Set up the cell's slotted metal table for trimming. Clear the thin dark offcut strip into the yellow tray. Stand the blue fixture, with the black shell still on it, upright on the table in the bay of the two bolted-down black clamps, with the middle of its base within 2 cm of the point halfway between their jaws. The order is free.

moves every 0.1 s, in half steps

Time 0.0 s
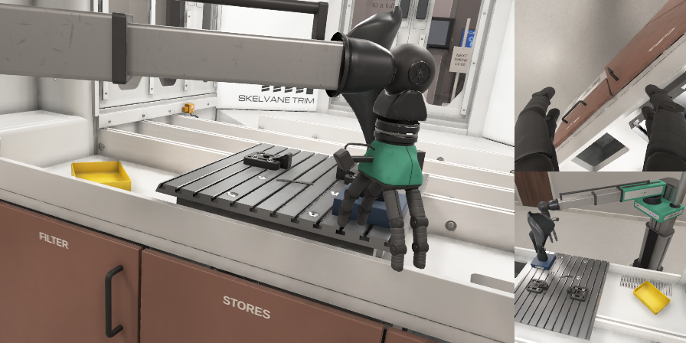C516 R550566408500600500467500594126t518426647i518574647m482574647r482426647e526505404

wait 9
Rt500501500i500499500m500499500r500501500
R497500507502500498500
R493500516503502493500t500503500i500497500m500497500r500503500
R484498530505504487500t500505502i500492503m500492503r500508503
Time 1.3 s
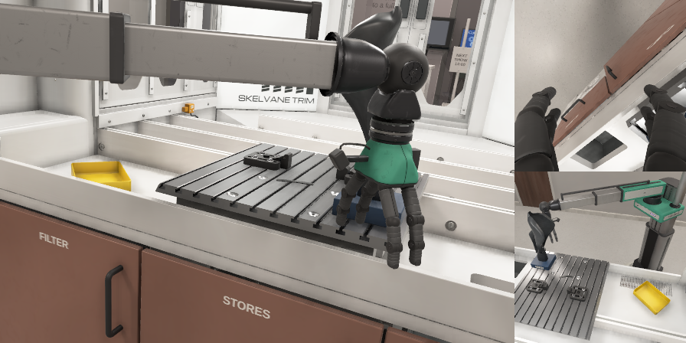C516 R549566410504600501468500595126t518429647i518571647m482571647r482429647e524505405

R479496544505504478500t500503500i500498500m500498500r500502500
R472492559508506472500t500503499i500497499m500497499r500503499
R467488573510508469500t500506499i500495498m500495498r500505498
R461484582510510469500t500505501i500498501m500498501r500502501
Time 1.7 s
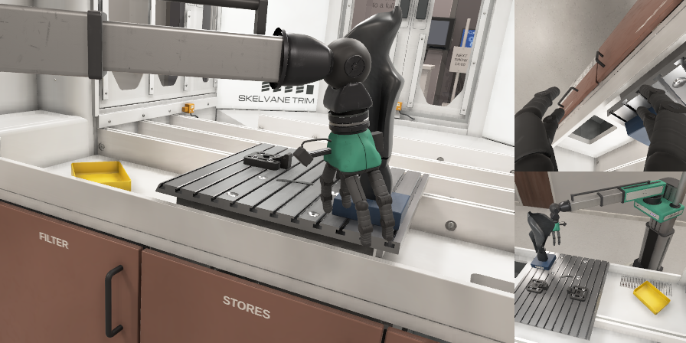C516 R544564425525597507473500596114t518435647i518565647m482565647r482435647e507505413

R458480587509510467500t500510502i500485503m500485503r500515503
R458478589508508470500t500504500i500494500m500494500r500506500
R459476591506508472500t500507498i500493498m500493498r500507498
R463478594505510476500t500506499i500496498m500496498r500504498
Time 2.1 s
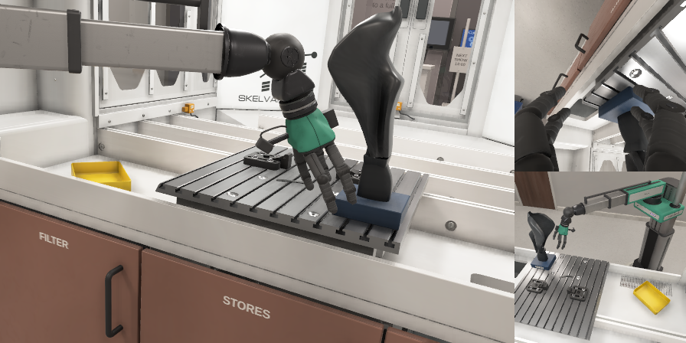C516 R535559445546588509480501598096t518443647i518556647m482556647r482444647e486505429

R465478594505510478500t500507500i500492499m500492499r500508499
R474478596504510481500t500507500i500489500m500489500r500511500
R481480598504510483500t500508499i500489496m500489496r500511496
R490482601503510485500t500507499i500489492m500489492r500511492
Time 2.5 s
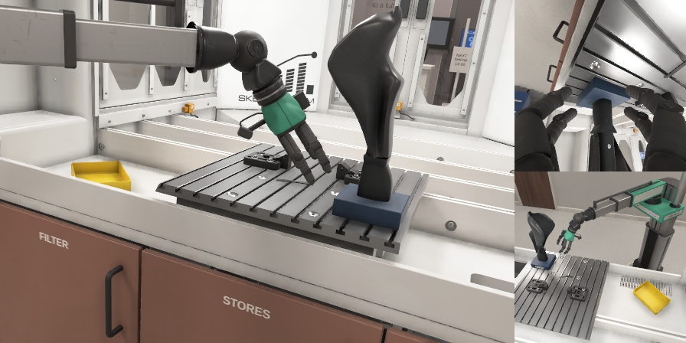C516 R530555466558581507488500599074t518453646i518543645m482543645r482457645e473505448

R495484599501510487500t500507497
R502486602501510487500t500507494i500496493m500496493r500504493
R508488603502508489500t500507491i500493490m500493490r500507490
R512490602500508492500t500511488i500490492m500490492r500510492
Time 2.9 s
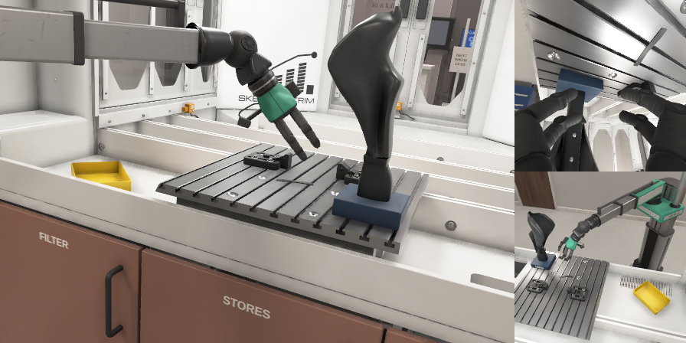C516 R531551488565576503495500600054t518463639i518533634m482533634r482467634e470505470

R514492599501510494500t500510490i500493495m500493495r500507495
R513494587501508494500t500508494
R510494572499506496500t500505498i500495500m500495500r500505500
R505496548500504498500t500504500i500495500m500495500r500505500
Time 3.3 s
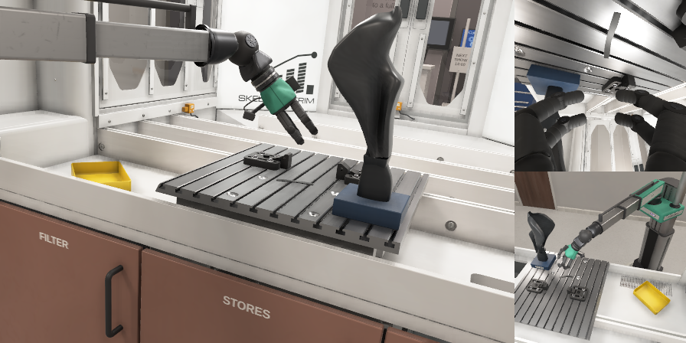C516 R534550506568573499501500600038t518473631i518527631m482527631r482473631e472505490

R504498528t500504500i500495500m500495500r500505500
R503500512502502500500t500499501i500494499m500494499r500506499
Rt500503498i500490496m500490496r500510496
R498500500t500500499i500499499m500499499r500501499
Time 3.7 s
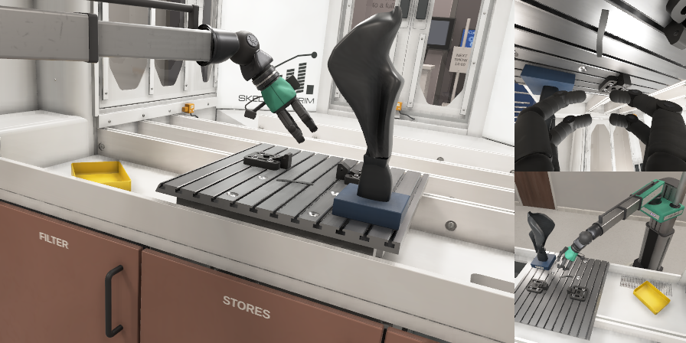C516 R534550509568573499502500600026t518476630i518518629m482518629r482482629e473505494

Rt500505498i500496498m500496498r500504498
Rt500501501i500505502m500505502r500495502
R500508500e500510502
R500524500e500524502
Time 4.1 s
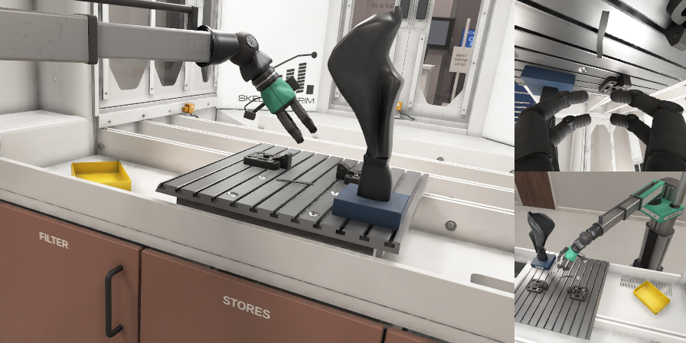C516 R534551509568573499502500600028t518478630i518522630m482522630r482478630e473505494

R500540502e502538502
R502552502e504544501
R500558500e508544500
R500554498e504544501
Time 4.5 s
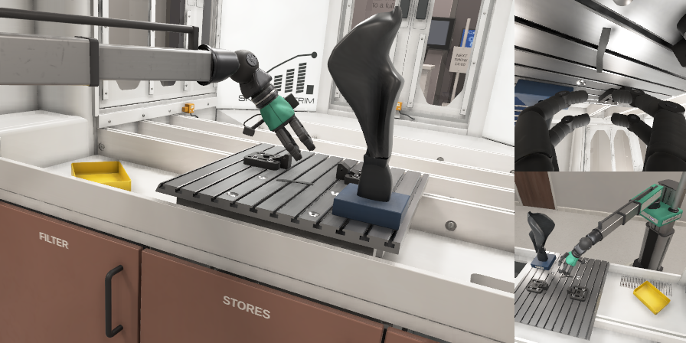C516 R534562509567575499502500600029t518477631i518522630m482522630r482478630e474515494

R500550500499500496500e502544500
R500550500e502544502
R500548500e500542500
R500538500e496542499
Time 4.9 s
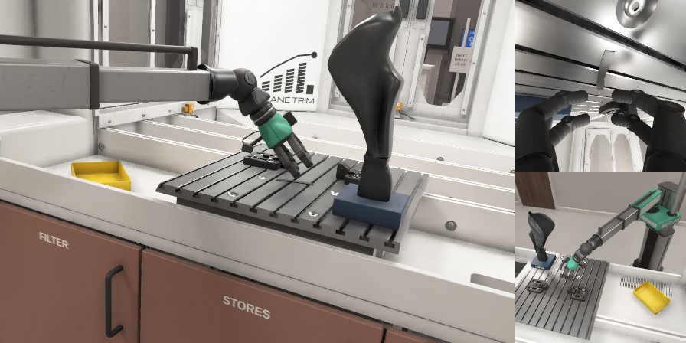C516 R534571509567574498502500600029t518477631i518522630m482522630r482478630e473525494

R500522500e494528501
hold
hold
hold
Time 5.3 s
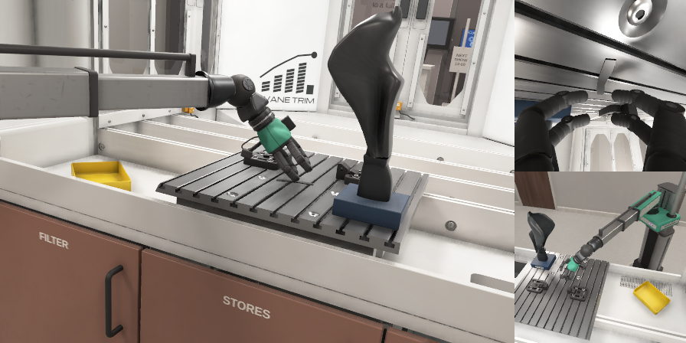C516 R534573509568573498502500600029t518477631i518522630m482522630r482478630e473528494

hold
R500502500
R500504502500500502500
R500506502501500504500
R500508500499500506500
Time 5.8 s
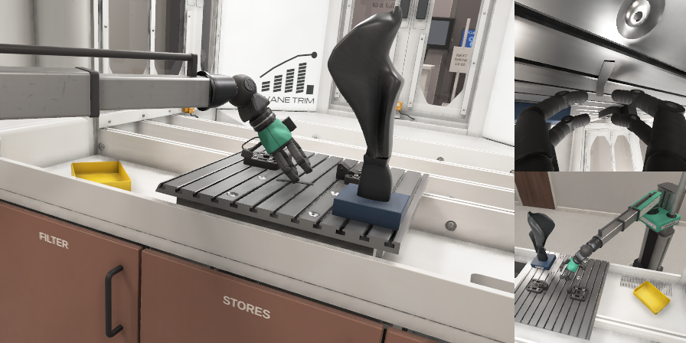C516 R534574509566575499502500600029t518477631i518522630m482522630r482478630e474528494

R500508500499500506500
R500508502501500506500
R500508502501500506500
R500508502499500506500
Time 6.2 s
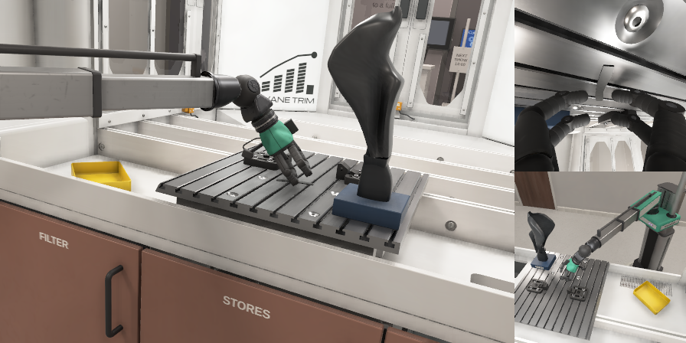C516 R534576509563578499502500600029t518477631i518522630m482522630r482478630e475528494

R500508502499500506500
R500508502499500506500
R500508500499500506500
R500500500500500500500
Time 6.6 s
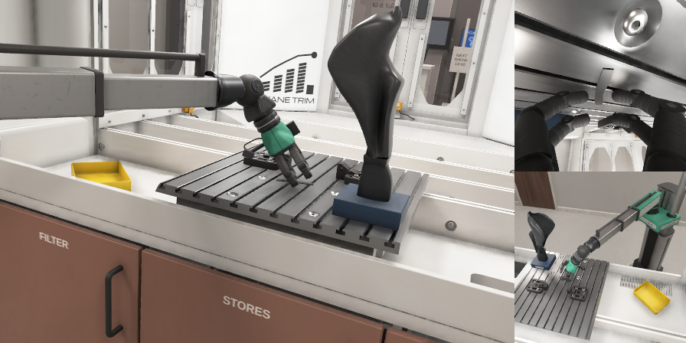C516 R534577509560580498502500600029t518478629i518523630m482522630r482478630e478528495

Ri500500501
hold
Ri500500501
hold
Rt500499502
Rt500503501i500497501m500497500r500503500
Rt500504500i500495500m500495500r500505500
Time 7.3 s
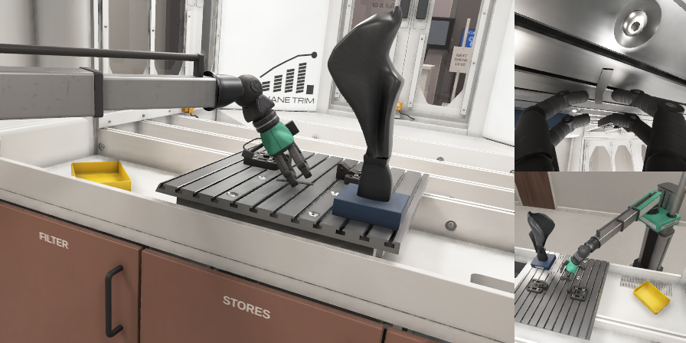C516 R534577510561579499502500600027t518479630i518522631m482521630r482479630e477528495

Rt500504500
Rt500503500i500495500m500495500r500505500
Ri500495500m500495500r500505500
Rt500502500m500495500r500505500
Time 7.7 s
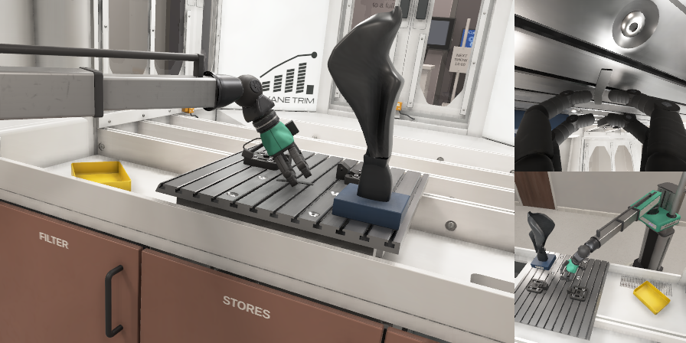C516 R534577510561579499502500600019t518483630i518518630m482515630r482485630e477528495

Rt500503500i500496500m500495500r500505500
Rt500503501i500496501m500495500r500505500
Rt500503501i500496501m500495500r500505500
Rt500503501i500496501m500495500r500505500
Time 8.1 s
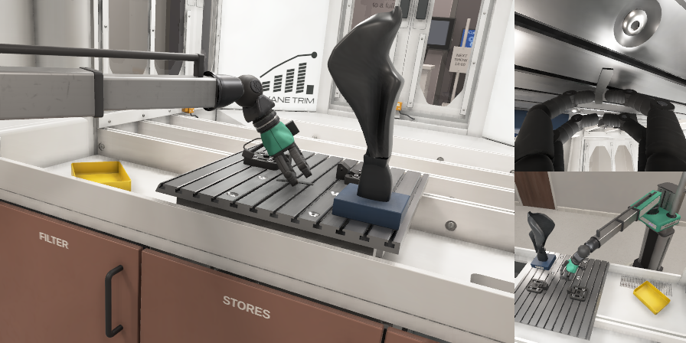C516 R534577510561579499502500600011t518487630i518513630m482509630r482491630e477528495

Rt500504500i500496500m500495500r500505500
Rt500504500i500496500m500495500r500505500
Rt500500499i500498500m500499499r500501499
Rt500502498i500495497m500496496r500504496
Ri500494497m500495496r500505496
Rt500504499i500494498m500494497r500506497
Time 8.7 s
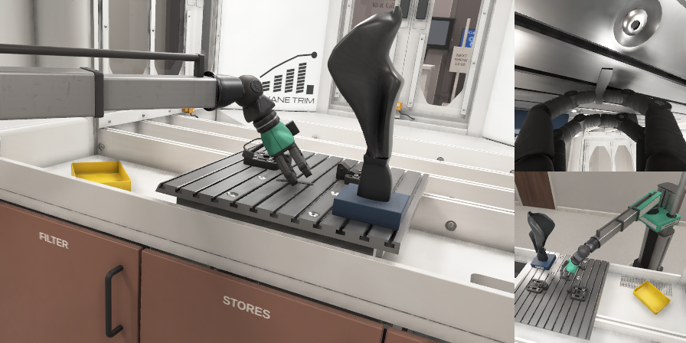C516 R534577510561579499502500600007t518488630i518511630m482506630r482494630e477528495

Rt500505498i500493497m500493497r500507497
hold
Rt500506498i500491496m500492496r500508496
Rt500506497i500490495m500491495r500509495
R500496500499500496500
R498490502500500492500t500507496i500489494m500490494r500510494
R495482503501500485500t500506497i500491495m500492495r500508495
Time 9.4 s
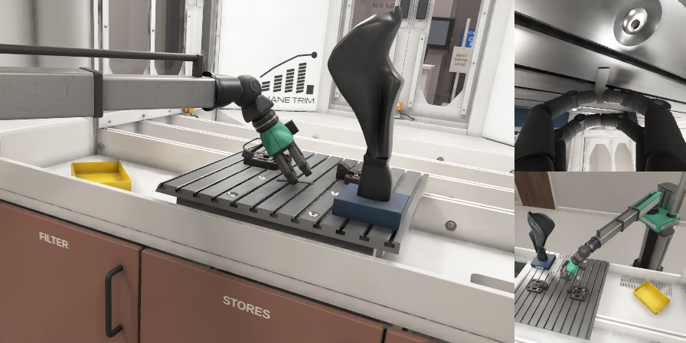C516 R534576510563578498502500600006t518488630i518511630m482506630r482494630e476528495

R489474505500500482500t500504498i500494497m500495497r500505497
R475472510500498480500t500503499i500495498m500496498r500504498
R462470515500494480500
R438478524499490486500
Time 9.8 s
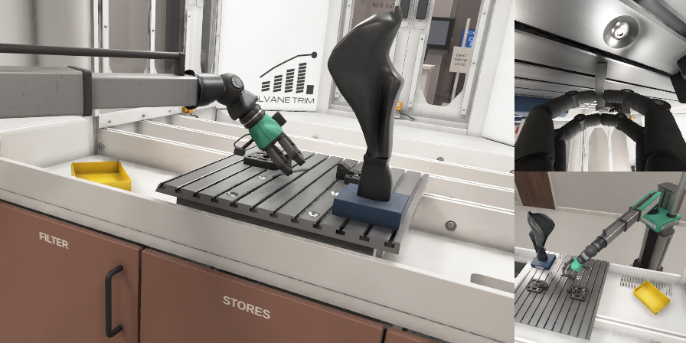C516 R529570512573568500500500600006t518488631i518511631m482506630r482494630e465528495

R415492533501486494500t500503498
R406498537500484498500
R404500538500484500500
R404500540500484500500
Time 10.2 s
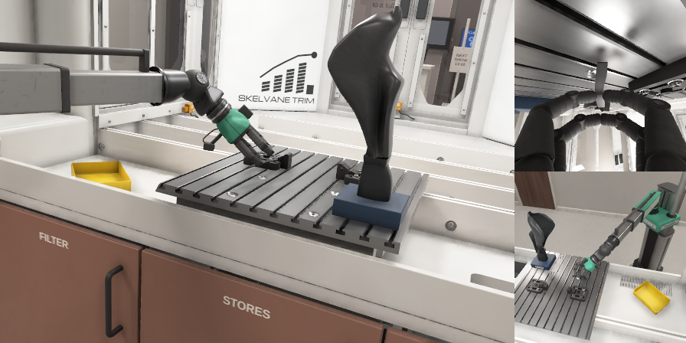C516 R509569520575566508489500599006t518489631i518511631m482506630r482494630e446528497

R404500540500482500500
R404500540500482500500
R404502538500484500500
R404502538500484502500
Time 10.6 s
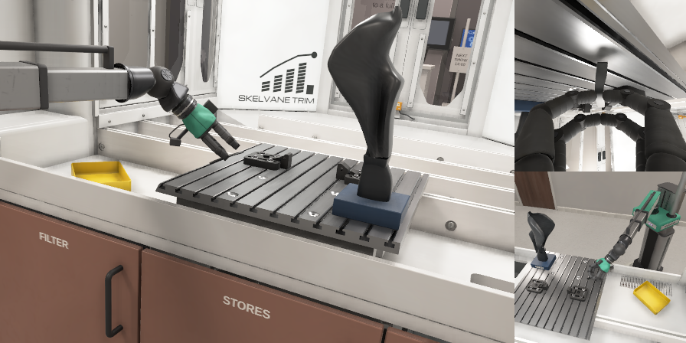C516 R488568529573566517476501597006t518489631i518511631m482506630r482494630e427528499

R404500540500482500500
R404500540500482500500
R404500540500484502500
R404500540500484502500
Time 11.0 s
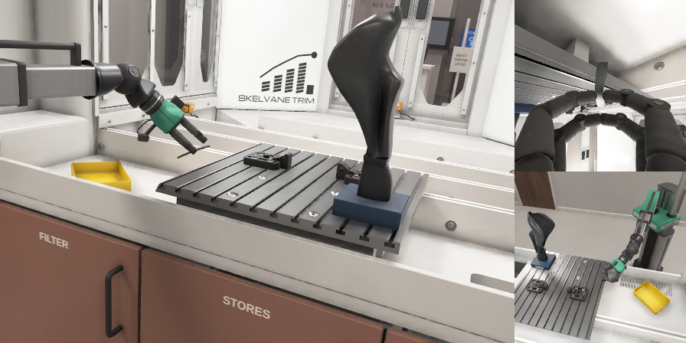C516 R466568538570566527464500593006t518489631i518511631m482506630r482494630e409528501

R406500539500482500500
R406502537502482500500
R404502538502484500500
R404500540500484500500
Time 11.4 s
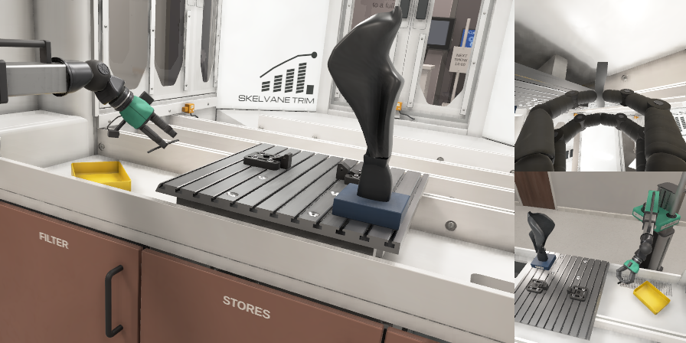C516 R445569547567565536453500588006t518489631i518511631m482506630r482494630e392528502

R404500540500482500500
R406500539500482502500
R404500540500482502500
R404500540500484500500
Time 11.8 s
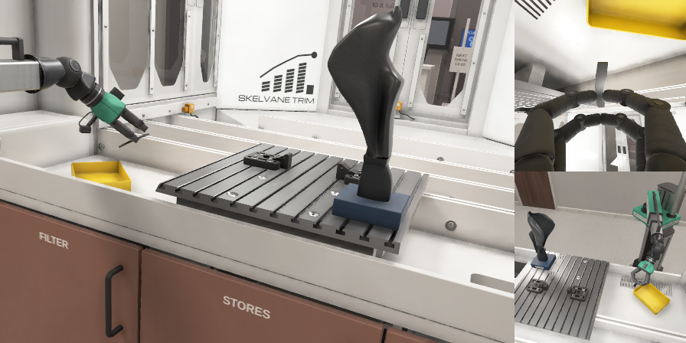C516 R424568556561565544442500581006t518489631i518511631m482506630r482494630e377528505

R406500537500484500500
R418500535500484502500
R433500529500486502500
R453500521500490500500
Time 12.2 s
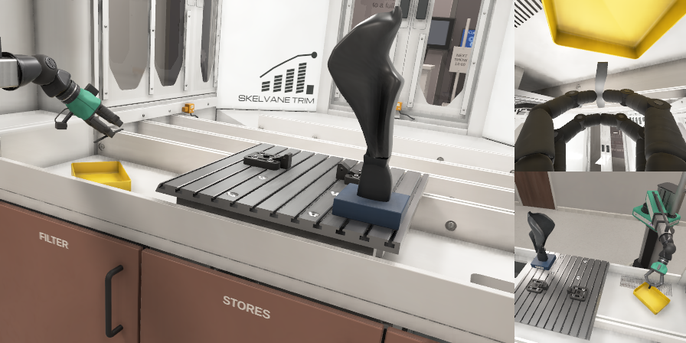C516 R405568563556565551433500574006t518489631i518511631m482506630r482494630e364528508

R468500513
R485500505
hold
R500500500498498500500
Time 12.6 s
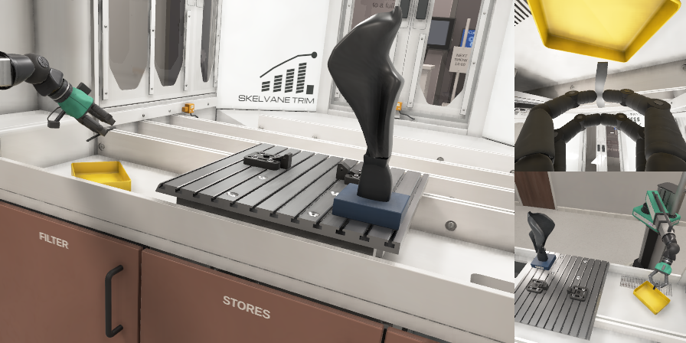C516 R401568565555565552432500573006t518489631i518511631m482506630r482494630e361528509

hold
hold
R500502500
R500508500e502508498
R500520500e502520498
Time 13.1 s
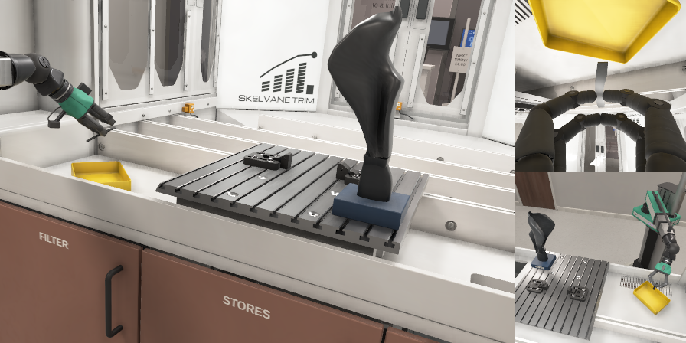C516 R401569565555566552431501572006t518489631i518511631m482506630r482494630e361528509

R500534500e502534498
R500546500e502540500
R500556500e505544503
R500554500502500500500e505544503
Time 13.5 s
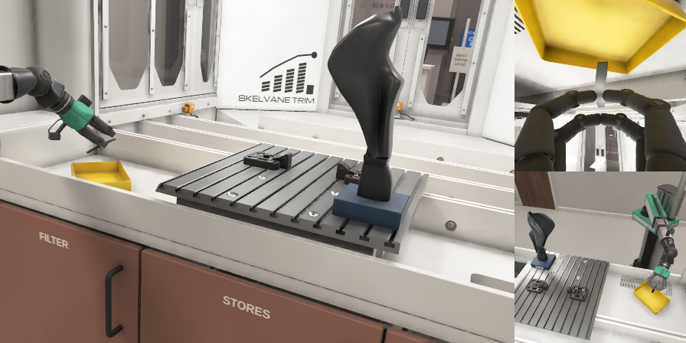C516 R401578565554567551431500572006t518489631i518511631m482506630r482494630e361537509

R500552500e502544502
R500550500e502542502
R500550500e500544502
R500552500e500544502
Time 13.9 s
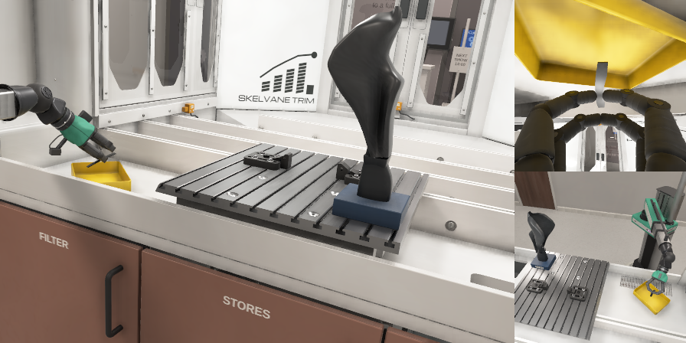C516 R401588565554567551431500572006t518489631i518511631m482506630r482494630e361547509

R500550500e500542502
R500550500e500544500
R500544500e498544498
R500532500e497538497
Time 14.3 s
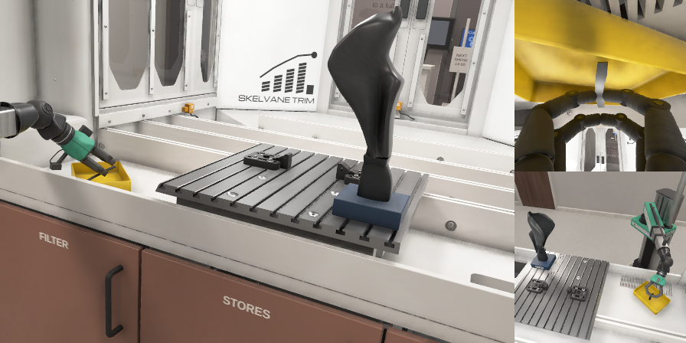C516 R401598565554566552431500572006t518489631i518511631m482506630r482494630e361557509

hold
hold
hold
hold
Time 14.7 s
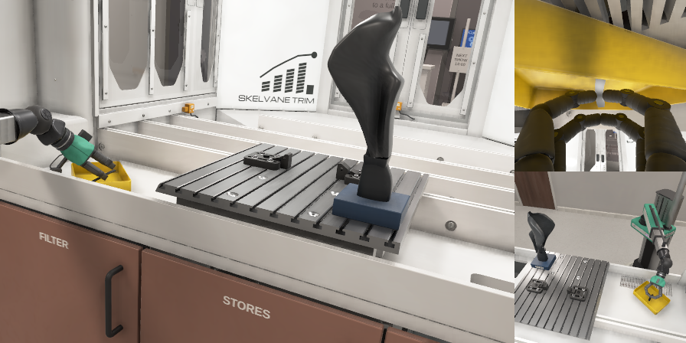C516 R401600565555565552431500572006t518489631i518511631m482506630r482494630e361559509

hold
R500504500498500502500
R500508500497500505500
R500512502493500506500
R500516502492500508500
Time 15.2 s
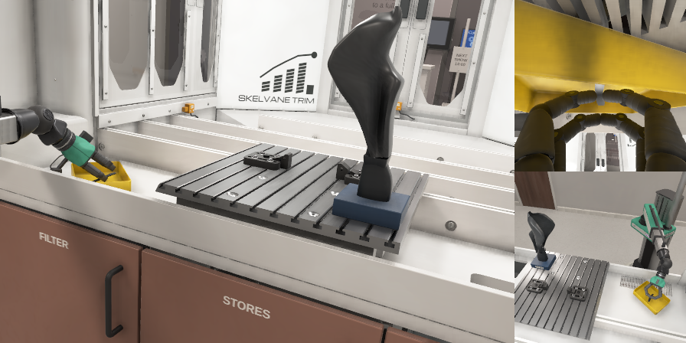C516 R401601565553568551431500572006t518489631i518511631m482506630r482494630e362559510

R500514502493500508500
R502508500495500505500
hold
hold
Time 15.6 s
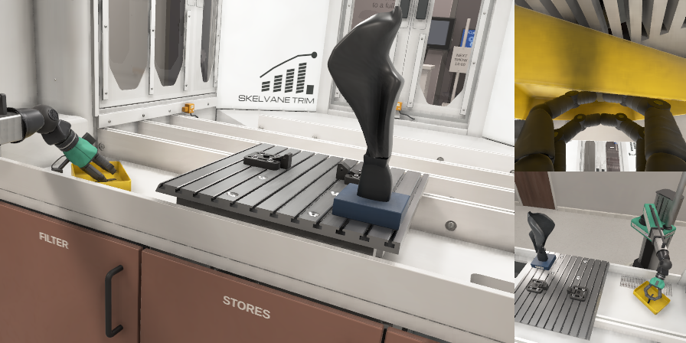C516 R401603565550572548431500572006t518489631i518511631m482506630r482494630e364559512

R500502500
hold
Rt500502499i500496498r500503499
Rt500501499i500499499m500499499r500501499
Rt500499500i500501500m500501500r500499500
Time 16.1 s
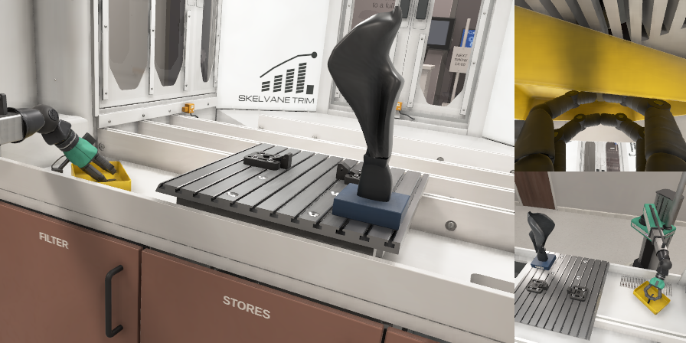C516 R401604565550572548431500572006t518489631i518511631m482506630r482494631e364559512

Rt500498500i500502500m500502500r500498500
Rt500496500i500504500m500503500r500497500
Rt500493500i500507500m500510500r500490500
Rt500495500i500505500
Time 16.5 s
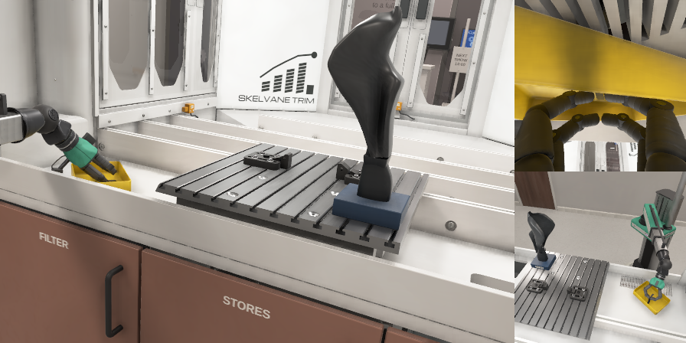C516 R401604565550572548431500572014t518484631i518515631m482510630r482490630e364559512

Rt500498500
hold
hold
R500500500t500498500i500503500m500504500r500497500
R500496498502500498500t500493500i500508500m500508500r500492500
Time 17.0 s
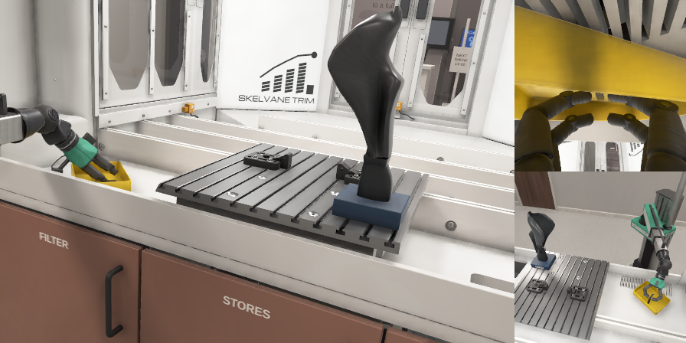C516 R401604565550572548431500572020t518482631i518518631m482518631r482482631e364559512

R500492498505500495500t500497500i500503500m500503500r500496500
R498484498508500492500t500491500i500509500m500509500r500490500
R495478497510500490500t500498500i500502500m500503500r500498500
R490474490512500487500t500491502i500510502m500510502r500490502
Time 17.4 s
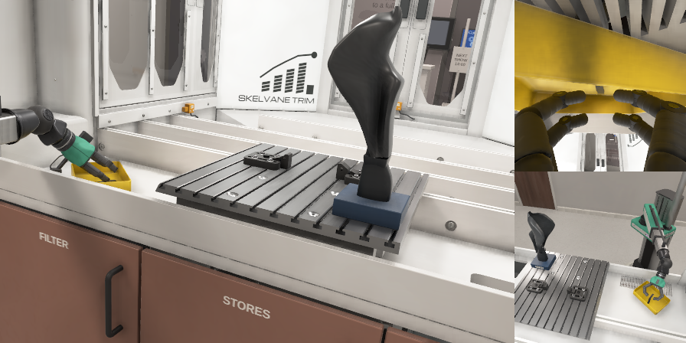C516 R401600565554567552431500572036t518474631i518526631m482526631r482474631e361559509

R482472485512500487500t500498501i500502500m500502500r500498500
R482478485508500490500t500493503i500509505m500509505r500491505
R489488488505500495500t500492509i500511513m500511513r500489513
R495494495t500483514i500517514m500517514r500484514
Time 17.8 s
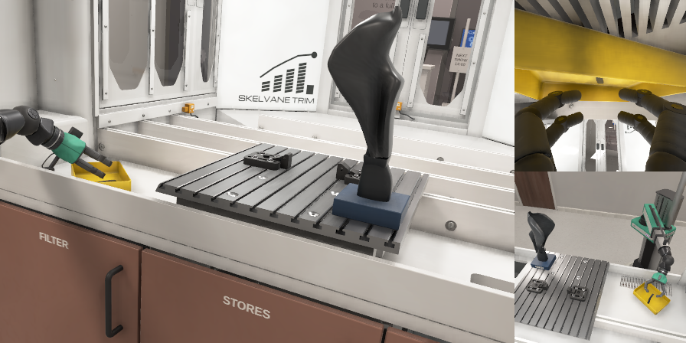C516 R398596562558559556431500572053t518466636i518535638m482536637r482464638e356559503

R498498498i500512509r500488509
R500500500500500500500
Rt500495502
Rt500499499
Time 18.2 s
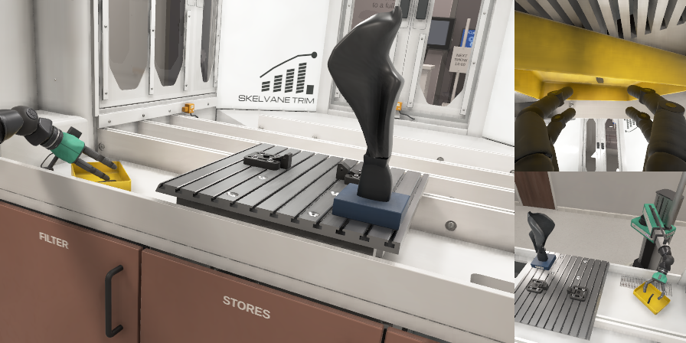C516 R397596562559559556431500572079t518452647i518547647m482548646r482452646e356559503

Rt500500499
R500498500
R500492500e500492500
R500478500e500478500
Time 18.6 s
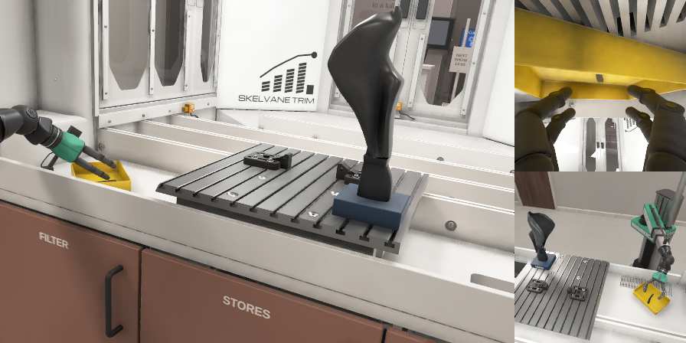C516 R397594562559559556431500572079t518452646i518548647m482548646r482452646e356559503

R500464500e500464500
R500452500e498458498
R500442500e497456495
R500444500e497456497
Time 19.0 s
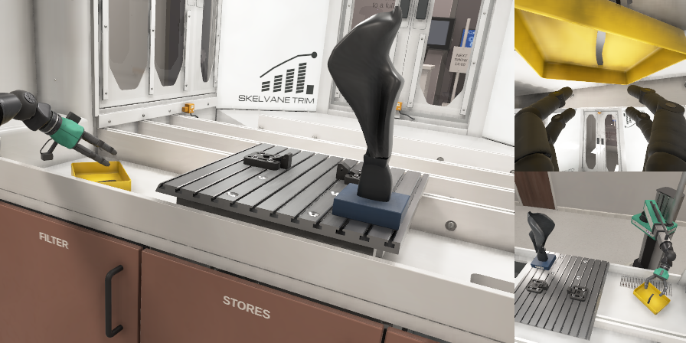C516 R398584562559557557431500572079t518452646i518548647m482548646r482452646e355550503

R500448500e500456498
R500450500e500456500
R500452500e500456500
R500450500e500456498
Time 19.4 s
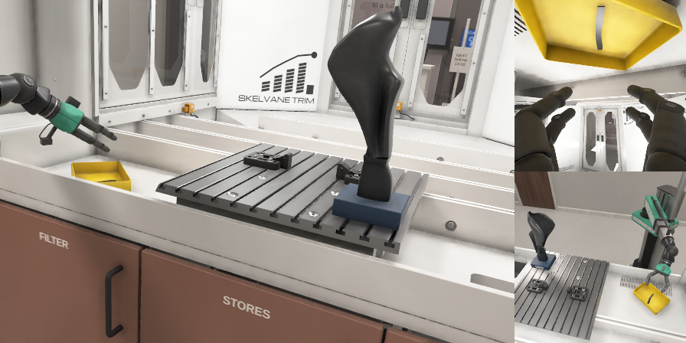C516 R398574562559557556431500572079t518452646i518548647m482548646r482452646e355540503

R500452500e500458498
R500456500e500456500
R500468500e503462503
R500484500e502480502
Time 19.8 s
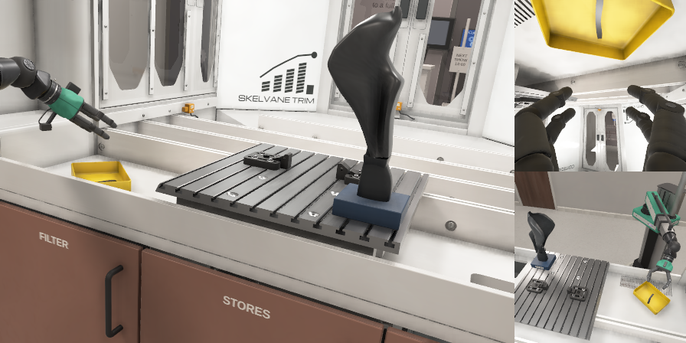C516 R397566562559559556431500572079t518452646i518548647m482548646r482452646e356530503

hold
hold
Ri500501500m500501500r500499500
Rt500494502i500506501m500506501r500494501
Rt500487503i500515502m500515502r500485502
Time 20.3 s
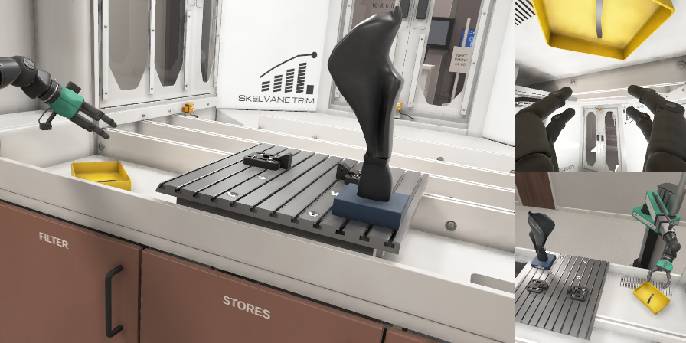C516 R398566562558559556431500572083t518451647i518549647m482549647r482451647e356530503

Rt500479501i500521501m500521501r500479501
Rt500482499i500520499m500520499r500481499
Rt500488498
Rt500494499
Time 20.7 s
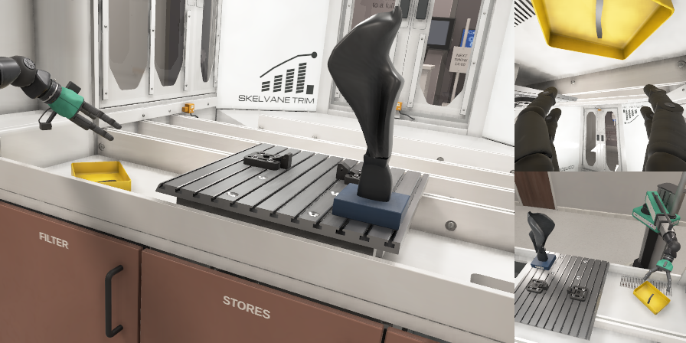C516 R398566562558559556431500572126t518428647i518573647m482573647r482428647e356530503

hold
hold
R509500494500502500500t500501500i500499500m500499500
R522498487500506500500i500498500r500501500
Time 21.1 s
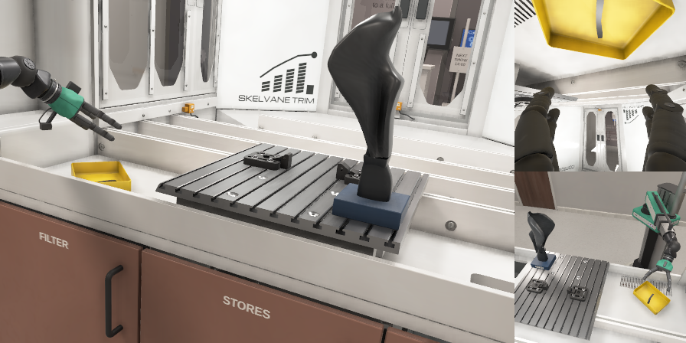C516 R398566561559559555431500573126t518426647i518574647m482574647r482427647e356530503

R544498476500512500500t500505501i500493502m500493502r500507502
R562498466500516500500t500502500i500498500m500498500r500502500
R578498456502520500500t500504501i500494502m500493502r500506502
R589496450502524498500t500501499i500501499m500500499r500499499
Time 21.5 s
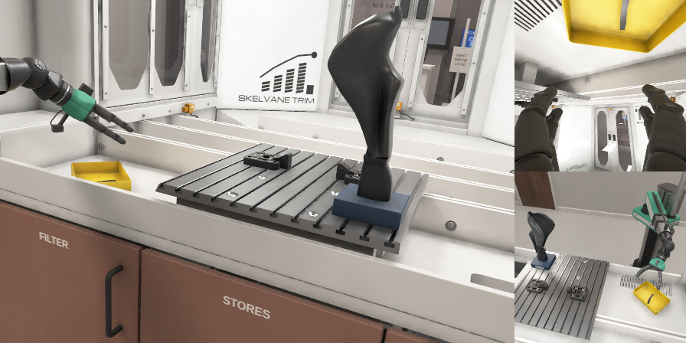C516 R411566554565558549440499580124t518429648i518569648m482569648r482431648e364530500

R595496446500524498500t500503500i500495501m500495501r500505501
R595498446500524498500t500500499i500501499m500501499r500499499
R593498447500526498500t500504501i500495501m500494501r500505501
R593496449500526498500t500501499i500501498m500501498r500499498
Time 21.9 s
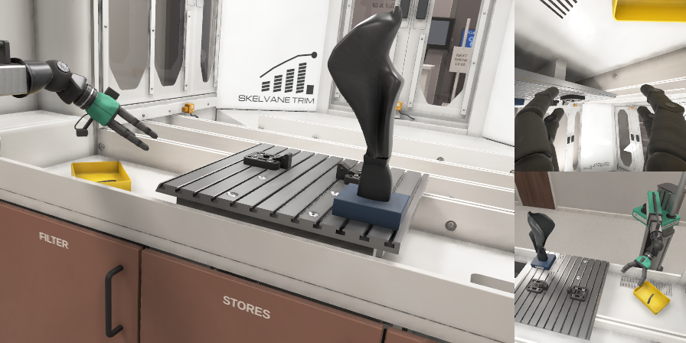C516 R432565542573557536456500590119t518432647i518567648m482566648r482433648e377530497

R595496448502526498500t500504501i500496501m500496501r500504501
R593496449502526498500t500500499i500501499m500502499r500499499
R593498449500524498500t500503501i500497501m500496501r500503501
R593498449500524498500t500500499i500500499m500501499r500500499
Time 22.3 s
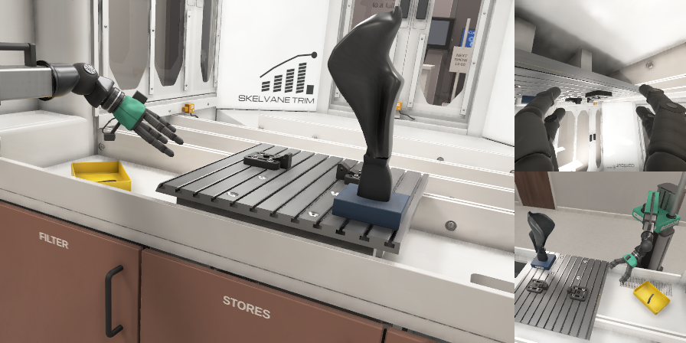C516 R453565530580557522473500596114t518435647i518565648m482564648r482435648e392530495

R595496446500526498500t500503500i500498500m500497500r500502500
R595496446500526498500t500507501i500490502m500490502r500510502
R595496448500524498500t500501500i500500499m500500499r500500499
R593496449500524498500t500504501i500494501m500494501r500506501
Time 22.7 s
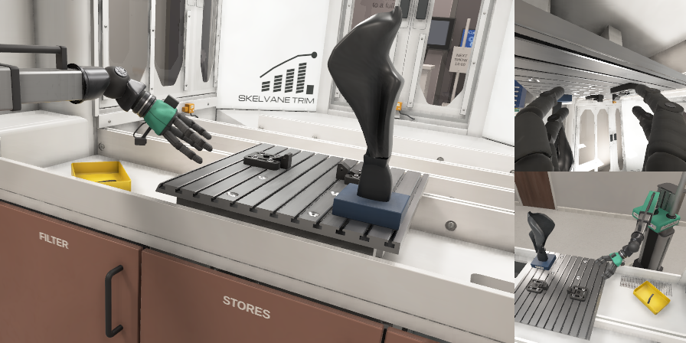C516 R475564518583556507492500600103t518440648i518559649m482558648r482441649e409530493

R593496449500526498500t500498499i500504498m500504498r500496498
R595496448500526498500t500502500i500498500m500497500r500502500
R595496448500524498500t500499499i500502499m500503499r500498499
R595496448500524498500t500504500i500497500m500497500r500503500
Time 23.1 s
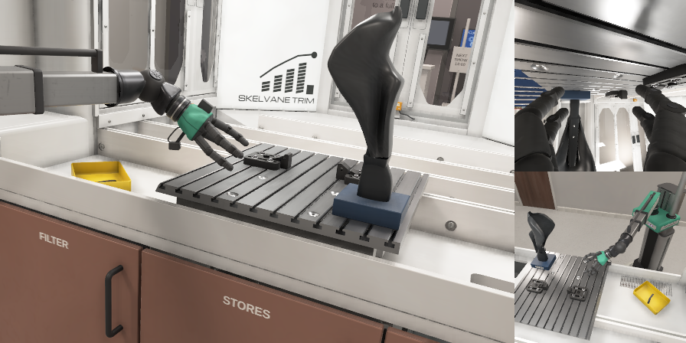C516 R495563506583554491511500599104t518440647i518560648m482559648r482441648e428530492

R595494448500526498500t500500499i500500499m500501499r500499499
R595494448499526496500t500503500i500498500m500497500r500502500
R595494448499524496500t500499499i500500499m500501499r500500499
R593496449500524498500t500504500i500496500m500495500r500505500
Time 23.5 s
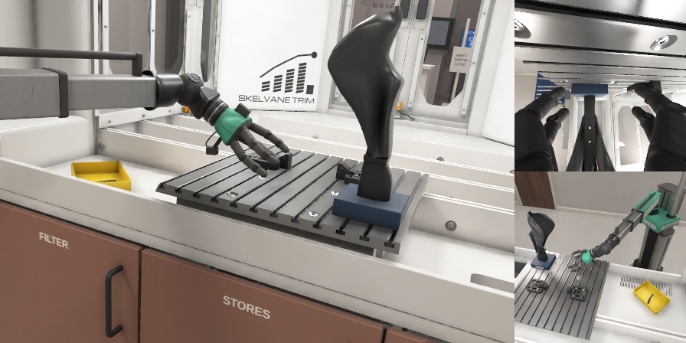C516 R517562493581553475529500596100t518442647i518558647m482558647r482442647e449530492

R584496455500522498500t500500499i500500499m500500499r500500499
R569496462498518498500t500504501i500495501m500495501r500505501
R549496473500512498500t500499500i500501500m500502500r500499500
R529498483500508498500
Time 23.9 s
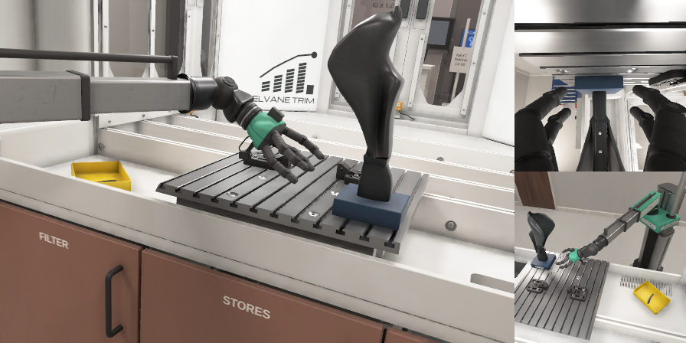C516 R532562485578552464542500591094t518445647i518555647m482555647r482445647e465530491

R512498491
hold
hold
hold
hold
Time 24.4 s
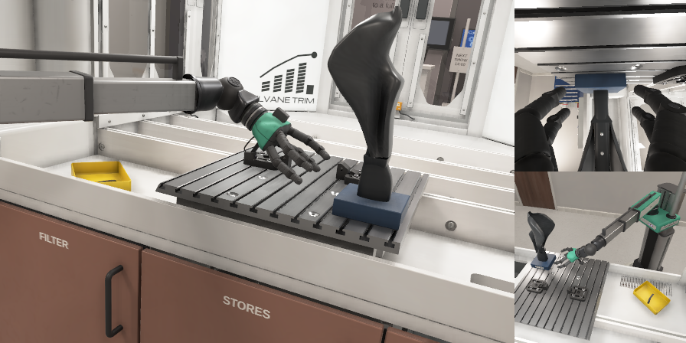C516 R534562484577551463544500590098t518443647i518557647m482557647r482443647e467530491

R509500496t500503500i500497500m500497500r500503500
R523500491t500508501i500490501m500490501r500510501
R543500480t500505500i500496500m500495500r500504500
R559500472i500497500m500496500r500503500
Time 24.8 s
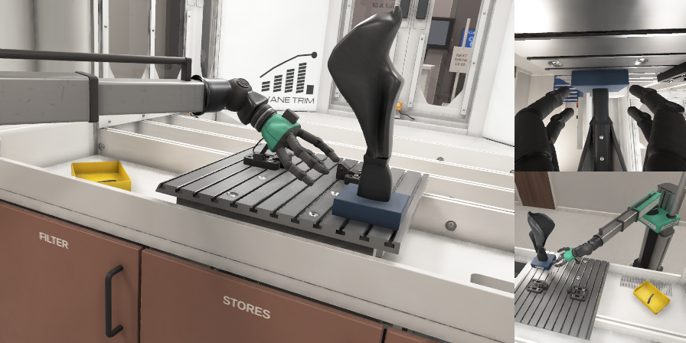C516 R540561481577551463544500590086t518449647i518551647m482551647r482449647e471530489

R569502468i500497499m500497499r500503499
R567500469t500505500m500496500
R558500473t500503500i500496500m500496500r500504500
R548500477t500507500i500495500m500495500r500505500
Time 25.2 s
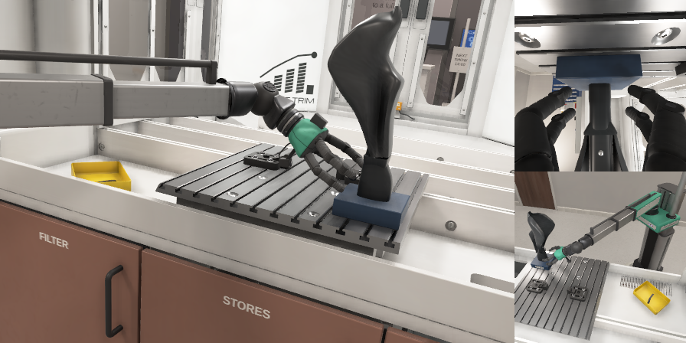C516 R554562474577552463544500590079t518452647i518547647m482547647r482453647e485530484

R542500478t500502500i500495500m500495500r500505500
R538500479t500502500i500495500m500495500r500505500
R530500485t500502500i500495500m500496500r500504500
R522500489t500503500r500503500
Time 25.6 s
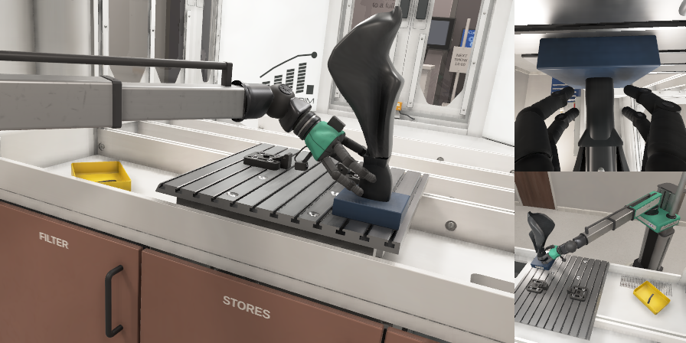C516 R562562470577552463544500590070t518456647i518541647m482541647r482458647e493530480

R513500493t500504500
Rt500504499i500494499m500493499r500507499
Rt500509499i500486498m500486498r500514498
Rt500506500i500494500m500494500r500506500
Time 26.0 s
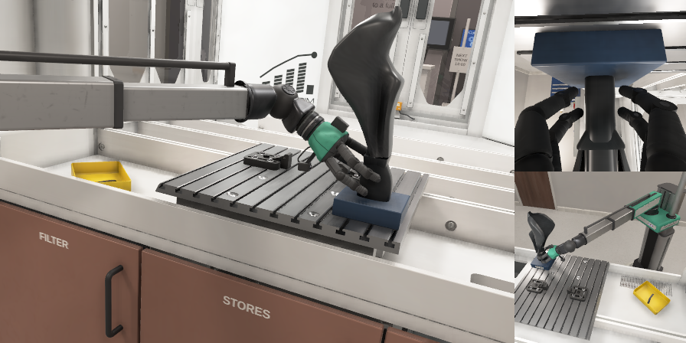C516 R563562470577551463544500590053t518463646i518532646m482532646r482468645e494530479

Rt500512501i500490501m500490501r500510501
Rt500511501i500490501m500489501r500510501
Rt500512500i500489500m500488500r500511500
Rt500507500i500498500m500498500r500502500
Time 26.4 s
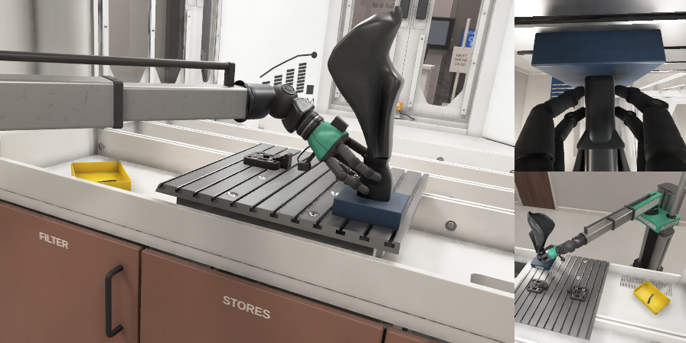C516 R563561470577551463544500590039t518473648i518528647m482528648r482472647e494530479

Rt500511496i500484495m500484495r500516495
Rt500520492i500470488m500470488r500530488
Rt500527488i500461481m500460481r500539482
Ri500462482m500462481r500538482
hold
Rm500462482
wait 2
R500496502
R500488502e500488502
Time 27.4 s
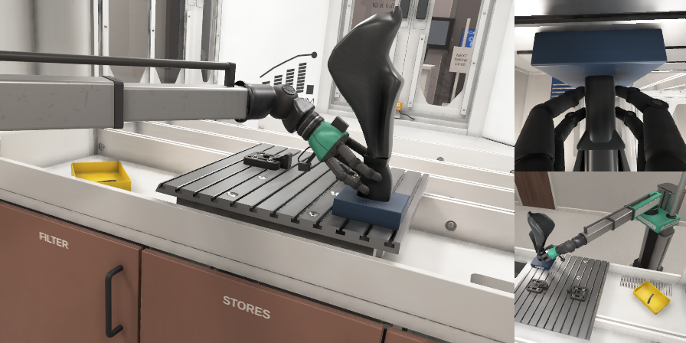C516 R563562470577551463544500590036t518474646i518526646m482526647r482474646e494530479

R500480502e500480502
R498478498e500482500
hold
R496494501
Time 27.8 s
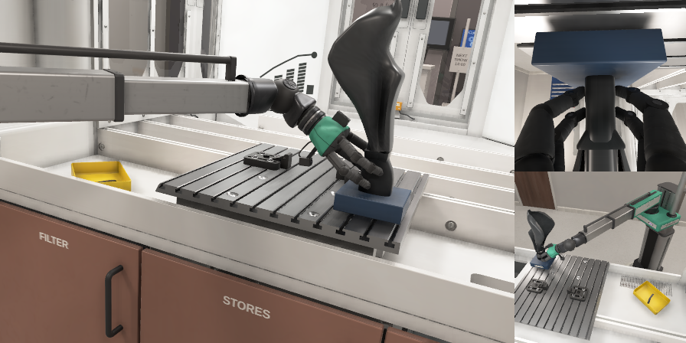C516 R563559470577552463544500590036t518474646i518526646m482526647r482474646e494527480

hold
hold
R498496498
hold
R495496503500496500500
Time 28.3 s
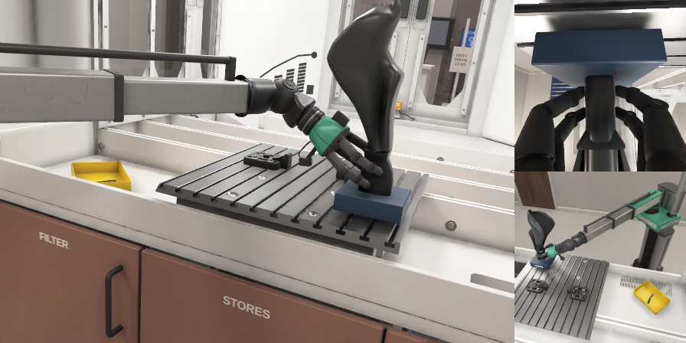C516 R563559470578551463543500590036t518474646i518526646m482526647r482474646e494527480

R492496508500490500500
R486496511500486500500
R481496515500480500500
R478496519500472502500
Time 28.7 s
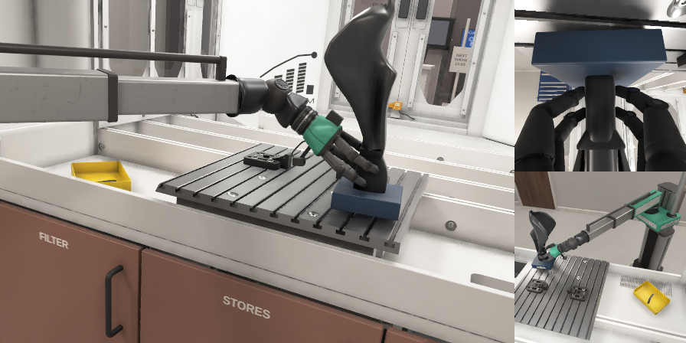C516 R560559473582551473531500595036t518474646i518526646m482526647r482474646e490527477

R476496522500466502500
R475496524500464500500
R473498526502464498500
R473498526502464498500
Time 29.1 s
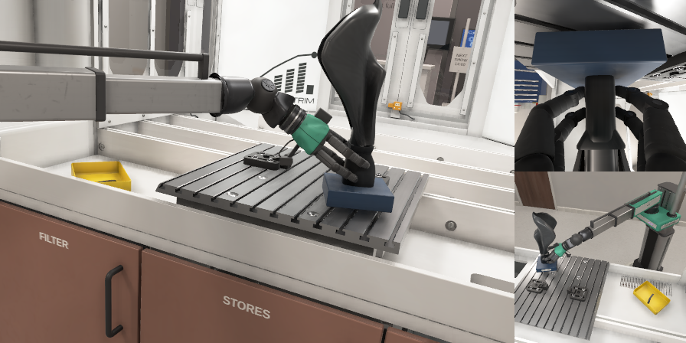C516 R555558480586552496504500600036t518474646i518526646m482526647r482474646e482526470

R473498524500464500500
R475498524500462500500
R475496524500462500500
R475498524500464500500
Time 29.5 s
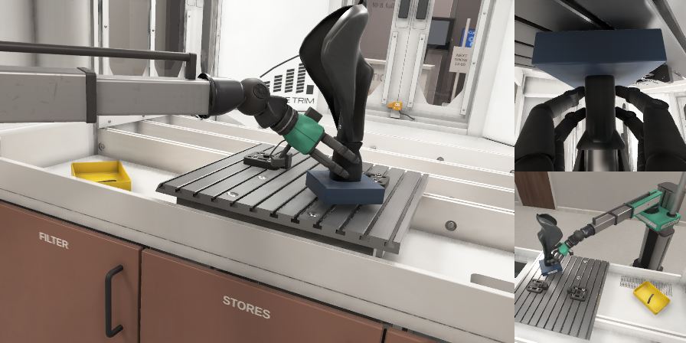C516 R550558486583552520476500597036t518474646i518526646m482526647r482474646e477526462

R475498526502464500500
R475498526502462500500
R475498524500462500500
R477498524500464500500
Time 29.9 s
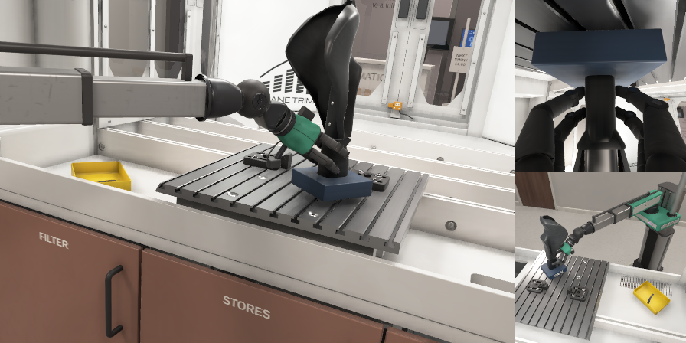C516 R545558492576552540453500588036t518474646i518526646m482526647r482474646e477526455

R477498528500464500500
R476498530500462500500
R474498530502462500500
R474496532502462500500
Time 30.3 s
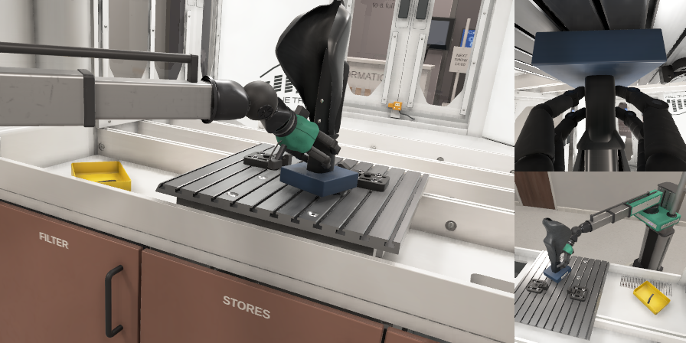C516 R539558500560552561428500570036t518474646i518526646m482526647r482474646e480526451

R475498534500464500500
R475500534500466500500
R478498531500470500500
R481496527502474500500
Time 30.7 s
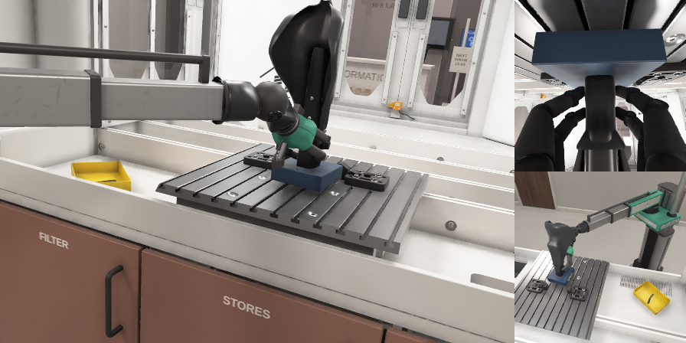C516 R534558508543552574414500550036t518474646i518526646m482526647r482474646e484526451

R486498520502482500500
R490498510502488500500
R493498506500494500500
R498496500500498500500
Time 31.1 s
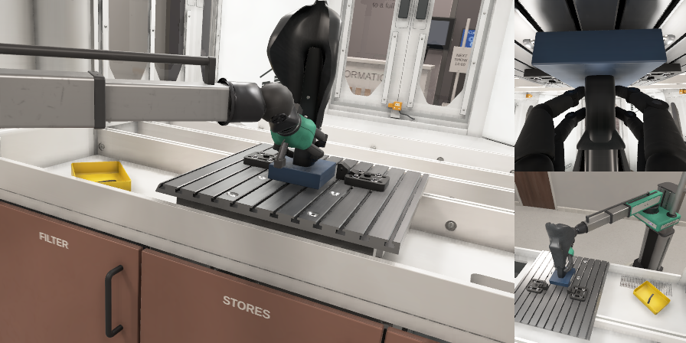C516 R533559511537551577410500543036t518474646i518526646m482526647r482474646e487527452

R498496498
hold
hold
hold
R500498502
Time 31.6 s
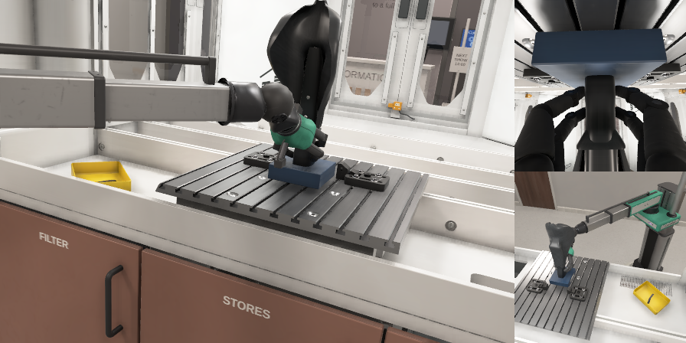C516 R533558511537551577410500543036t518474646i518526646m482526647r482474646e487527452

R504498507
R504498509
R502496508
R499496506500502500500
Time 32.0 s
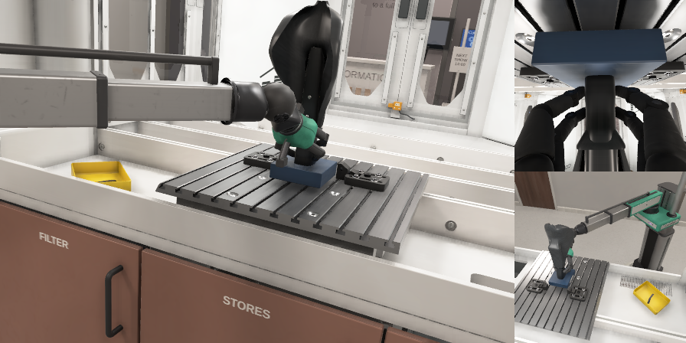C516 R534558513537551577410500543036t518474646i518526646m482526647r482474646e488527454

R497498507
R495498505
R495496505
R497496505
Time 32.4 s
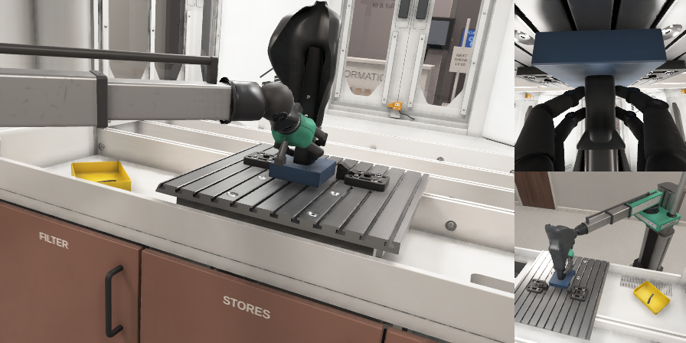C516 R533559514538552577410500544036t518474646i518526646m482526647r482474646e487527456

R499496506
R500496508
R502496510
R502498510
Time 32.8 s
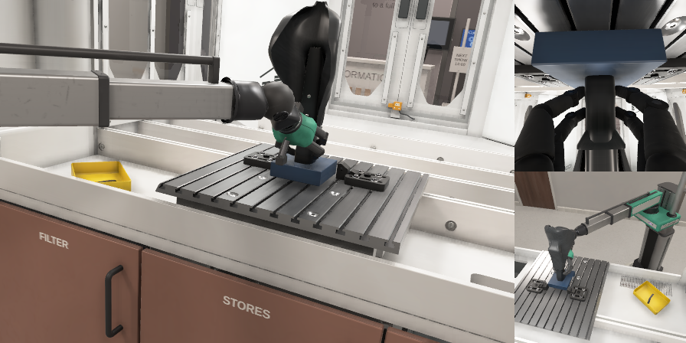C516 R534559517538551577410500544036t518474646i518526646m482526647r482474646e488527457

R502498508
R501496506
R504496507
R504496507
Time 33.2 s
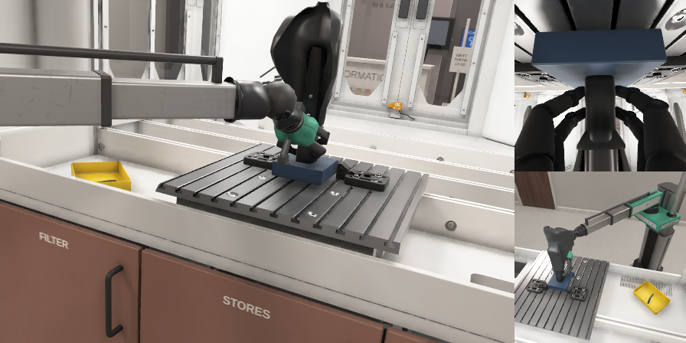C516 R535559519538552577410500544036t518474646i518526646m482526647r482474646e489527459

R504496507
R504496507
R504496507
R504498507
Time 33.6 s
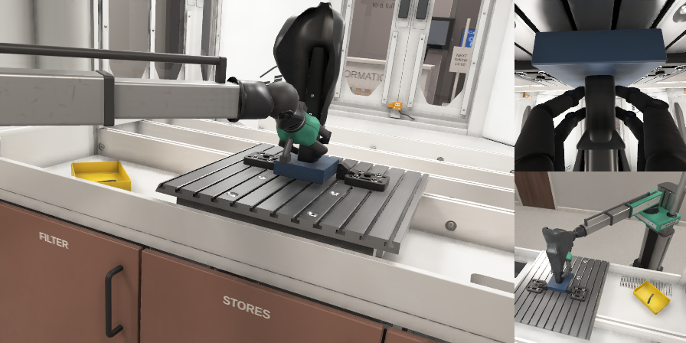C516 R536559521538551577410500544036t518474646i518526646m482526647r482474646e491527461

R504496507
R502496508
R502496508
R502496508
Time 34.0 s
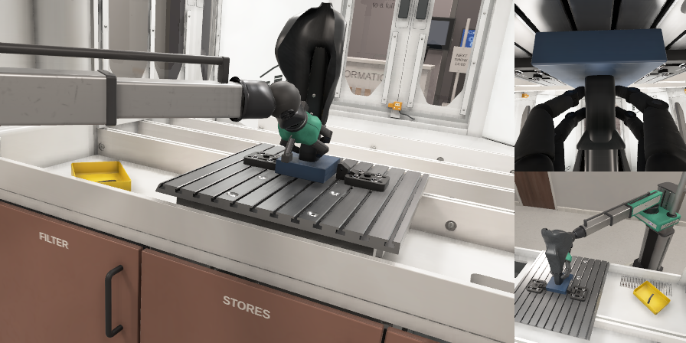C516 R537558523538551577410500544036t518474646i518526646m482526647r482474646e492527463

R504498507
R503498505
R503496505
R502496508
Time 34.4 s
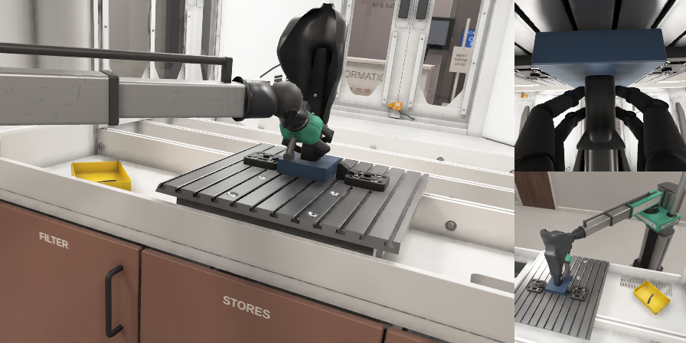C516 R539559525538551577410500544036t518474646i518526646m482526647r482474646e493527465

R502496508
R504496507
R504496507
R504498507
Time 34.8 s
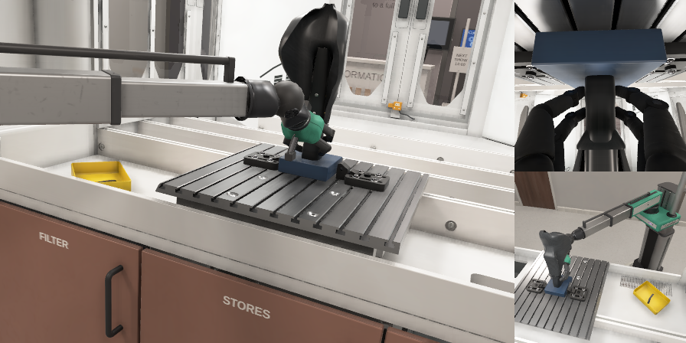C516 R540559527538552577410500544036t518474646i518526646m482526647r482474646e494527467

R502498508
R502496508
R504496507
R504496507
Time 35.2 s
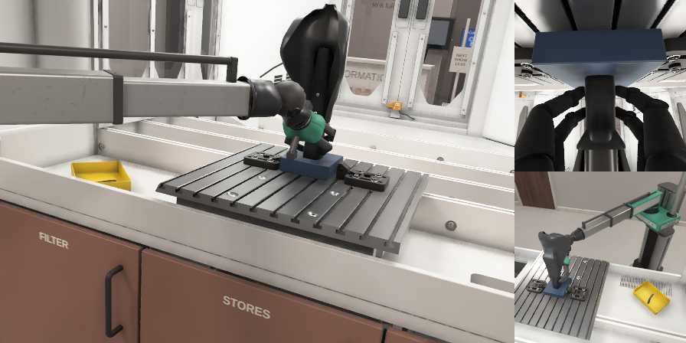C516 R541559529538552577410500544036t518474646i518526646m482526647r482474646e495527469

R504496507
R501496506
R501496506
R501496506
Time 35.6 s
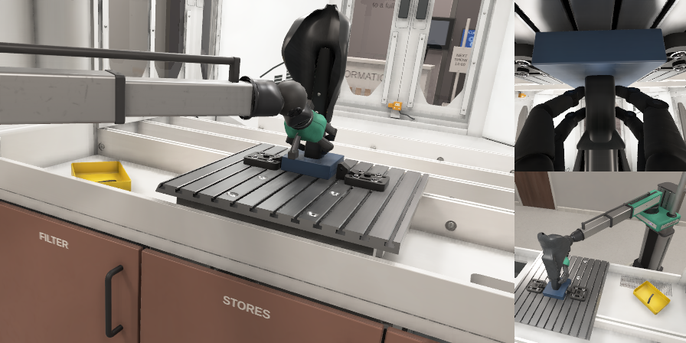C516 R542559531538551577410500544036t518474646i518526646m482526647r482474646e496527471

R501498506
hold
hold
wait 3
R497496497
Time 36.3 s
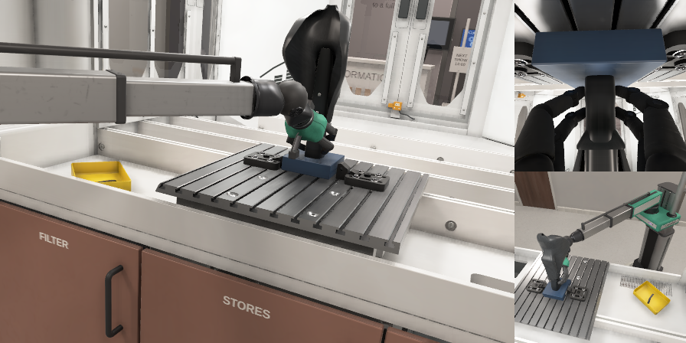C516 R542559532538552577410500544036t518474646i518526646m482526647r482474646e497527472

hold
hold
hold
R498502498e500506498
R498510498e500516498
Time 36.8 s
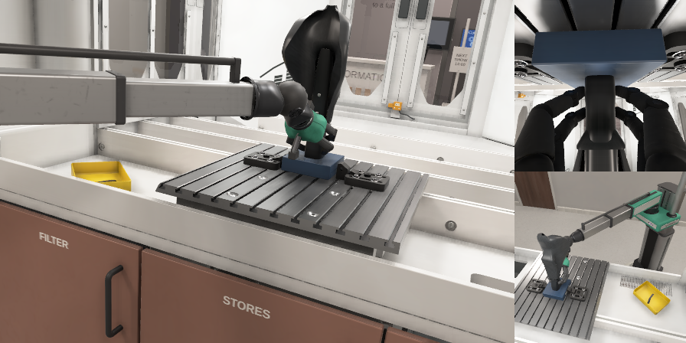C516 R542559532538552577410500544036t518474646i518526646m482526647r482474646e497527472

R498518498e500522498
R498514498e500520498
Re500510500
Rt500525490i501462483m501462482r501537483
hold
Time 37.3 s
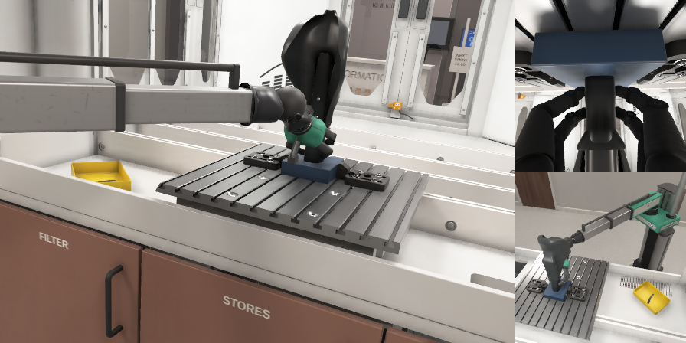C516 R542562532538551577410500544036t518474646i518526646m482526647r482474646e497530472

hold
R500496498
hold
hold
hold
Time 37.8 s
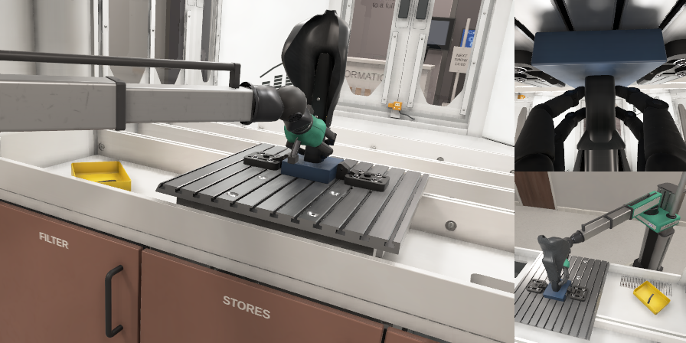C516 R542561532538552577410500544036t518474646i518526646m482526647r482474646e497529472

R500500500t500517494i501474490m501474490r501526490
Rt500504499i500493499m500493499r500506499
Rt500499500i500501500m500501500r500499500
R500500500t500498500i500502500m500502500r500498500
Rt500497500i500503500m500503500r500497500
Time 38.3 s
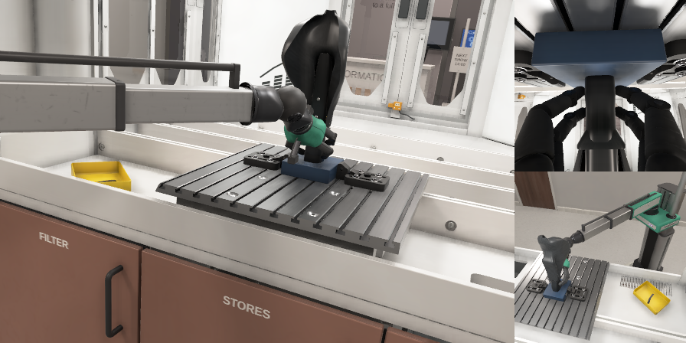C516 R542561532538552577410500544042t518471647i518529647m482529647r482471647e497530472

Rt500495500i500505500m500505500r500495500
Rt500488500i500513500m500513500r500487500
Rt500490500i500511500m500511500r500489500
hold
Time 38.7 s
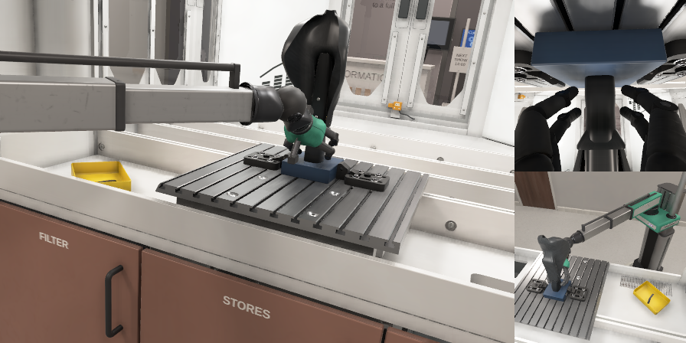C516 R542561532538552577410500544063t518460647i518540647m482540647r482461647e497530472

hold
R498500498t500495500i500505500m500505500r500495500
R493502489t500487500i500513500m500513500r500487500
R489502478t500484500i500516500m500516500r500484500
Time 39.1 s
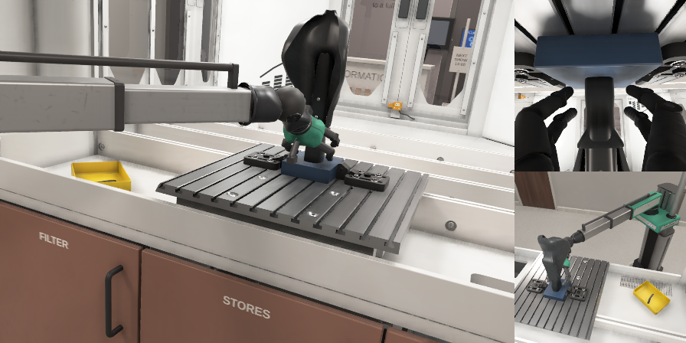C516 R541562530538552577410500544082t518451647i518548647m482549647r482452647e496530471

R481502461
R473502444500500500500
R466500428
R461500418
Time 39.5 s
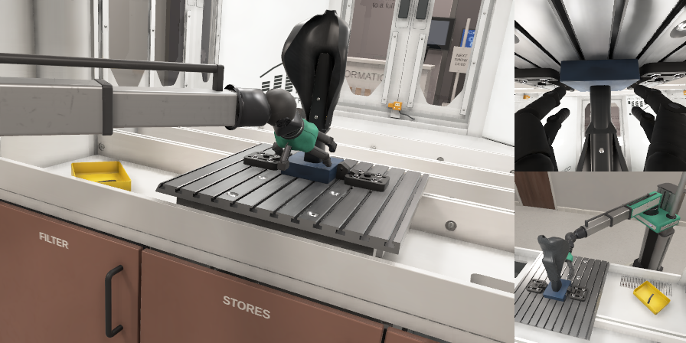C516 R534562517538552577410500544099t518443647i518557647m482557647r482443647e490530460

R459500415
R458500413
R457500415
R459500419
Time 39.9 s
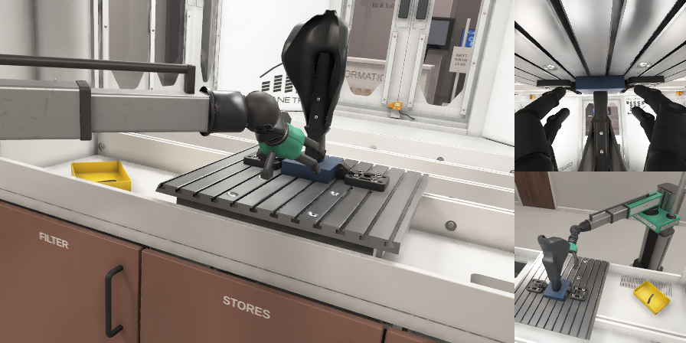C516 R525562498538551577410500544099t518443647i518557647m482557647r482443647e480530443

R466500432
R475500444
R484500463
R491500479
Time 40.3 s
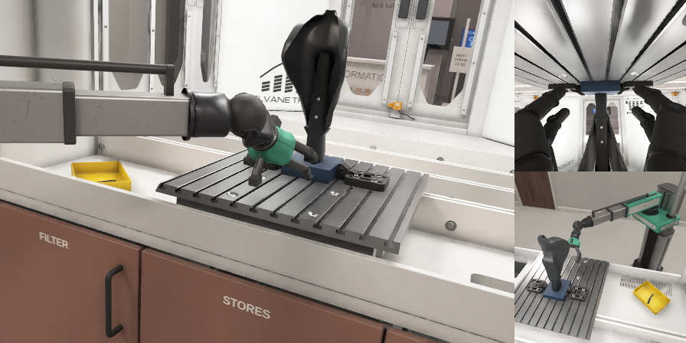C516 R520562487538551577410500544099t518443647i518557647m482557647r482443647e474530431

R496500493
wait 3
R498500500
hold
R500500500
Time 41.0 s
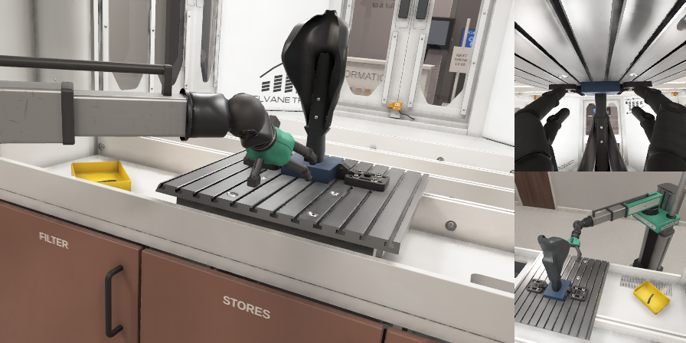C516 R520562487538552577410500544099t518443647i518557647m482557647r482443647e473530430

hold
hold
hold
hold
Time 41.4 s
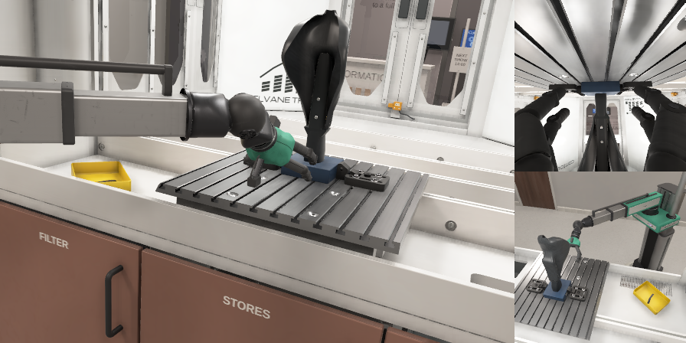C516 R520562487538552577410500544099t518443647i518557647m482557647r482443647e473530430

hold
hold
hold
hold
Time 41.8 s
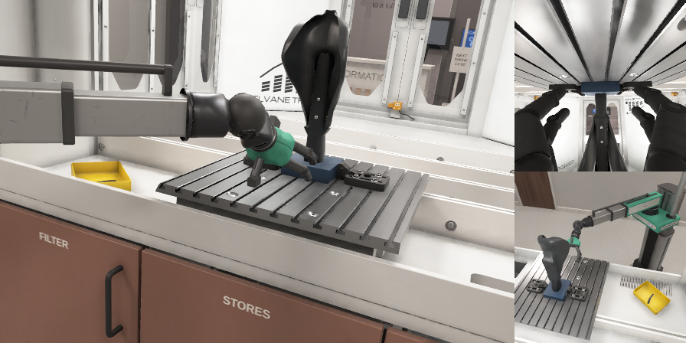C516 R520562487538552577410500544099t518443647i518557647m482557647r482443647e473530430

done
